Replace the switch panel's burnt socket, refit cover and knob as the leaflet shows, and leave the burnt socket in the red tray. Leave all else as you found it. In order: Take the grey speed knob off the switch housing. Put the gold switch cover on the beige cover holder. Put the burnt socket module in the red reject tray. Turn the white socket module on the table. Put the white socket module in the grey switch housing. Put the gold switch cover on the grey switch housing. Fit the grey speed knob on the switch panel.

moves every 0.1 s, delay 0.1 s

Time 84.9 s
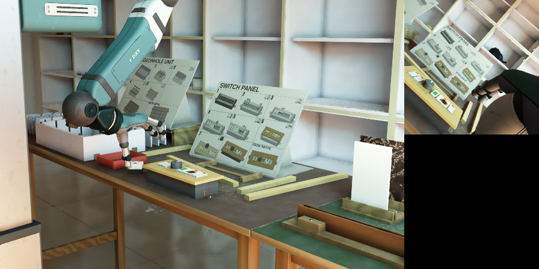C511 R463568568529588538560452564096t515488623i521606624m504606625e474472574

hold
Rt500499499i500502499
Rt500492497i500509496m500505498
Rt498485492i500519489m500514492
Rt499480487i500522484m500516488
Rt501483487i500517487m500515488
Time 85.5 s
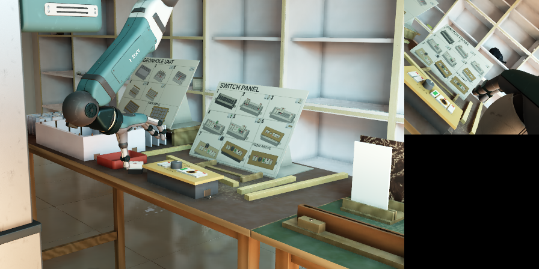C511 R463568568529588538560452564096t514478619i521616620m504615621e474472574

Rt500490492i500511490m500512490
Rt501495495i500505495m500508494
Rt500498497
hold
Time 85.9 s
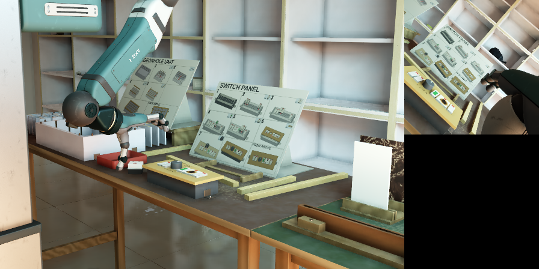C511 R463568568529588538560452564096t515464608i521630608m504629609e474472574

B500500504
B500500513
B500500527
B500500540
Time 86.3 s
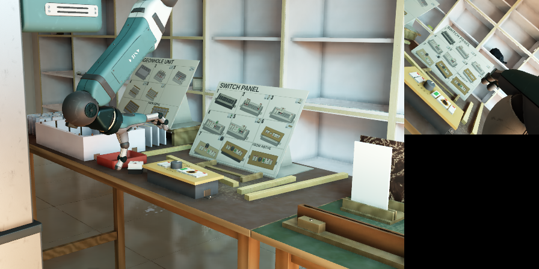C511 R462568569528588539559452565096t515464606i521630607m504630609e471472577

B500500552
R499500500 B500500562
B500500570
B500500576
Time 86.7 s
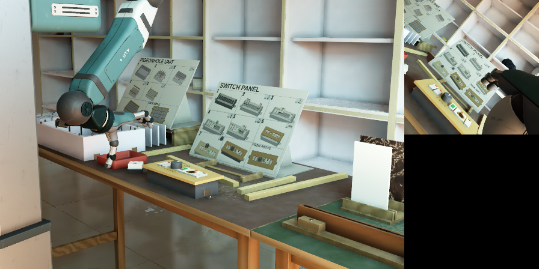C511 R450568577522588543548452574096t515464606i521630607m504630609e457472586

B500500579
B500500580
B500500577
B500500573
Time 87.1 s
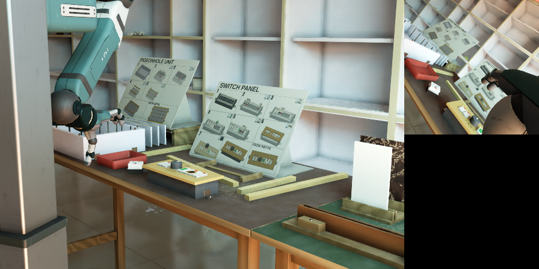C511 R432568584511588547530452583096t515464606i521630607m504630609e437472595

B500500567
B500500557
B500500546
B500500534
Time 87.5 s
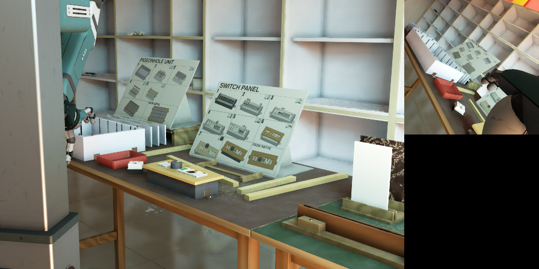C511 R418568586503588548516452586096t515464606i521630607m504630609e424472597

B500500521
B502500509
R501500500 B511500506
R501500501 B525500511
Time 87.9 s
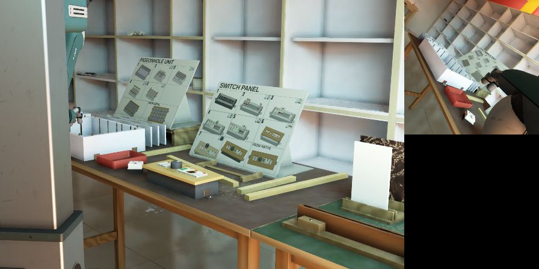C511 R412568587500588548510452587096t515464606i521630607m504630609e417472600

B541501519
B552501526
B558501528
B557501528
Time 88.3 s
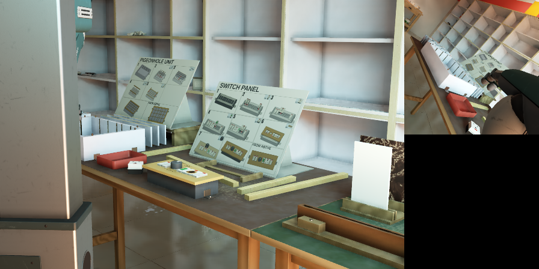C511 R408568605497588548505452588096t515464606i521630607m504630609e412472620

B552501526
B542501521
B528501514
B512500506
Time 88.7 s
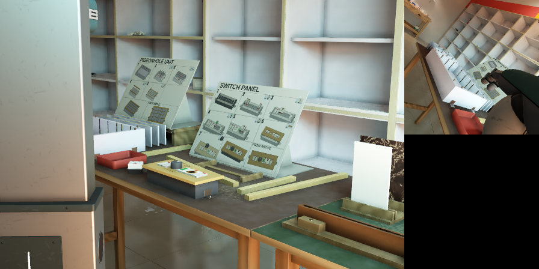C511 R402569625494588547499453588096t515464606i521630607m504630609e405472637

hold
hold
hold
hold
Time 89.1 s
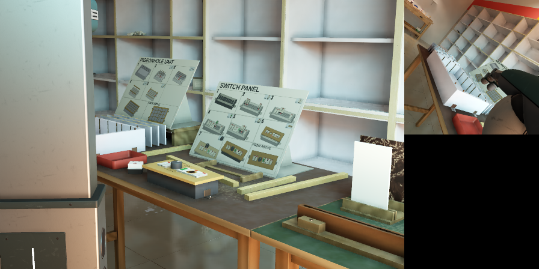C511 R402568625494588548498452588096t515464606i521630607m504630609e405472638

R508505507498503500500t500505505i500491507m500493506
R518509513496507499500t500512510i500486511m500488510
R530513520494511499500t500512509i500486510m500488509
R539515523492514500500t500510507i500487509m500488509
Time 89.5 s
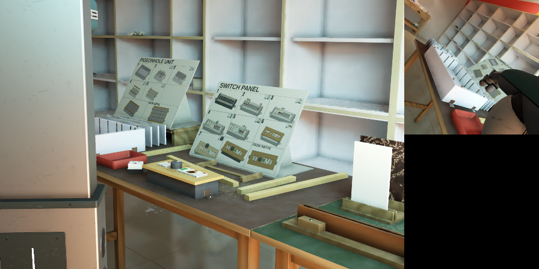C511 R407571629497589545504456589096t515471613i521621615m504622616e413469639

R545515523491516500500t500506504i500487508m500488508
R549512520491516500500t500504502i500488506m500488506
R552510515491516501500t500503502i500486504m500487503
R554508510491516501500t500504502i500489502m500487501
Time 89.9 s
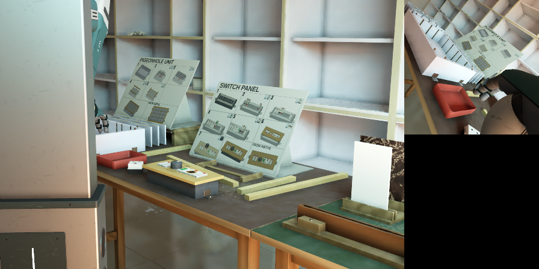C511 R426577638505594533524467591096t515479618i521605624m504607625e432460637

R555506506491516502500t500507504i500488501m500487501
R556503502491515502500t500508504i500488500m500487500
R556501497491515503500t500512504i500489500m500488500
R556500492492515503500t500513503i500489500m500488500
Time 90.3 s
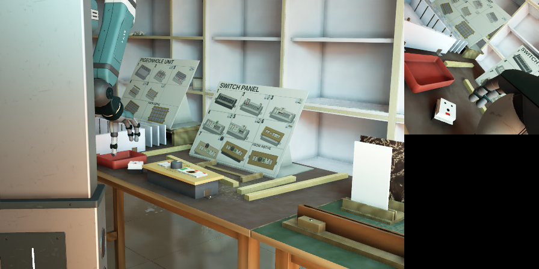C511 R445580639508597521543478588092t515485622i521591626m504593625e447453633

R555498486492515504500t500510501i500495500m500495500
R554497482492515504500t500512500i500495500m500495500
R551495478493515504500t500510500i500497500m500496500
R546495476494514504500t500511500
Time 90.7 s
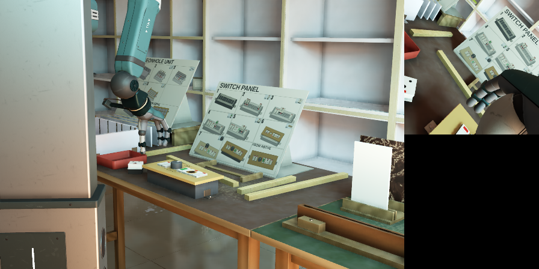C511 R470579633505600507564492576065t515502625i521581626m504582625e467442620

R536495478495511504500t500511500
R526496483496507503500i500493499m500496499
R514497490498504501500t500502500i500499500m500500499
Rt501507499i500496499m500498499
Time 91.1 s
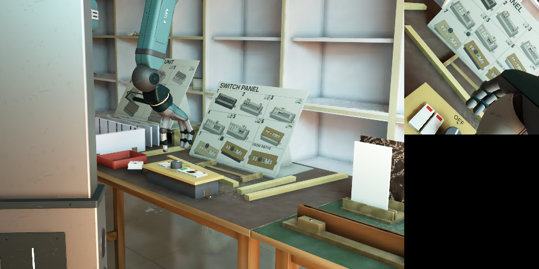C511 R482578625500600500575500567049t515513625i521576625m504578625e474437612

R501500498t500501500i500504501m500502501
Ri500503500
hold
hold
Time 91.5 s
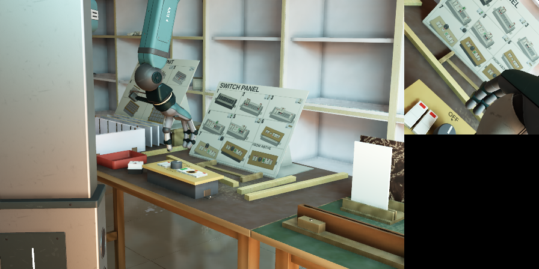C511 R483577624500600500575500566049t515515625i521579626m504579625e474438611

R497510499500499500500
R494519499
R495524499
R498523500t500506500i500494500m500494500
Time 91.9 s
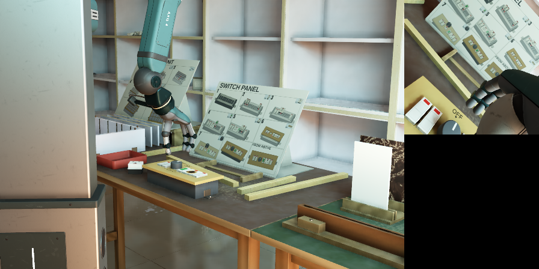C511 R482582624500600500574500567050t515515625i521579625m504579626e474444612

R499520500t500512500i500488500m500488500
R499515500t500512500i500488500m500487500
R500509499t500512500i500488500m500487500
Rt500502499i500499500m500499499
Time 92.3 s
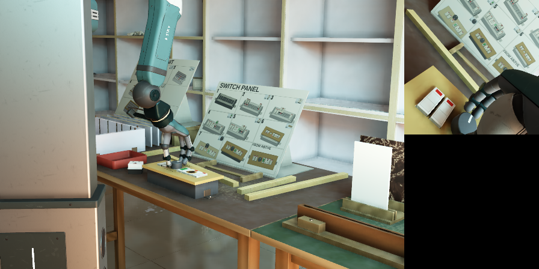C511 R481590624500600500574500567029t515524625i521568625m504568626e474451612

Rt501512496i500495498m500498498
Rt501523492i499488495m500495496
R500500500t502527491i499484495m500492497
hold
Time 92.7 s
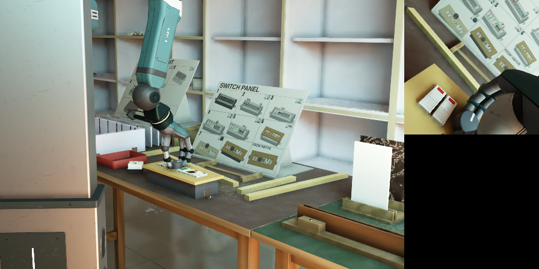C511 R481590624500600500574500567026t516527624i521567625m504567625e474451612

R501499500t501526491i500483495m501490497
R501498500
R501497500
hold
R500497500
R500497500
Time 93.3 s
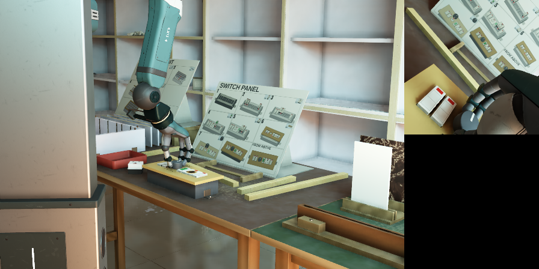C511 R481590624500600500575500567025t515527624i522566625m504567625e474450612

R500497500
R500491500
R500486500
R500489500
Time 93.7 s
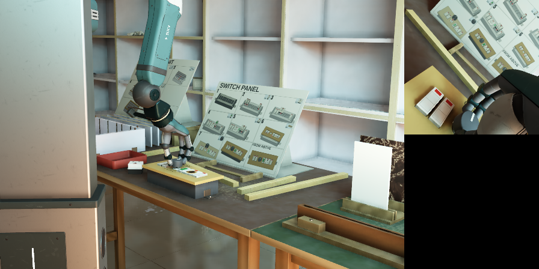C511 R481587624500600500575500567025t515527624i522566625m504567625e474447612

R500496500
hold
hold
R503492495499501500500
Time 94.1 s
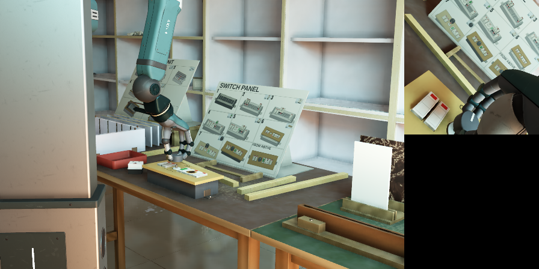C511 R481585624500600500574500567025t515527624i522566625m504567625e474446612

R508484489499504500500
R518485478500509500500
R526492467500513500500
R531498460500514500500
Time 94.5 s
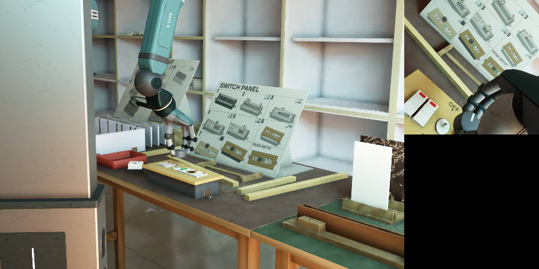C511 R486580617500600500580500560025t515527624i522566625m504567625e480440605

R533502458500515500500t504526491
R533506458500515500500
R532510458499514500500
R531517460499513500500
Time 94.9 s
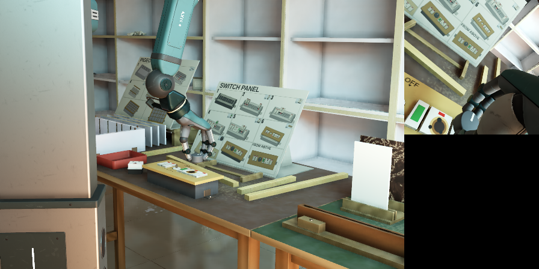C511 R499581601500600500591500542025t516527624i522566625m504567625e489442589

R529524462500512500500
R524532469500510499500
R517536477500507499500
R509533486
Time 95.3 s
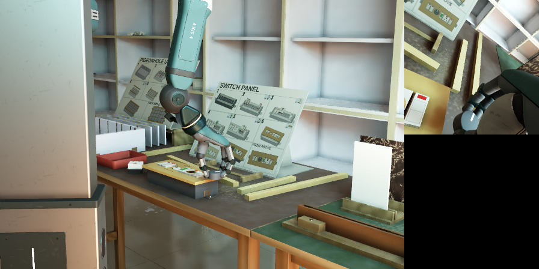C511 R510593587500600500596500527025t516527624i522566625m504567625e493454578

R504526493500502500500
R501518497
R500512499t502520494i498487496m500493497
R500507499t501507498i499496499m500497499
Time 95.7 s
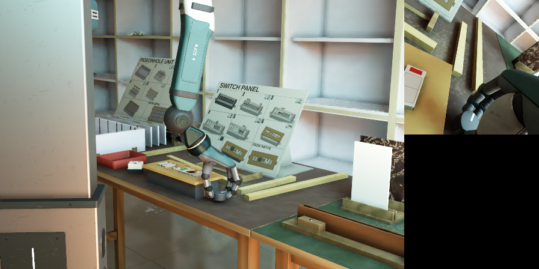C511 R511602585499600500597500524025t516527624i522566625m504567625e493461576

Rt500499500i500501500m500501500
R500501500t500497500i501503500m500503500
Rt500496500i501505500m500505500
Rt500489500i500513500m500513500
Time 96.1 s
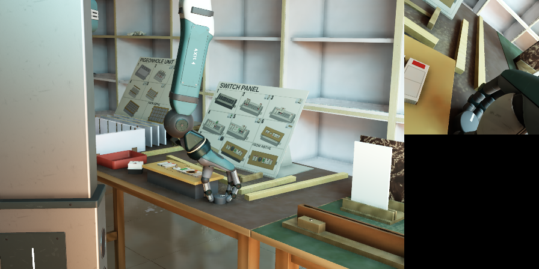C511 R511604584500600500597500524031t516524624i522569625m504569625e493463576

Rt499490500i499510500m500510500
Rt499493500m500506500
hold
R500498500t500495500i500504500m500504500
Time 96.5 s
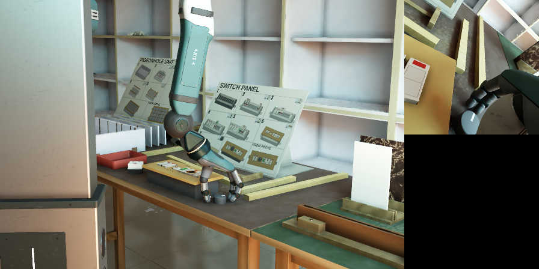C511 R511604585500600500597500524051t515514624i521579625m504580625e493464576

R500489500t500484500i500516500m500516500
R499478502500499500500t500475499i500527499m500527500
R495469506500498500500t500470494i500534491m500530495
R489466512500496501500t500471489i500528486m500530487
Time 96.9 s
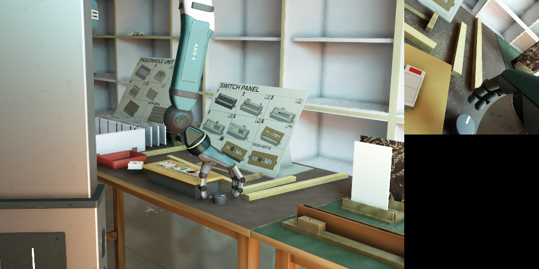C511 R511598585500600500597500525091t515495624i521602625m504600626e493456577

R483470519500495501500t501479489
R479476525501493501500t498488492
R475482529501492501500t500495496
R473487531501491502500m500501500
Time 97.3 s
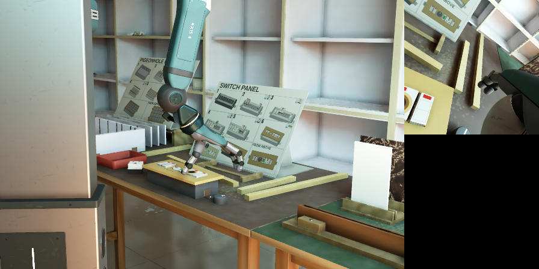C511 R504586593499600501594501533096t515470613i521623612m504624613e490445586

R472492533501490502500
R472495533501490502500
R472497534501489502500
R471500534501489502500
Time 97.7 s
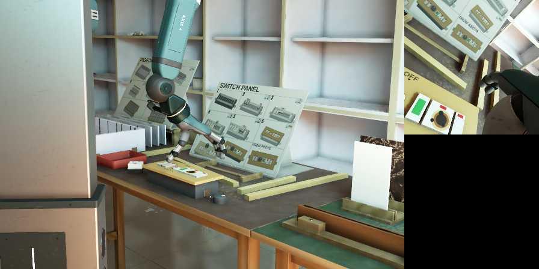C511 R493583606497600501589502546096t515469612i521623612m504625614e484443599

R471503534501489502500
R472507533501489502500
R474514530501490502500
R477521526501492501500
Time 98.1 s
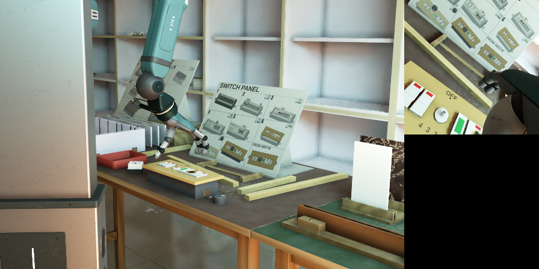C511 R482585620494600501581504559096t515469612i521623612m504625614e476446611

R484525517500494501500
R492524509t500505503i500496504m500494505
R497520504t500511507i500490508m500487509
R499515501t500512507i500489508m500487508
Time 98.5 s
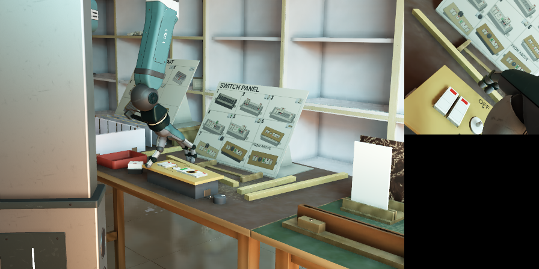C511 R477595626493600500576505565096t515471613i521622614m504622616e472455615

R499508500i500487508m500487507
Ri500498501m500488504
R498502499t500503502i500500499m500493502
Rt500505503i500500499m500502499
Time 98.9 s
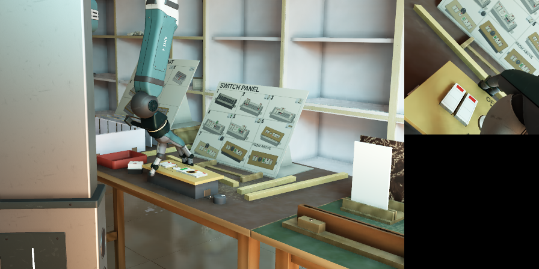C511 R477597626494600501576504565096t515482620i521616619m504608624e472457615

Rt500507504m500503499
Rt500511503
Rt500513503
Rt500510501
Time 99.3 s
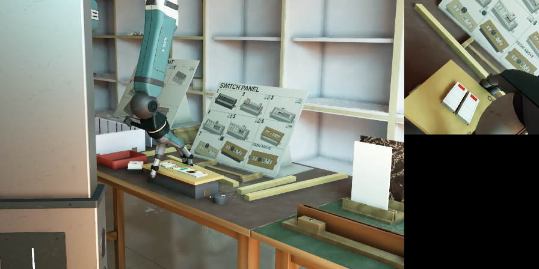C511 R476598626493600501576504565096t515491624i521618617m504612623e472457615

Rt500502500
R500500499500500500500t500488496i500497501m500499500
Rt500501500i499489504m500493501
Rt500520502i499480507m500488502
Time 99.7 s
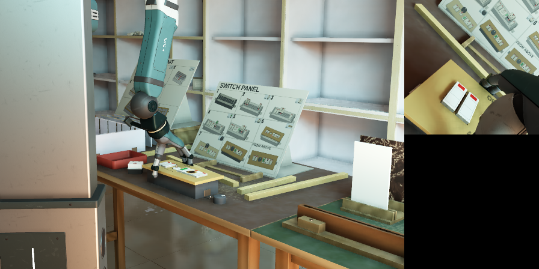C511 R476598626493600501576504565096t515490623i521617617m504611623e472457615

Rt501536502i499474507m500485502
hold
Ri499477506m500488501
Rt501529500
hold
R499500499
R499499499
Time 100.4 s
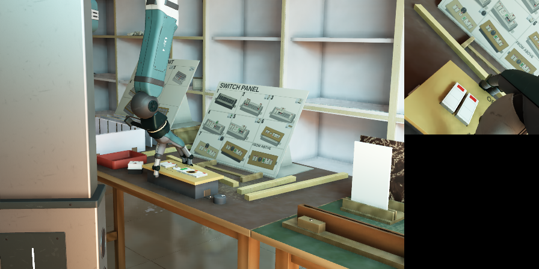C511 R477597626493600501576504565096t515497624i520612619m503607623e472457615

R500497499
R500496499
R501494499
R501493499
R501495500
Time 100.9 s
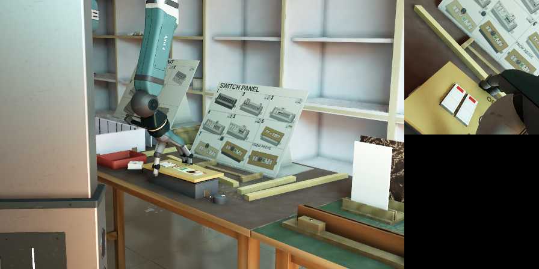C511 R476596626493600501576505565096t515496624i521612619m503606623e472455615

R501496500
hold
hold
hold
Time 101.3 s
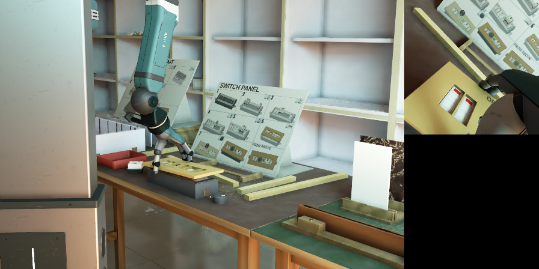C511 R477595626493600501576505565096t515496624i521612619m504606623e472454615

R500489500
R502478502
R511475512500499500500
R521479525
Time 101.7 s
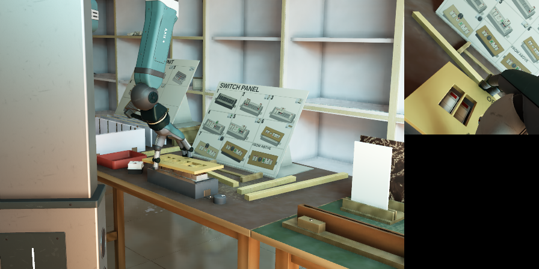C511 R477589627493600501576505565096t515496624i521612619m504606623e472447615

R529487535499498500500
R532496539499498500500
R533503540500498499500
R533507540500498499500
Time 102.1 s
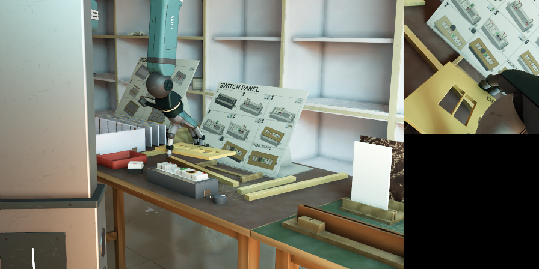C511 R489585641493600500575505566096t515496624i521612619m504606623e470444616

R532512539t500532500i500479506m501489502
R530519535500499500500
R525527528500499499500
R518532520
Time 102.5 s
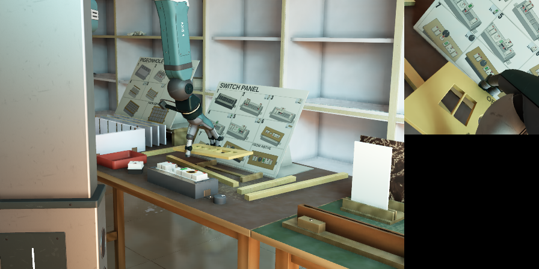C511 R501590655493600499573505568096t515496624i521613619m504607624e470451617

R509529511
R503522504
R501515500
R501512499t500524502i499483505m500491501
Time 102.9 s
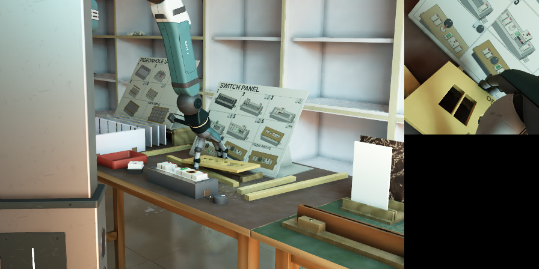C511 R506603661494600499573505568096t515496624i522613619m504607624e469467616

R500508499t500508501i500495502m500497500
Rt500499500i500501499m500502500
R501505500t500498500i500504497m500504498
R502504502t500496500i500505497m500506498
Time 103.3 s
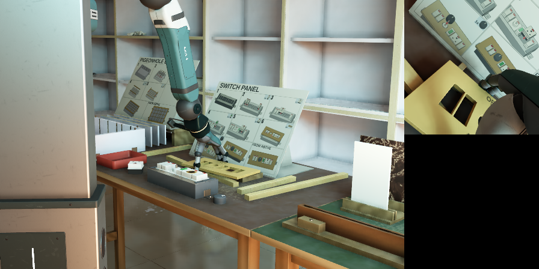C511 R506604661495600501573503568096t515494624i522614618m504607623e468469615

R502504503t500486495i500510493m500511495
R502501503t500484492i500508495m499513494
R501493502t500486493i500502499m499512495
R501483501t501497498i500495504m500503499
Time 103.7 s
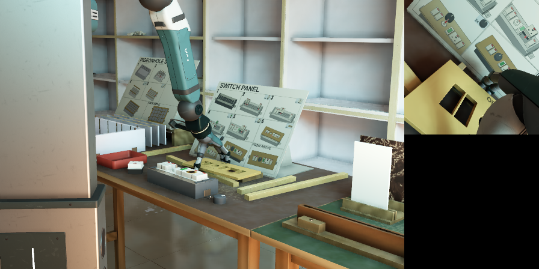C511 R507605662495600500573504568096t515479619i522624612m504619617e469469615

R500479500t501502501i500492506m500495504
R499481500i500492506m500493505
R499489500t500502501
hold
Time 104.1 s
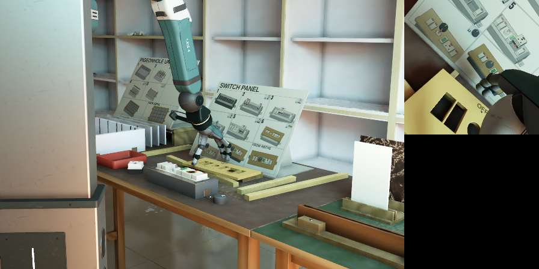C511 R507597662494600500573504568096t516479618i522616618m504616620e469461616

R500500500
hold
Rt501500500
Rt501501500i499499500m500492501
Rt500503502i497496502m500471498
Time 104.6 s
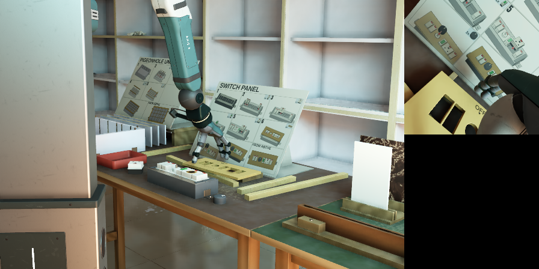C511 R507597662494600500573504568096t516480619i521614620m504615621e469461616

Rt499506503i495494503m501440480
Rt499508504i495493503m502440458
Rt499506503m502462461
Rm501487473
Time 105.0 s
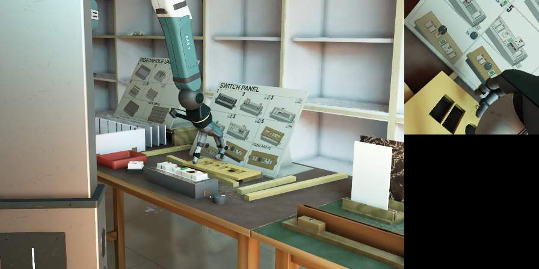C511 R507597662494600500573504568077t516486622i516607623m505550593e469461616

hold
Ri500500501m500499494
hold
hold
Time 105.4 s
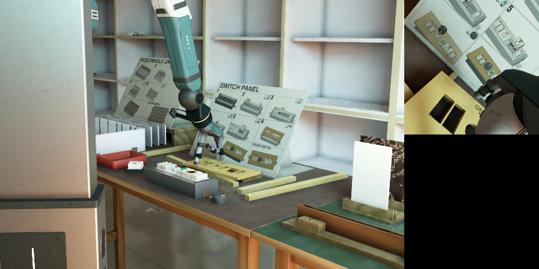C511 R507597662494600500573504568072t515488623i515606623m506544575e469461616

R499490497t500509501i500483502
R498480492t500511501i500483502
R495476479499500498500t500513501i500485501
R491478466t500512500i500489500
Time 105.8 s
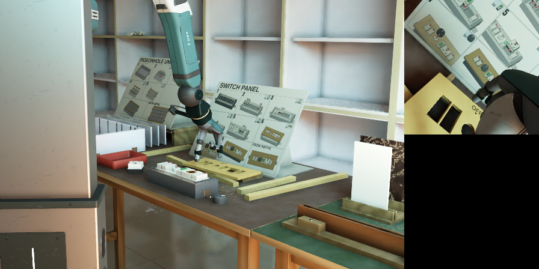C511 R507592660495600500573504568055t515497624i515591626m506544574e471453616

R488483457498500497500t500512500i500496500
R487489453498500497500t500505500i500496500
R486494451498500497500t500505500i500497500
R487496450498501497500t500499500i499500500
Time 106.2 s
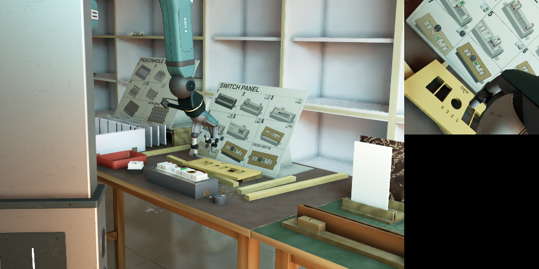C511 R502586645499600498573502568041t515508624i515584626m506544574e474445613

R487499449497501497500t500508500i500493500m500500499
R487500450497502497500t500503500i500499500m500499500
R488504452498502497500t500509499i501491499m500500499
R489508456498503497500t500499500i500502500m500500501
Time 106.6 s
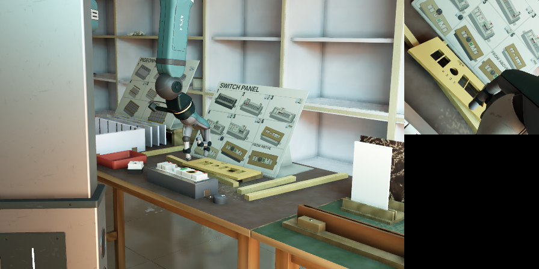C511 R496585622504600494575501567034t515513625i515580626m506544574e480444605

R492513468498502498500
R495517481t500504500i500495500
R499517492t500512500i500488500
R500514497i500488500
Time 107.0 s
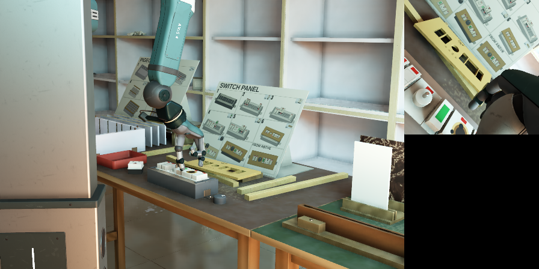C511 R493590610506599492576500565030t515515624i515577626m506544574e483451601

R500508499500500500500t500509500i500495500
Rt500503499i500494498
Rt501514496i502483495m500500497
Rt502524493i504473491
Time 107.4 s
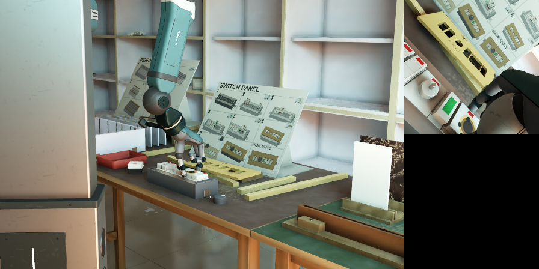C511 R493593610507599492576500565022t515521625i515572625m506544574e483453601

Rt502528491i504471490m500500497
R500500499t502528492m500500497
Rm500500497
R500499500m500500497
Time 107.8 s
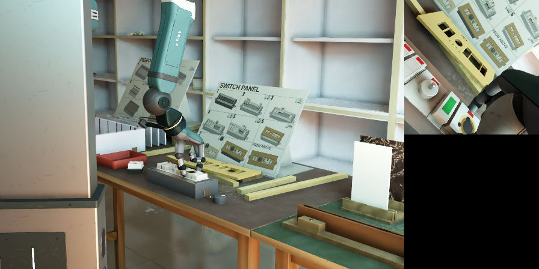C511 R493593610507599492576500565020t516522624i515570625m506544570e483453601

R500498500m500500497
hold
R500498500m500500497
R500496500
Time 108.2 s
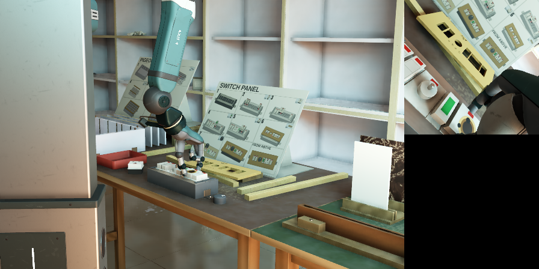C511 R493592610506599492576500565020t515522624i515570625m506544567e483452601

R500492500i504473491m501500497
R500482500
R498473502500499500500
R489471514500495500500m500501499
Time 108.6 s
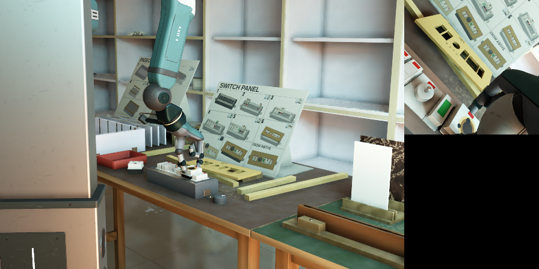C511 R493587610507599492576500565020t515521624i514570625m507544564e483445601

R478475528500490500500
R471483538500486500500
R467490542500485500500
R466496543500485500500
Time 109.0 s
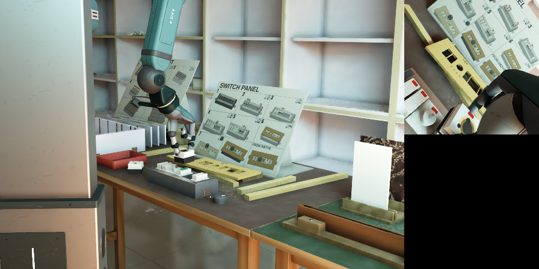C511 R484578622508599493566500576021t515521624i514569625m507545563e473438612

R465499544500485500500
R465500545500485500500
R464500545500485500500
R465499545501486500500
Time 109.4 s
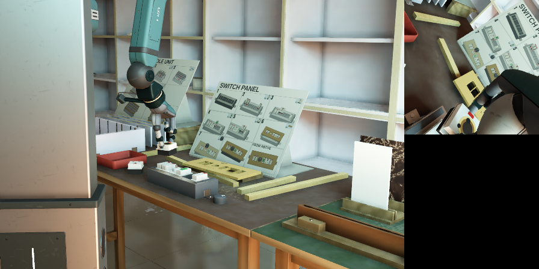C511 R471577640509599495548500588021t515521624i514569625m507545563e459437624

R464500544500487501500
R464500544500487501500
R464500544501487500500
R464500544501488500500
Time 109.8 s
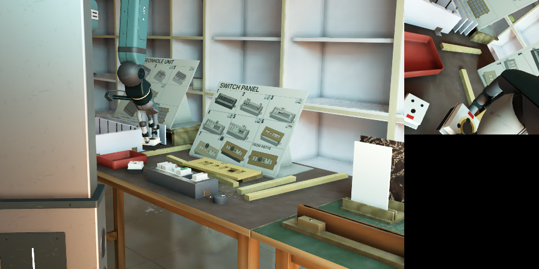C511 R457577658510599496530501595021t515521624i514569625m507545563e445436632

R465501544500489500500
R465504543500490501500
R465507543500490500500
R467512540501491500500t501528491
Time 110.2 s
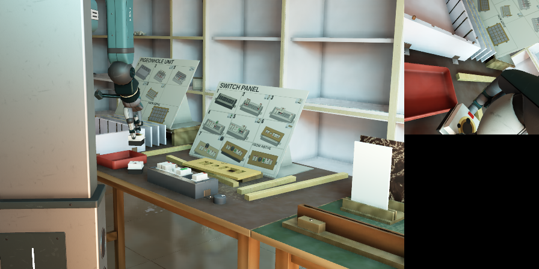C511 R443579676510599498514501599021t515521624i514569625m507545563e433439637

R470516536501493500500
R479519525500495500500
R488519514500497500500
R494512505
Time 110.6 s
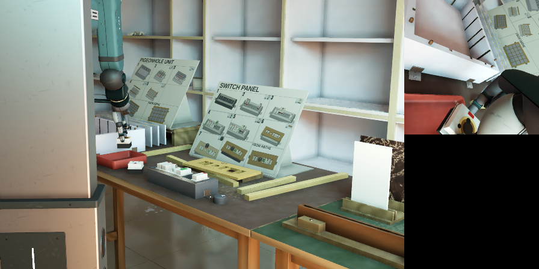C511 R434586689511599498505501600021t514522624i514570625m507545563e426448639

hold
hold
hold
R500509500
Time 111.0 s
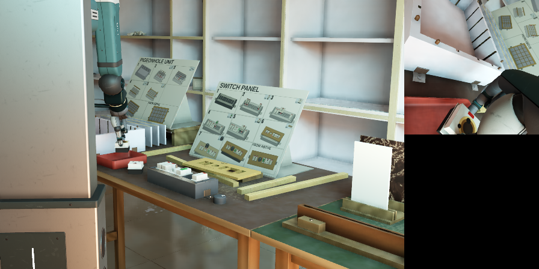C511 R433588690510599499504500600021t514522624i514570625m507545563e426449639

R500518500
R500520500
R500516500
R500512500
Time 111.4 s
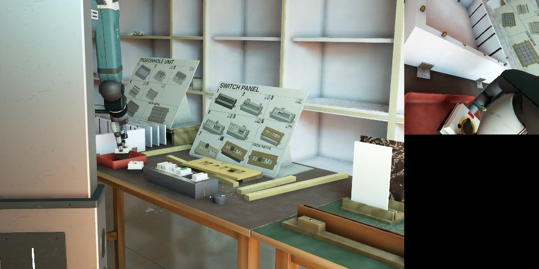C511 R433594690510599499504501600021t514522624i514570625m507545563e426457639

R500510499t501521494i504479494
R500506500t500507499i501493499
R500504500t500499500i500501500
Rt500497500i499503500
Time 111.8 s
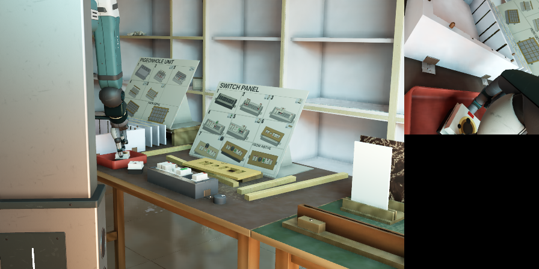C511 R433598690510599499504500600022t514521624i515570625m507545563e426460639

Rt501496500i500505500
Rt501490500i500511500m500499505
Rt501492500i500509500m500499506
Rt500496500i500505500m500500506
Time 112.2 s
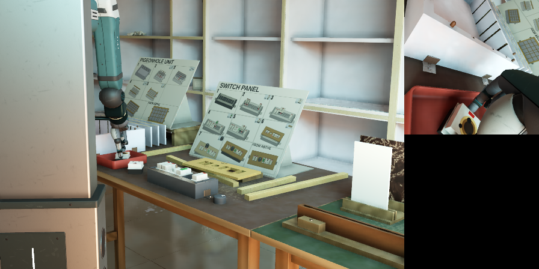C511 R433598690510599499504500600033t515514624i515579625m507544565e426460639

R500499500t500499500m499500506
R500492500i501501500m499500505
R501482499m500499504
R506478488500501499500m500500502
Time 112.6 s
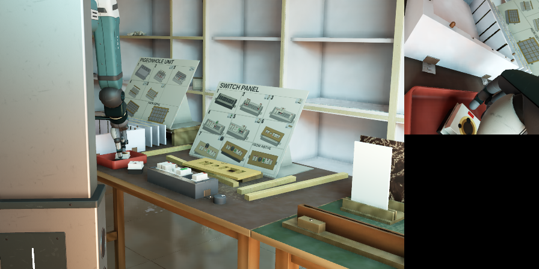C511 R433596690510599499504500600037t515511624i515582625m506544573e426456639

R513481473500502499500
R519488461500503498500
R522495456500504498500
R523500455500505498500
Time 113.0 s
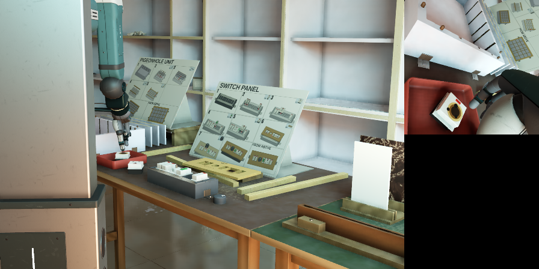C511 R438589678512599499507500600037t515511624i515583625m506544574e432449638

R523502457500505498500
R519504464499504498500
R514506474499503498500
R509505486
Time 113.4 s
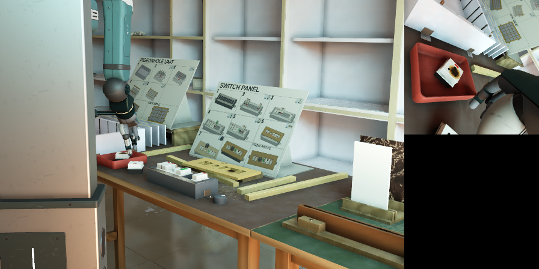C511 R446590662515599498514499599037t515511624i515583625m506544574e439450636

hold
R501501499
hold
Rt501503500i500497500
R500506500t501505500i500495500
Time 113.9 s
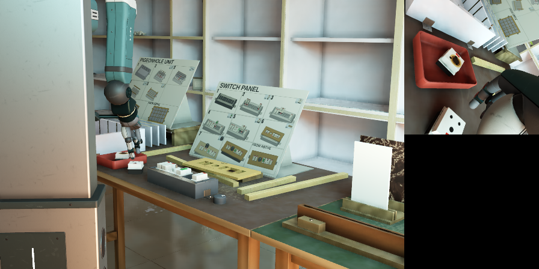C511 R447591660516599498514500599037t515511624i515583625m506544574e440450636

R500516500t500505500
R499520500t500504500i500495500
R499518500t500504500i500495500
R500511500
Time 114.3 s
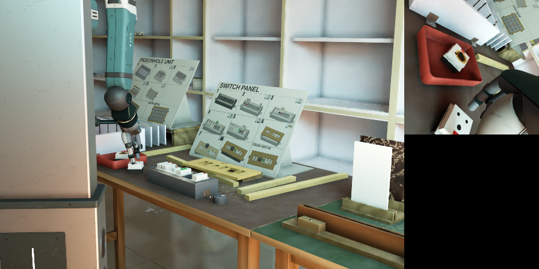C511 R447597660516599498514500599029t515516624i515577625m506544574e440457635

R500505500t500504500i500495500
Rt500504500i500496500
Ri500496500
R499500500500496497500t500501500i500499500
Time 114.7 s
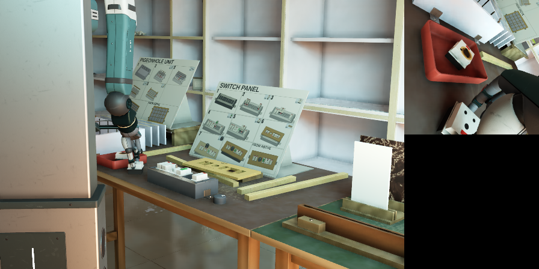C511 R447599660516599498514500599024t515520624i515573625m506544574e440458635

R499500500499491493500t500504499i500495499m500500498
R498500499499488491500m500500497
R498501499500487490500t500505499i500494499m500500497
R498501499501487489500m500500497
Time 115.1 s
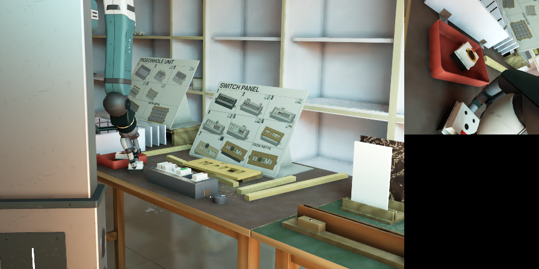C511 R447599660525597500502500600023t515520624i515572625m506544572e439459636

R498501499501487489500m500500497
R498501499501487489500m500500497
R498501499502488489500
R498501499503488489500m500500498
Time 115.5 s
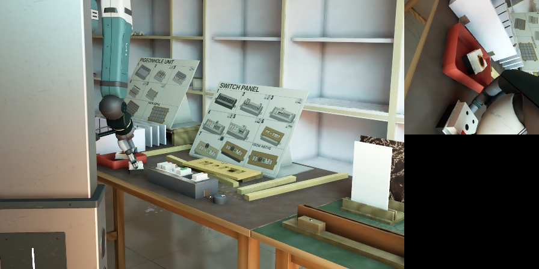C511 R447599659538592506485500599023t515520624i515572625m506544569e437461636

R498501498503488488500
R499502498504489488500
R499502498504490488500
R499502499503493491500t500502500i500498500
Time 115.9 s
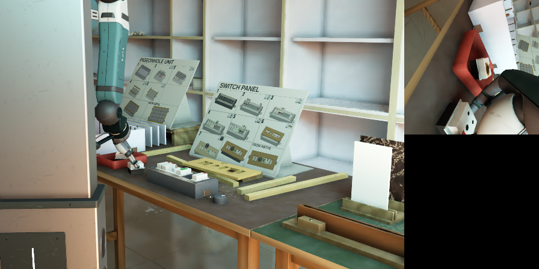C511 R447600659553583519467500594023t515520624i515572625m506544567e435467635

Rt500499500i500501500
R500501500t500497500i500503500
R500501500500500500500t500495500i500505500
Rt500487500i500514500m500500503
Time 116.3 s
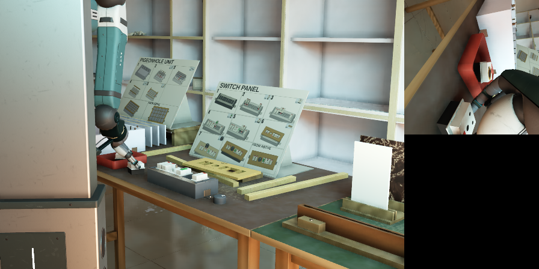C511 R447600659556580523463500593026t515518624i515574625m506544567e435468635

Rm500500505
Rm500500506
hold
R500500500500501501500m500500503
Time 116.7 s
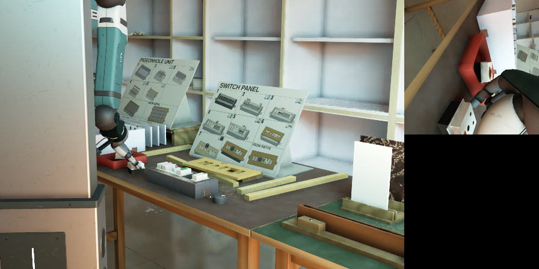C511 R447600659556580523462500593044t515507624i515587625m506544572e435468635

R501499501498505506500
R502498502496509511500
R502498502496512513500
R502498501496513514500
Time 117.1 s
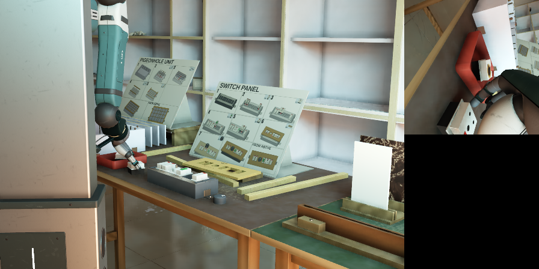C511 R447600659549586515471500596045t515506624i515587625m506544574e436465636

R502498502496514514500
R502498502497515514500
R502498502498515513500
R502499501499515513500
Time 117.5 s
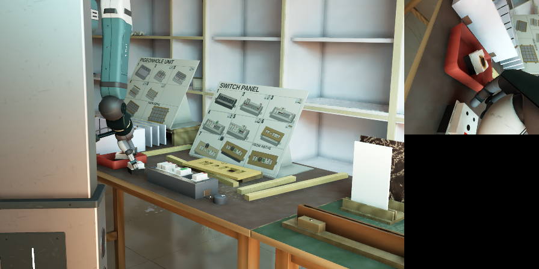C511 R447599660533594503491500600045t515506624i515587625m506544574e438460636

R503499500500516512500
R503499500501516512500
R503499500501516511500
R502499500502515511500
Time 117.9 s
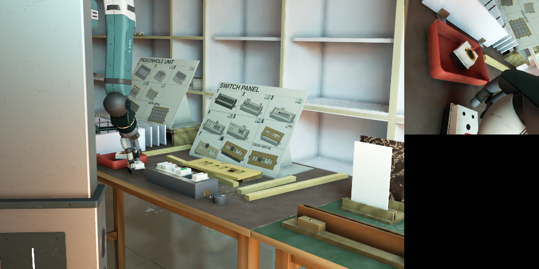C511 R447599660516599498514500599045t515506624i515587625m506544574e440458635

R502499500502516511500
R502500499503516511500
R503500499504516510500
R503500499504516510500
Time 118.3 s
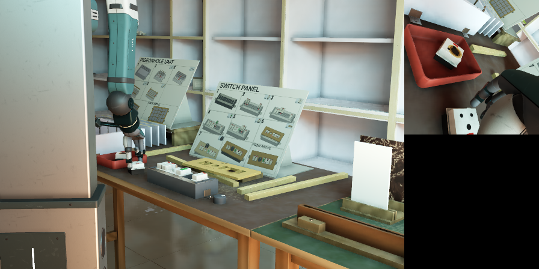C511 R447599660500600500536500593045t515506624i515587625m506544574e442458634

R502500499505516510500
R501500498506516510500
R502500498506516510500
R502500498507516509500t500506500i500495500
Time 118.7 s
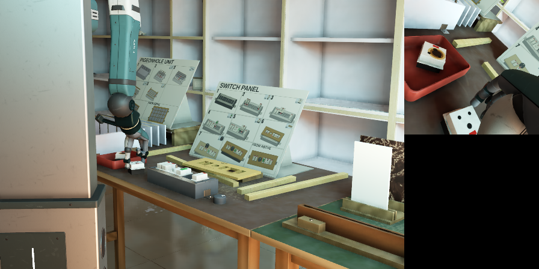C511 R448599659487599509557500582045t515506624i515587625m506544574e444460634

R502501498508515509500
R501501497508515509500i500495500
R501501498509515509500t500504500i500496500
R501501498510514509500t500503500i500495500
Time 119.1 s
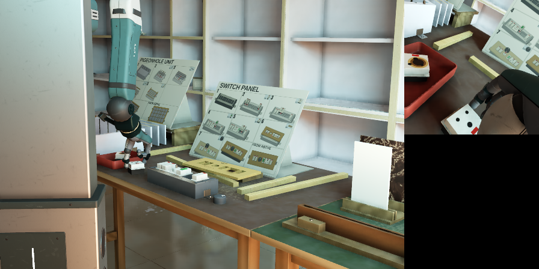C511 R448599659477594524574500568037t515511624i515582625m506544574e445463633

R501501497511514508500t500504500i500495500
R501501497512513508500t500504500i500495500
R501502497513513508500t500504500i500495500
R501502497513511507500t500504500i500495500
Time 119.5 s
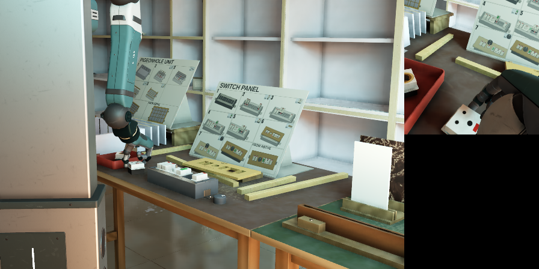C511 R448599659473587541584500554030t515515624i515577625m506544574e445468632

R500501498509507505500t500504500i500495500
Rt500504500i500498500
Rt501502500i501496499
R501500500499499499500t501504500i501494499m500500497
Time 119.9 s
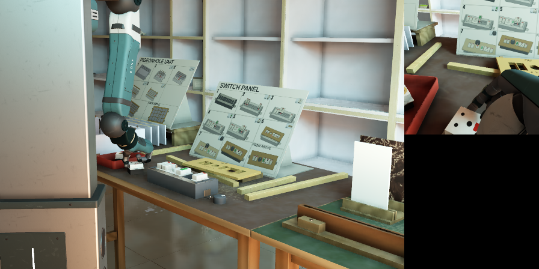C511 R448599659473579555590500544026t515518624i515574626m506544574e445473630

R500499501494495496500
R500499502489491494500t500506499m500500497
R500498503487488492500m500500497
R500498503488487492500m500500497
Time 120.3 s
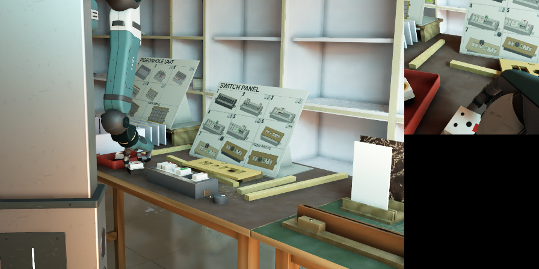C511 R448599659473586544585500552025t515518624i515572625m506544571e445468632

R499499502488486491500
R499499502489486491500i500494499m500500497
R499499502490485491500
R498499502491485491500
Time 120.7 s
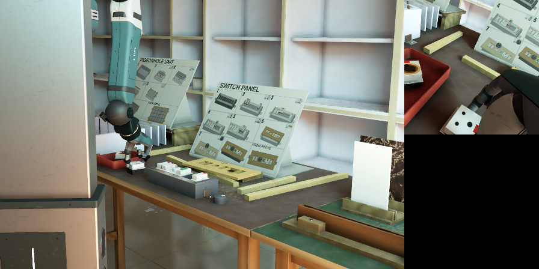C511 R448599659478594524573500568025t515518624i515573625m506544567e445462633

R498499503492485491500
R498499502492485491500
R498500502493484491500
R498500502494484490500
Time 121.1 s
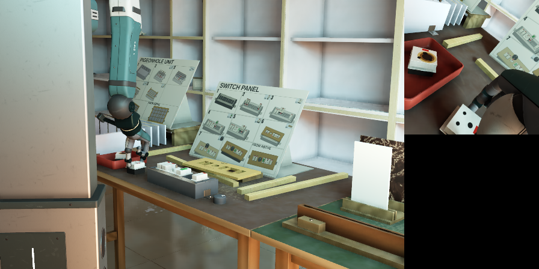C511 R448599659487599509557500582025t515518624i515572625m506544566e443459634

R498500501495484490500
R498500501495484490500
R498500501496484490500
R498500501497484489500
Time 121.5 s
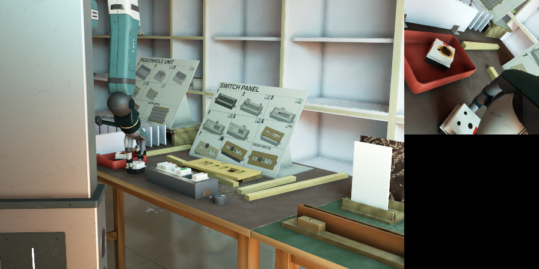C511 R448599659500600500536500593025t515518624i515572625m506544566e442458635

R497501500497484489500
R497501500497484489500
R498501500498484489500
R498501499499484488500
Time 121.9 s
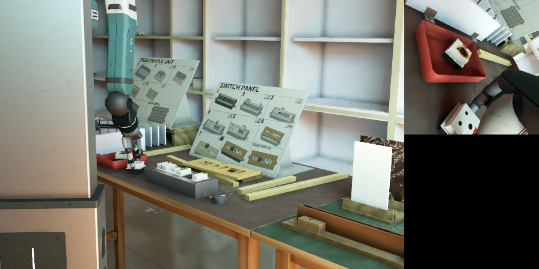C511 R447599660514599498516500599025t515518624i515572625m506544566e440458635

R497501499500484488500
R497501499501485488500
R498501499501485487500
R498501499502485487500
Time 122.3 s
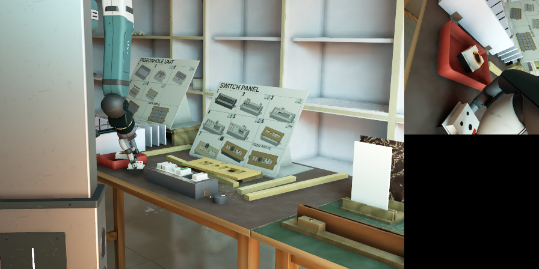C511 R447599659533594503491500600025t515518624i515572625m506544566e438461636

R498501498503486487500
R498502498504487486500
R498502498504487486500
R498502498504488487500t499504500i501496500
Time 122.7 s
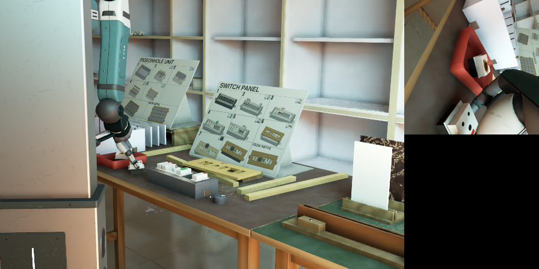C511 R447599659550585516471500596025t515518624i515572625m506544566e436466636

R499502499503493491500t500501500i501499500
Rt500499500i500501500
Rt501497500i500503500
R500500500500500500500t500495500i499505500
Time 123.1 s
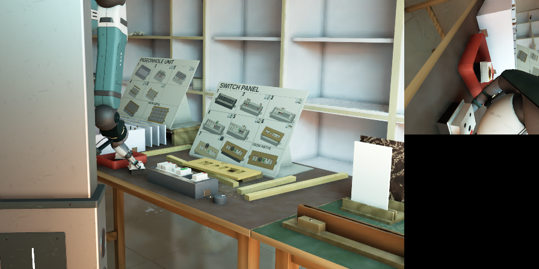C511 R447600659556579523462500593027t515517624i515574625m506544566e435468635

Rt500487500i500514500m500500504
Rt500491500i500512500m500500506
Rm500500506
Rm500500504
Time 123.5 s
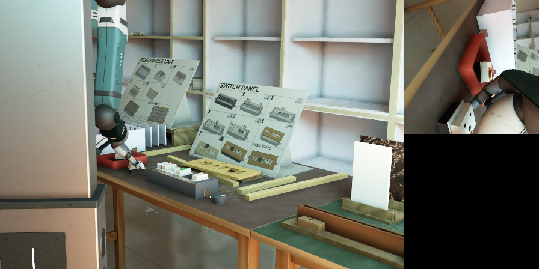C511 R447600659556579523462500593043t515507624i515586626m506543571e435468635

R500500500499502502500
R501499501497506508500
R502498502496511512500m500500501
R503498502496513514500
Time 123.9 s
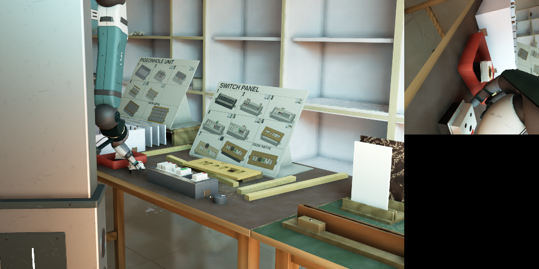C511 R447600659552584518468500595044t515506624i515587625m506543574e436465636

R502499501496514514500
R502498502497514514500
R502498501498514513500
R503498501498515513500
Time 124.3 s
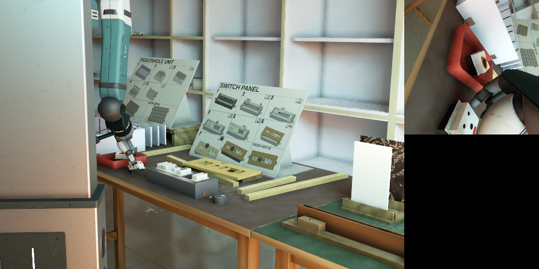C511 R447599659536593505487500599044t515506624i515587625m506543574e438461636

R503499500499515513500
R503499501500515512500
R502499501501516512500
R502499500501516512500
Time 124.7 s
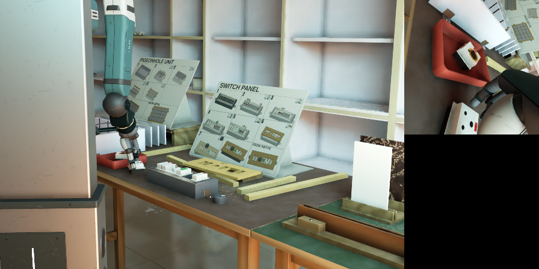C511 R447599659522598499507500600044t515506624i515587625m506543574e439459635

R502500499502516511500
R503500499503516511500
R503500499503516510500
R503500499504516510500
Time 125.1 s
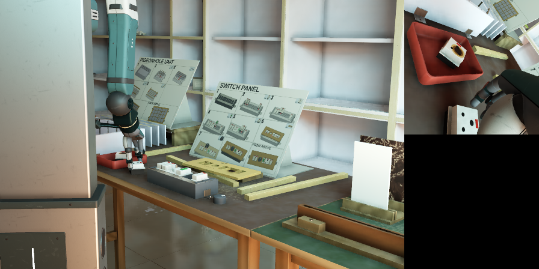C511 R448599659503600499533500595044t515506624i515587625m506543574e442458634

R502500499505516510500
R502500499505516510500
R502500498506516510500
R502500498507516510500
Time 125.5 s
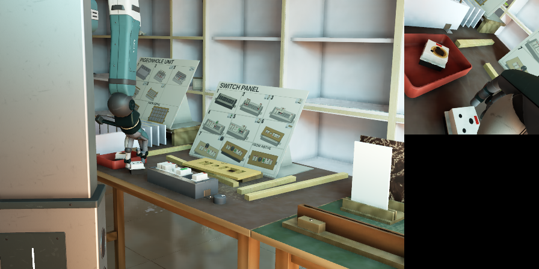C511 R448599659489599507554500584044t515506624i515587625m506543574e444460634

R502500498507515509500t500505500i500496500
R502500498508515509500
R501501497509515509500i500496500
R501502497509515509500t500501500
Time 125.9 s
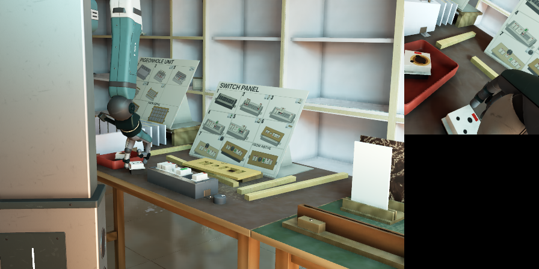C511 R448599659479595521571500570039t515510624i515584625m506543574e445463633

R501501498510514509500t500504500i501495500m500500498
R501501497511514508500i500495500m500501500
R501501497512513508500i500495500m500500501
R500502497513512508500t500504500i500495500m500500501
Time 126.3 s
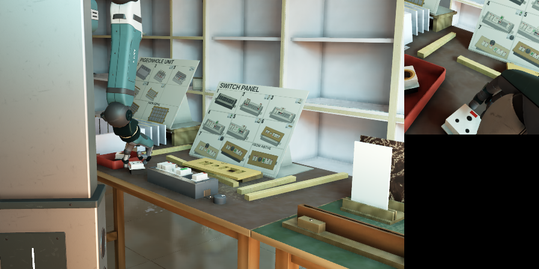C511 R448599659474588540584500554033t515513624i515579626m506544573e445468631

R500502498512510506500i500495500
R500501498507506503500t500504500i500495500
Rt500504500i500494500
Rt500504500i500494500
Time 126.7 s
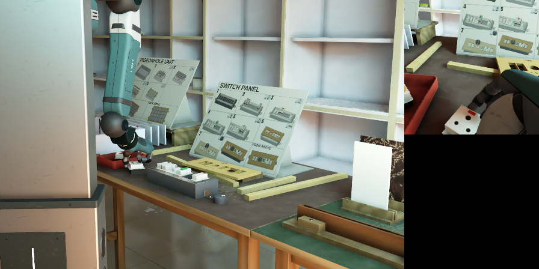C511 R448599658473579555590500544027t515517624i515574626m506544574e445473630

R500500501498498499500t500504500i500494500
R500499502493494496500t500503499i500497499
R500499502489490493500t500505499i501495498m500500497
R500499503487488492500i501495499
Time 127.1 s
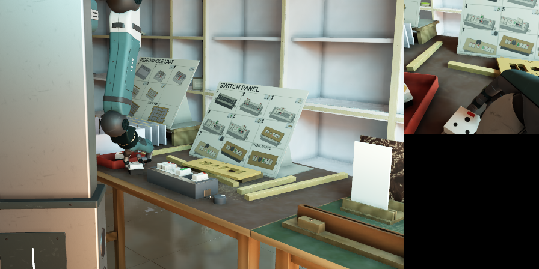C511 R448599659473584548587500549024t515518624i515571626m506544574e445470631

R499498503487487492500t500507499i500493499m500500497
R499498503488486491500i500494499m500500497
R499499502489485491500m500500497
R499499502491485491500
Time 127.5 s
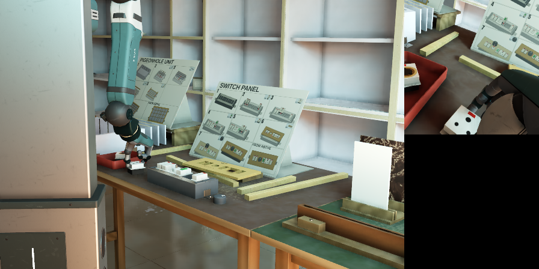C511 R448599659477593528576500565023t515519624i515571625m506544570e445463633

R498500502491485491500m500500497
R498500503492485491500
R498500502493485491500
R498500501493484491500
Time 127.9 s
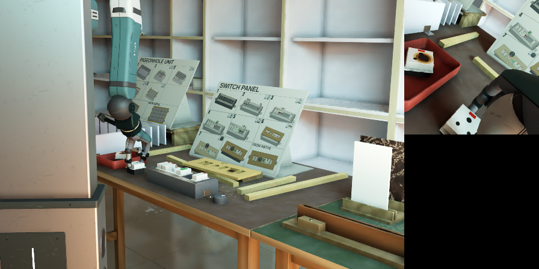C511 R448599659485598512560500580023t515519624i515571625m506544567e444460634

R498500502494484490500
R498500502495484490500
R498500501495484490500
R498500501496484490500
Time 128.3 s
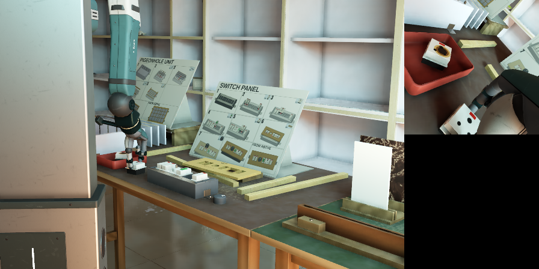C511 R448599659498600501540500592023t515519624i515571625m506544566e442459634

R498501500497484489500
R497501500497484489500
R497501500498484489500
R498501500498484489500
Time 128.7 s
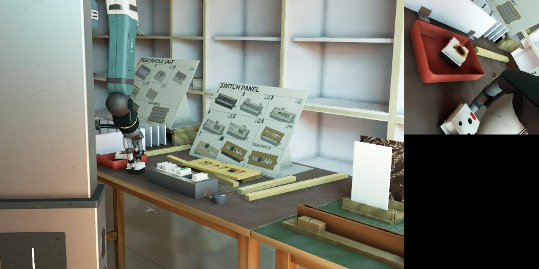C511 R448599659513599498518500598023t515519624i515571625m506544566e440459635

R498502499499487490500
R499501500500493495500
R499501500500498498500
hold
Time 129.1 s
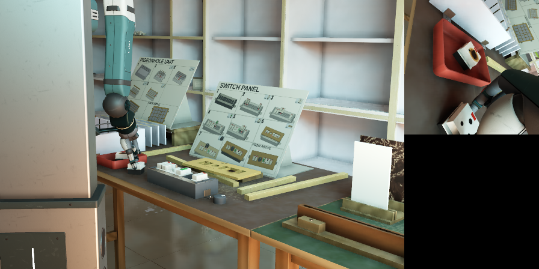C511 R447600659524597499503500600023t515519624i515571625m506544566e439460635

hold
Rt501508499i502491499
Rt501516497i503484496
Rt502525494i504475493m500501499
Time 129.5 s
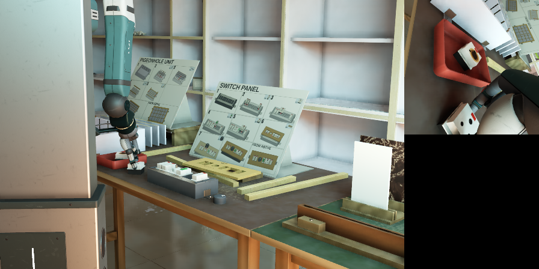C511 R447600659525597500503500600023t515519624i515571625m506544566e439460635

R500499500t502527493i504474492m500501498
R501488499m500501498
R503476497500501500500m500500498
R511467489500504500500t503527493m500500498
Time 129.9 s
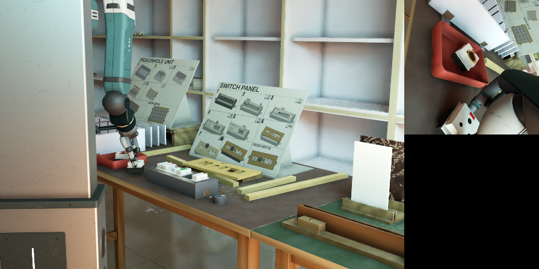C511 R448595659525597499503500600022t514520624i517569625m506545564e440455636

R520464479500507500500t504527493
R529468471500510500500
R534477465500512500500
R538484461499514500500
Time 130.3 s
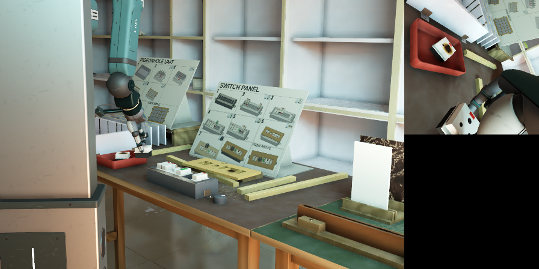C511 R458582648524597497516499599022t514520624i517569625m506545563e449443631

R540489459499515500500
R541492459500516500500
R541495458500516500500
R541497458500516500500t505527493
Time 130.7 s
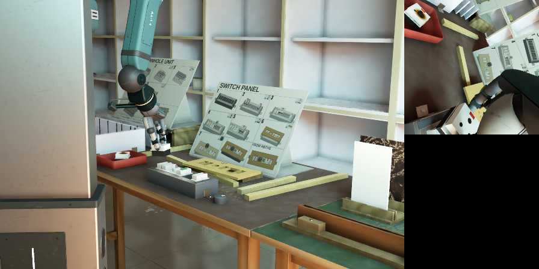C511 R473578631522597491537500593022t514520624i517569625m506545563e465440621

R541499458500517500500
R540503459500516500500
R536507462499515500500
R527513471499511500500
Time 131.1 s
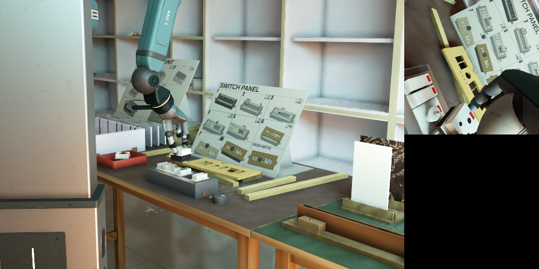C511 R488579615519597486558500582022t516520624i517569625m506545563e478441607

R516516483500506499500
R507511492
R503504497
hold
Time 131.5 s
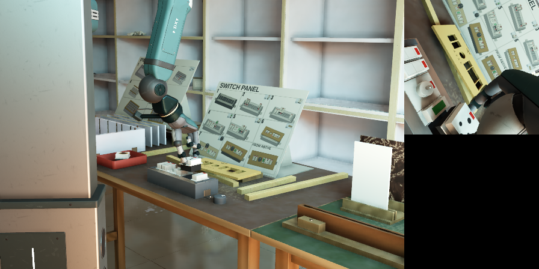C511 R492584610519597485562500578022t516520624i517569625m506545563e482445603

R500500499500500500500
hold
R501500500501503501500
R502501500503505502500
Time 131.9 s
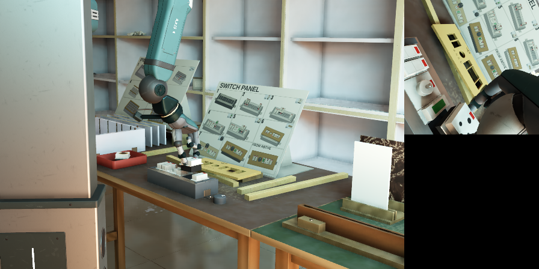C511 R493584610519597485563500578022t516520624i517569625m506545563e482445602

R502501500503506502500t505527493
R501501500503505502500
R501503500
R500505500
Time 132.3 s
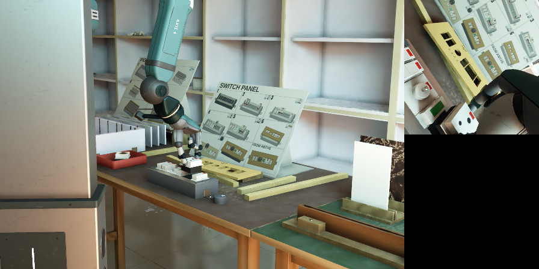C511 R493585610515598488568498573022t518520624i517570626m506545563e482446602

R500506500
R500506500
R500506500
R500505500
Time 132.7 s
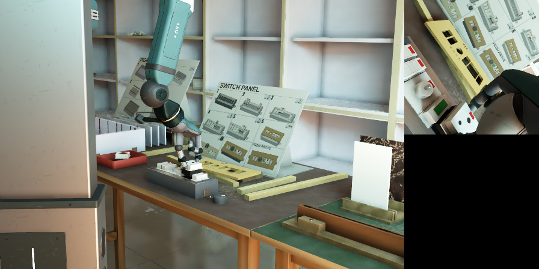C511 R493587610515598488568498573022t518520624i517570626m506545563e482449602

R500505500
R500506500
R499506500
R499506500
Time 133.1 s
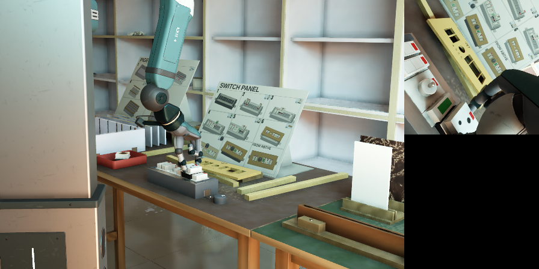C511 R493590610515598488568498573022t518520624i517570626m506545563e482451602

R500506500
R500506500
R500506500
R500506500
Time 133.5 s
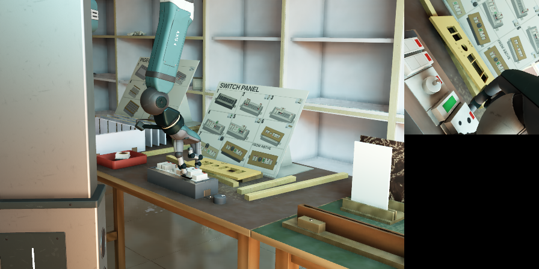C511 R493592610515598488568498573022t517521624i517570626m506545563e482454602

R500506500
R500506500
R500507500
R500509500
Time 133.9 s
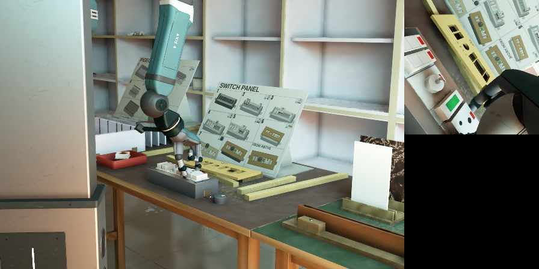C511 R493593610515598488568498573022t517521624i517570625m506545563e482455602

R500512500t501526493i502474491
R501500501
R500500500
hold
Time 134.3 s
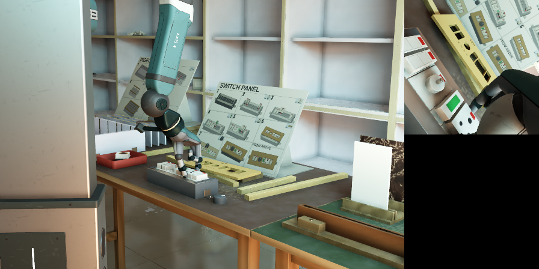C511 R493593610514598487568499573022t516520624i515569625m506545563e482454602

hold
hold
hold
hold
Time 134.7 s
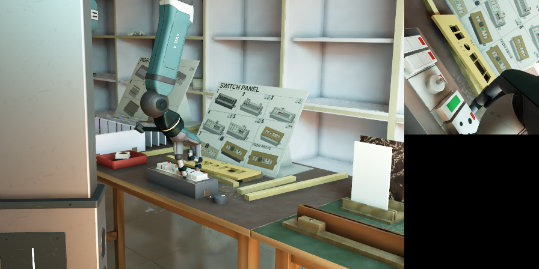C511 R493593610515598488568499573022t515520624i515569625m506545563e482455602

R500499499
R500498499
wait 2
Rt502524494i503483495
Rt500507500i501501499m500499510
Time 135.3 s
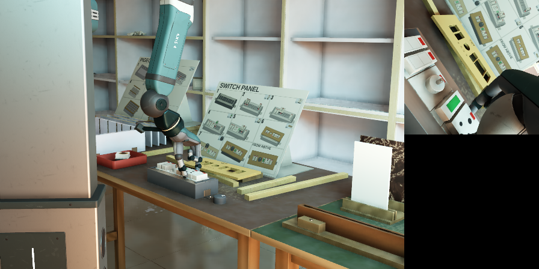C511 R493593610515598488568499573022t515521624i515570625m506545563e482455602

Rt500479501i501531496m498514537
Rt502453491i503551487m497553551
Rt500450486i505552483m498582535
Rt499464484i505532485m500569511
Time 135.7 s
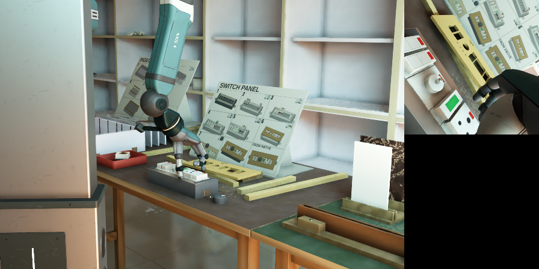C511 R493593610515598488568498573096t517482620i518616616m503588616e482454602

Rt498482487
Rt499492492i502505496m500514494
Rt500496496i501502499m500508496
R500494500t501506507i500489510m500491509
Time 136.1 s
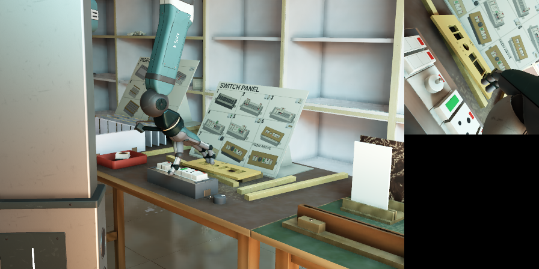C511 R493593610515598488568498573096t515464607i521630607m504628609e482454602

R500484500t500511509i500488510m500489509
R504477508501500501500t500512508i500486510m500488509
R509477523502500502500t500510505i500492505m500494504
R514482537503500504500
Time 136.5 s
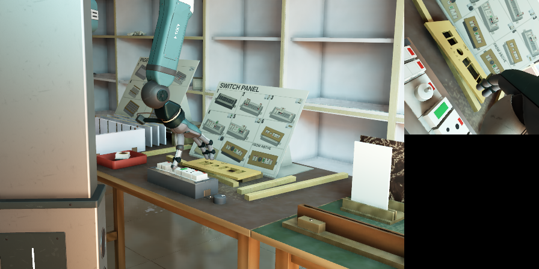C511 R495585614514598490568498573096t515476616i521616618m504616619e481446603

R517490546504501504500m500498501
R519497549504502505500t500498500i500496502m500497501
R519501549504502505500t500493496i500499500m500499500
R518503550504502505500t500499500
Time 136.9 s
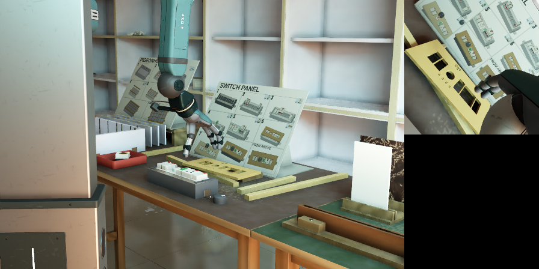C511 R502583634507600495570499572096t515477618i521612620m504613621e477443609

R517505549504503504500t500506502i500497501m500498501
R517509547504503504500t500516505i500491503m500495501
R516515544504503504500t500502500i500502499m500501500
R512519534503503503500t500502501i500500501m499500500
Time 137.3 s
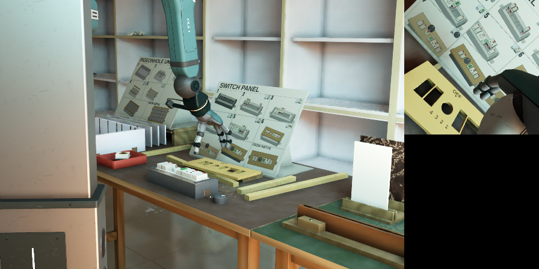C511 R510587653500600500573500569096t515486620i521607622m504611621e473450614

R507520521t500494498i500506498m500504499
R503515510501501500500t500496499i500503499
R501508503
hold
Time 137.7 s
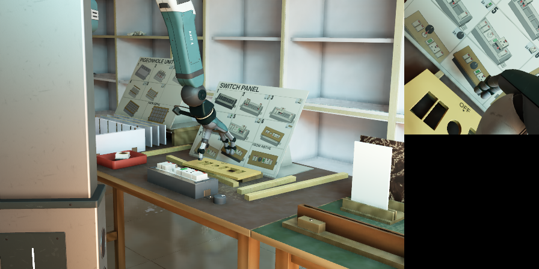C511 R512593659498600501574500568096t515481619i521613620m504614621e472457615

R500500500500500500500
hold
hold
R499508500
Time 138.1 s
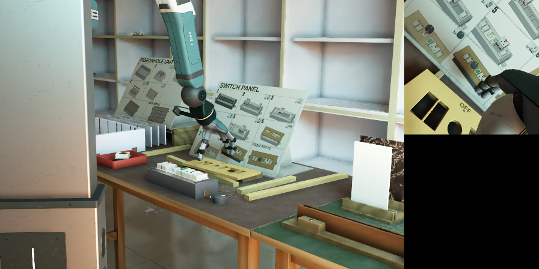C511 R512593659498600501574500568096t515480619i521614620m504615620e472458615

R499516500
R499520499
R500517500t500505503i500493504m500494504
R500514500t500512506i500488506m500488505
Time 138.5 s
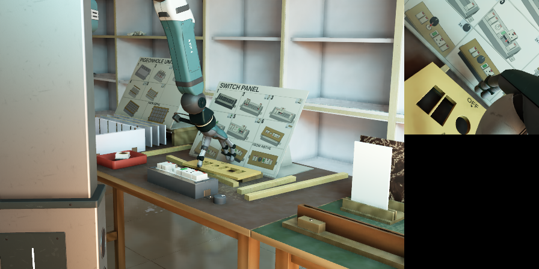C511 R512599659498600501574501568096t515480619i521614620m504614621e471463614

R500512500t500512505i500487505m500488504
R500508499t500510503i500494502m500495501
Rt500501500i500501500m500495500
Rt500508502i500497501m500498500
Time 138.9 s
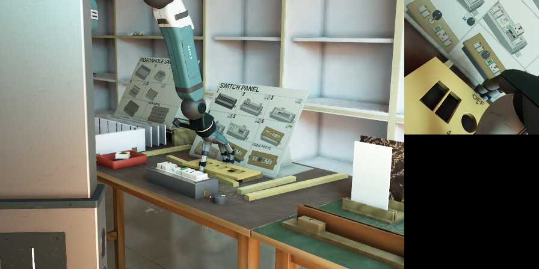C511 R512603659498600501574500568096t515486622i521607623m504604625e471468614

Rt500515504i500490503m500495501
Rt500521505i499485504m500494501
hold
hold
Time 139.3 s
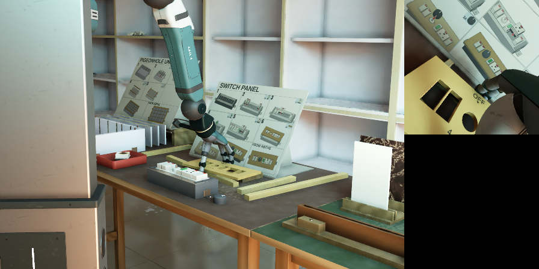C511 R512603659498600501574500568096t515486622i521606624m504603625e471468613

R500492500
R498481498
R494469492
R486464483
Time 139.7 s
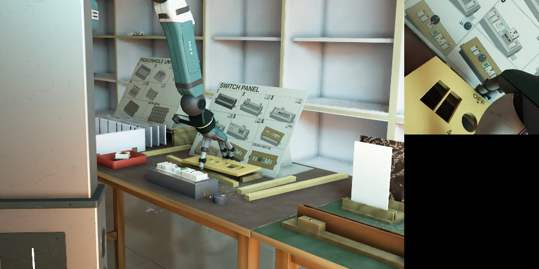C511 R511598658498600501574500568096t515487623i521606624m504603625e471464614

R479468475
R474477468500501500500
R470485463
R469490461
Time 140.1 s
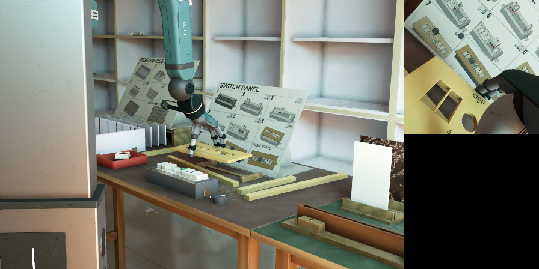C511 R502586648499600502574499567096t515487623i521606624m504603625e473448614

R468494461499501500500
R468497461500502501500
R470502463500502501500
R473507467
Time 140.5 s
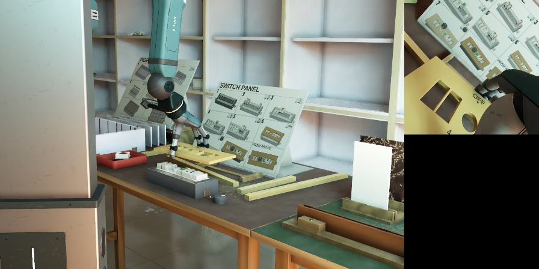C511 R487584630499600502576499565096t515487623i521606624m504603625e474444613

R481512477499501500500
R490515487
R497511495
hold
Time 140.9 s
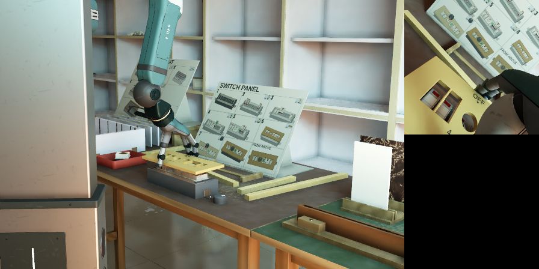C511 R481589623499600501576500565096t515487623i521606624m504603625e475450612

hold
hold
R500500500500500501500
R500501501499501502500
R500503501499501502500
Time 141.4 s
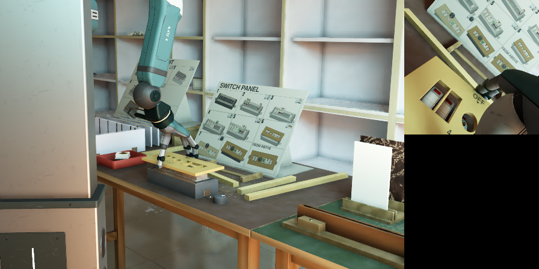C511 R481590623498600501577501564096t515487623i521606624m504603625e475450612

R500505500
R500506499
R500505499
R501505500
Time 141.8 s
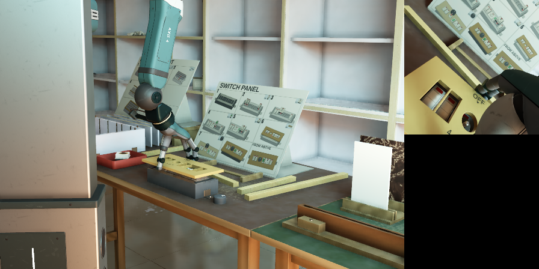C511 R481592623497600500577502564096t515487623i521606624m504603625e475452612

R501505500
R500506500
R499506500
R500506500
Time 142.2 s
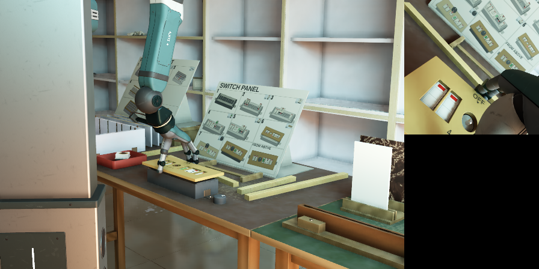C511 R482594624497600500577502564096t515487623i521606624m504603625e475454612

R500505500
R500505500
R500506500
R500508500
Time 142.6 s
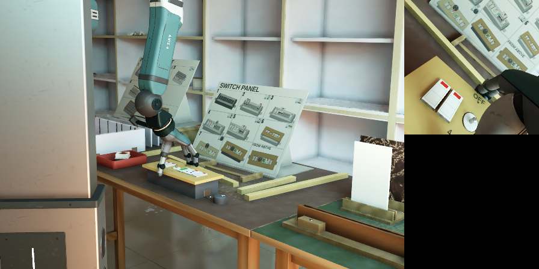C511 R482596624497600501577502564096t515486622i521606624m504603625e475456612

R500510500
R500512500
R501500501
R500500500
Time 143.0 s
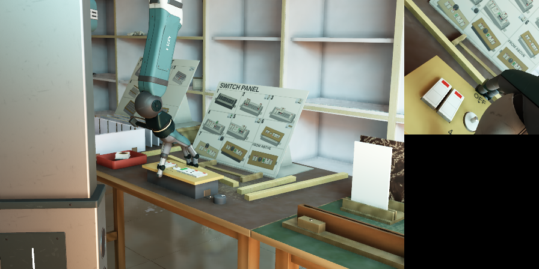C511 R482596624497600501577502564096t515486622i521606624m504601625e475456612

Ri500488504m500494501
hold
hold
hold
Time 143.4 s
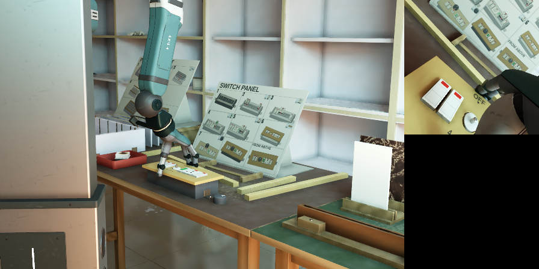C511 R482596624497600501577502564096t515486622i521607624m504601626e475456612

hold
R500500499
R500499499
R500499499
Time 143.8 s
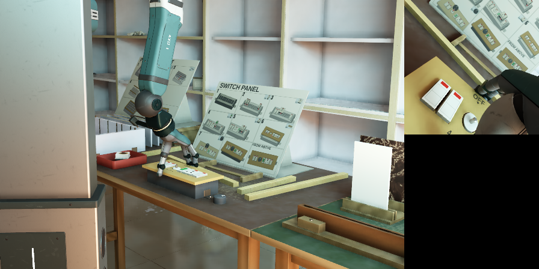C511 R482596624497600501577502564096t515486622i521607624m504601626e475456612

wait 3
R500500499t500515504i500489503m500496500
Rt500505501i500497501m500499500
Rt500499499i500501499m500501500
R500500500t500497498i500504498m500503500
Rt500494497i500505497m500505499
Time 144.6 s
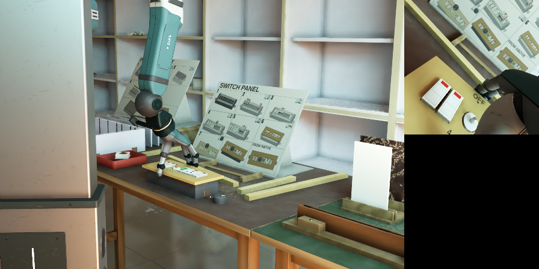C511 R482596624497600500577502564096t515486622i521608623m504603626e475456612

R500498500t500492495i500507495m500512494
R500490500t500496498i500504498m500510495
R501481498500501500500t500504502i500495503m500493501
R509477488500504500500t500515507i500489506
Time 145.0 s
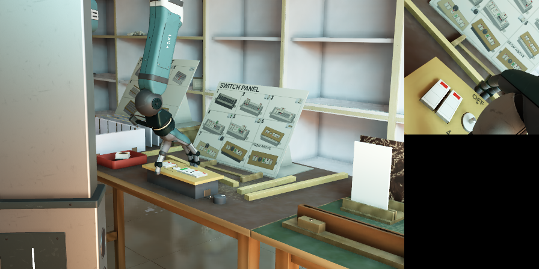C511 R482593623497600500577502564096t515478618i521615619m504614621e475452612

R518478476500508500500i500486505m500489503
R526485467500511499500t500512504i500487503m500490501
R530493462500513499500t500509501i500491501m500487500
R531499460500514499500t500511500i500488500m500488500
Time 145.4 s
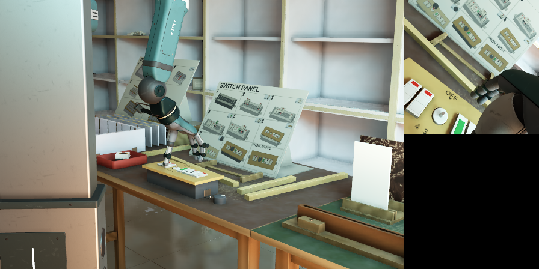C511 R489586613498600501584501554089t515494625i521598626m504598625e483446601

R531502459499514499500t500510499i500489500m500488500
R531504458499513499500t500510499i500489499m500488500
R531506459499513499500t500511500i500490500m500495500
R530510461499512499500t500505500i500495500m500495500
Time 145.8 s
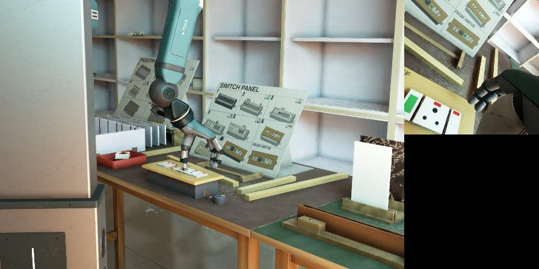C511 R502587597499600501593501536062t515506624i521585625m504582625e490447586

R526514465499510499500t500505500i500496500
R517517475499507499500t500499500i500499500m500499500
R510517486t500507500i500495500m500498500
R504511493t500503500i500499500m500499500
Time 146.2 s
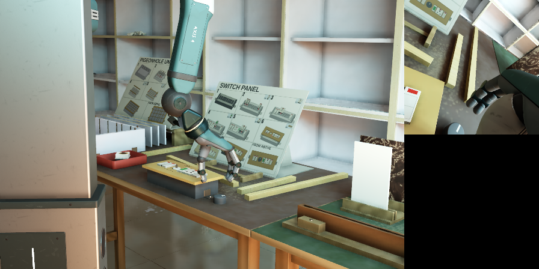C511 R511593585499600500597500524054t515511624i521580625m504580625e493453576

R501504497500501500500t501508500i500496500m500497500
Rt500499500i500502500m500501500
Rm500501500
R501501500t500497500
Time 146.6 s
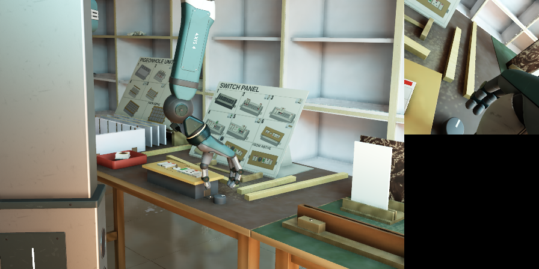C511 R511595584500600500597500523046t515517624i521577625m504578625e494454576

R501507501
R501514501500499499500
R500516500
R500515500500500500500t500506500i500494500m500494500
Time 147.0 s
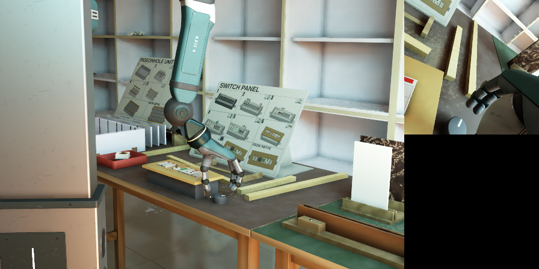C511 R512598584500600500597500524050t515514624i521579625m504580625e493459576

R499513500t500512500i500488500m500488500
R500511500t500512500i500488500m500488500
R500507500t500511500i500488500m500488500
Rt500509500i500495500m500495500
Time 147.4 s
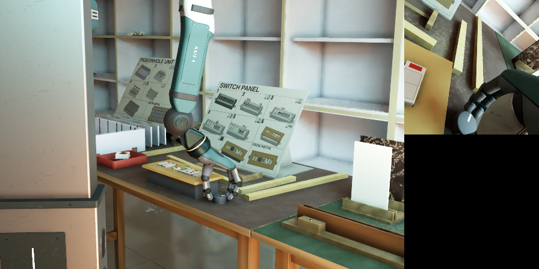C511 R511603584500600500597500524031t515523624i521570625m504570625e493463576

Rt500504499i500497499m500499499
Rt501514496i500492497m500497498
R499499500t502523492i500486495m500493497
R499489500t502525491i499484495m500492497
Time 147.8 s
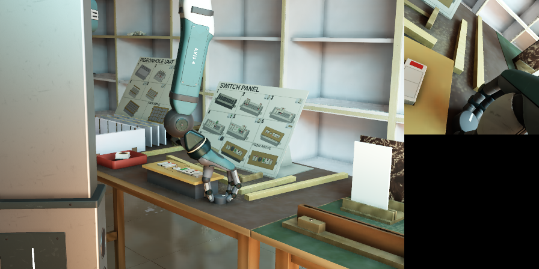C511 R511603584500600500597500524026t515526624i521567625m504568625e493463576

R498477502500499500500t502526492i499482495m500490497
R494465508500497500500t502525492
R488459516500495500500
R480462526500492500500
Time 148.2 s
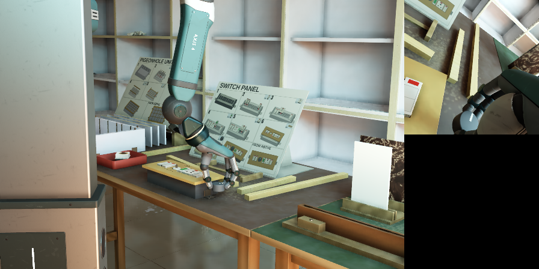C511 R509591587500600500596500527026t515526624i521566626m503567625e493450579

R474470534500489500500
R469480540500486500500
R467486543500485500500
R466492544500485501500
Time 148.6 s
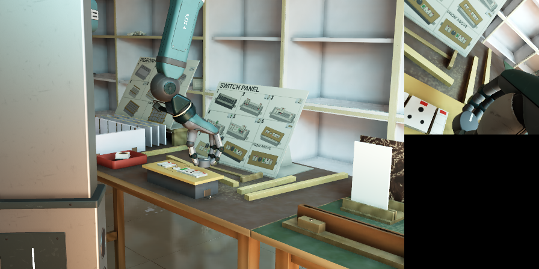C511 R498581602501600500590499545026t515526624i521566626m503567625e487441593

R466496544500485501500
R467501543500485500500
R469506540500486500500
R477512529500490500500
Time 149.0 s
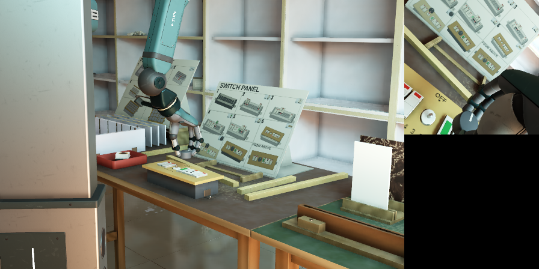C511 R485581619500600500578500563026t515526624i521566626m503567625e477441608

R487516517501495500500
R494512507501498500500
hold
R499500501
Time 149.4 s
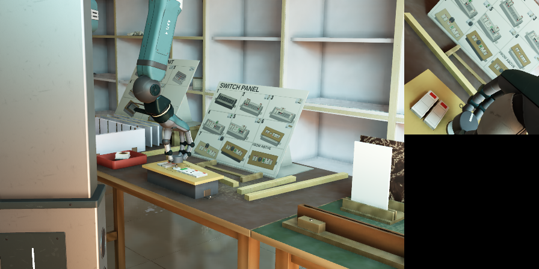C511 R482585623500600500575500566026t515526624i521566626m503567625e474446612

hold
hold
hold
R500500500500501501500t504531488i499479492m501488495
R500501500501503502500t504532488i499478492
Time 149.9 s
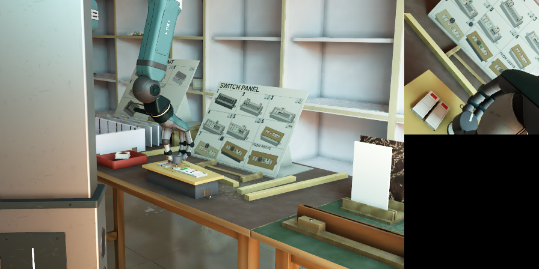C511 R481585624500600500575500566025t515526624i522566626m503567625e474446612

R500501500502504502500
R500502499502504502500t504532487
R500502499
R500504500
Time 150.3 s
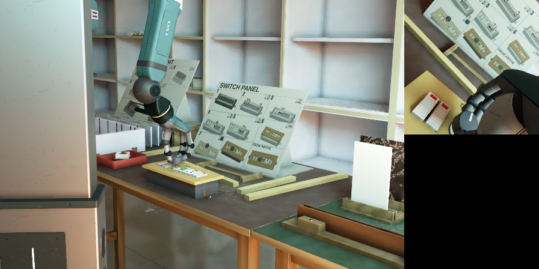C511 R481586624497600503578500562025t515526624i523566625m504567625e475447612

R500506500
R500506500
R500506500
R500506500
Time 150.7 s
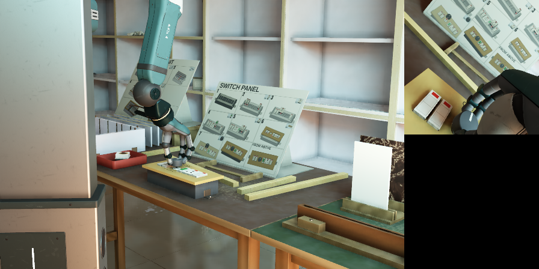C511 R481589624497600503578500562025t515526624i523566625m504567625e475449612

R500506500
R500506500
R499506499
R499508499
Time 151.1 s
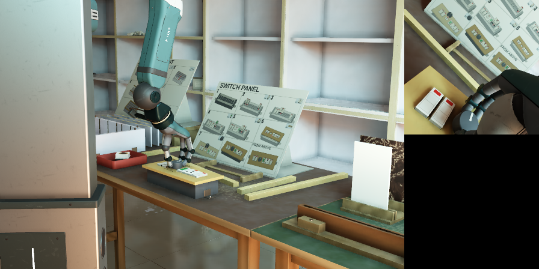C511 R481590624498600503578500562025t515526624i523565625m504566625e475451612

R500510500
R499511500
R500500500500500500500
hold
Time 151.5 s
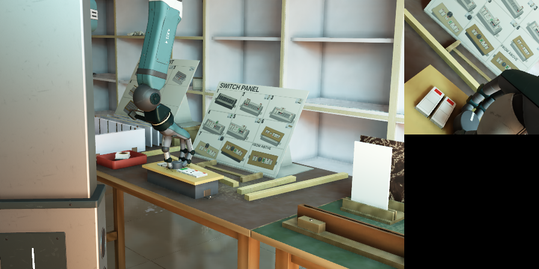C511 R481590624498600503578500562025t516526624i523565625m504566624e475451612

hold
hold
hold
hold
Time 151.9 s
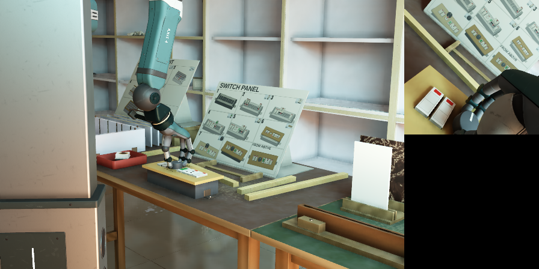C511 R482591624498600503578499562025t516526624i523565625m504566624e475452612

R499499499
R499498499500500501500
hold
hold
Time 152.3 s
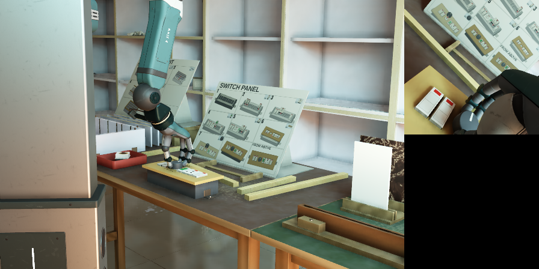C511 R481590624498600503578500562025t516526624i523565625m504566625e475451612

Rt501517496i498489497m500494499
R499500499t500499500i500499500m500499500
Rt500498500i500502500m500502500
R499498499t500500499i501500500m500500499
R499488499499499500500t500499500i500501500m500502500
R498475499498497499500t500496500i500503500m500503500
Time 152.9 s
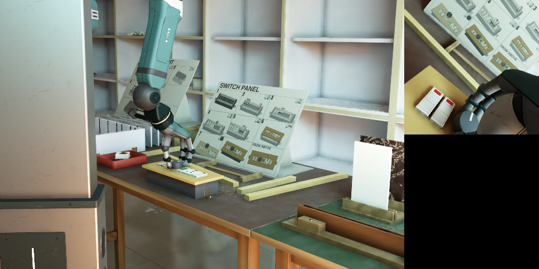C511 R481590624498600503578500562030t516524624i523568626m503569625e475449612

R491463493498496499500t500485500i499517499m500516500
R484457485498496499500t500481500i499522499m501521500
R476461476i499517499m501516500
R472468472499500500500
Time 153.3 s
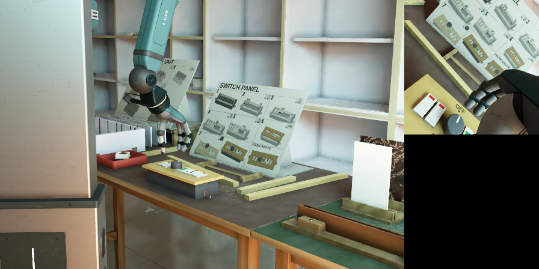C511 R477574619499600500575500566062t515509624i522585625m504586625e473435611

R474477475i499502500
R481484482
R490492490
hold
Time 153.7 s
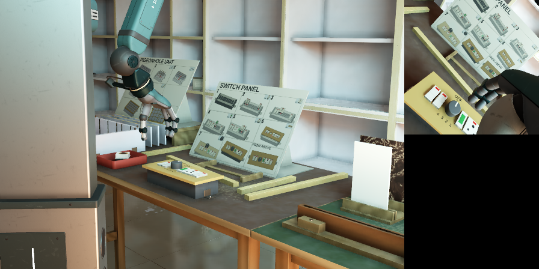C511 R467565610499600500575501566071t515504624i521590625m504589625e473430610

hold
R500500500
hold
hold
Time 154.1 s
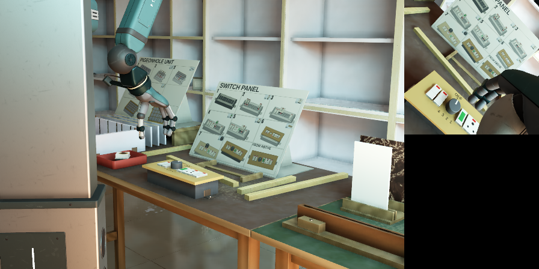C511 R467565610499600500575501566071t515504624i521590625m504589625e473430610

hold
hold
hold
hold
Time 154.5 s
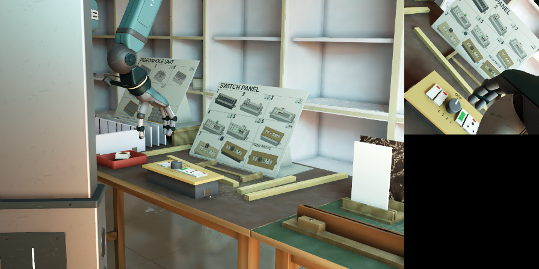C511 R467565610499600499575501566071t515504624i521590625m504589625e473430610

done
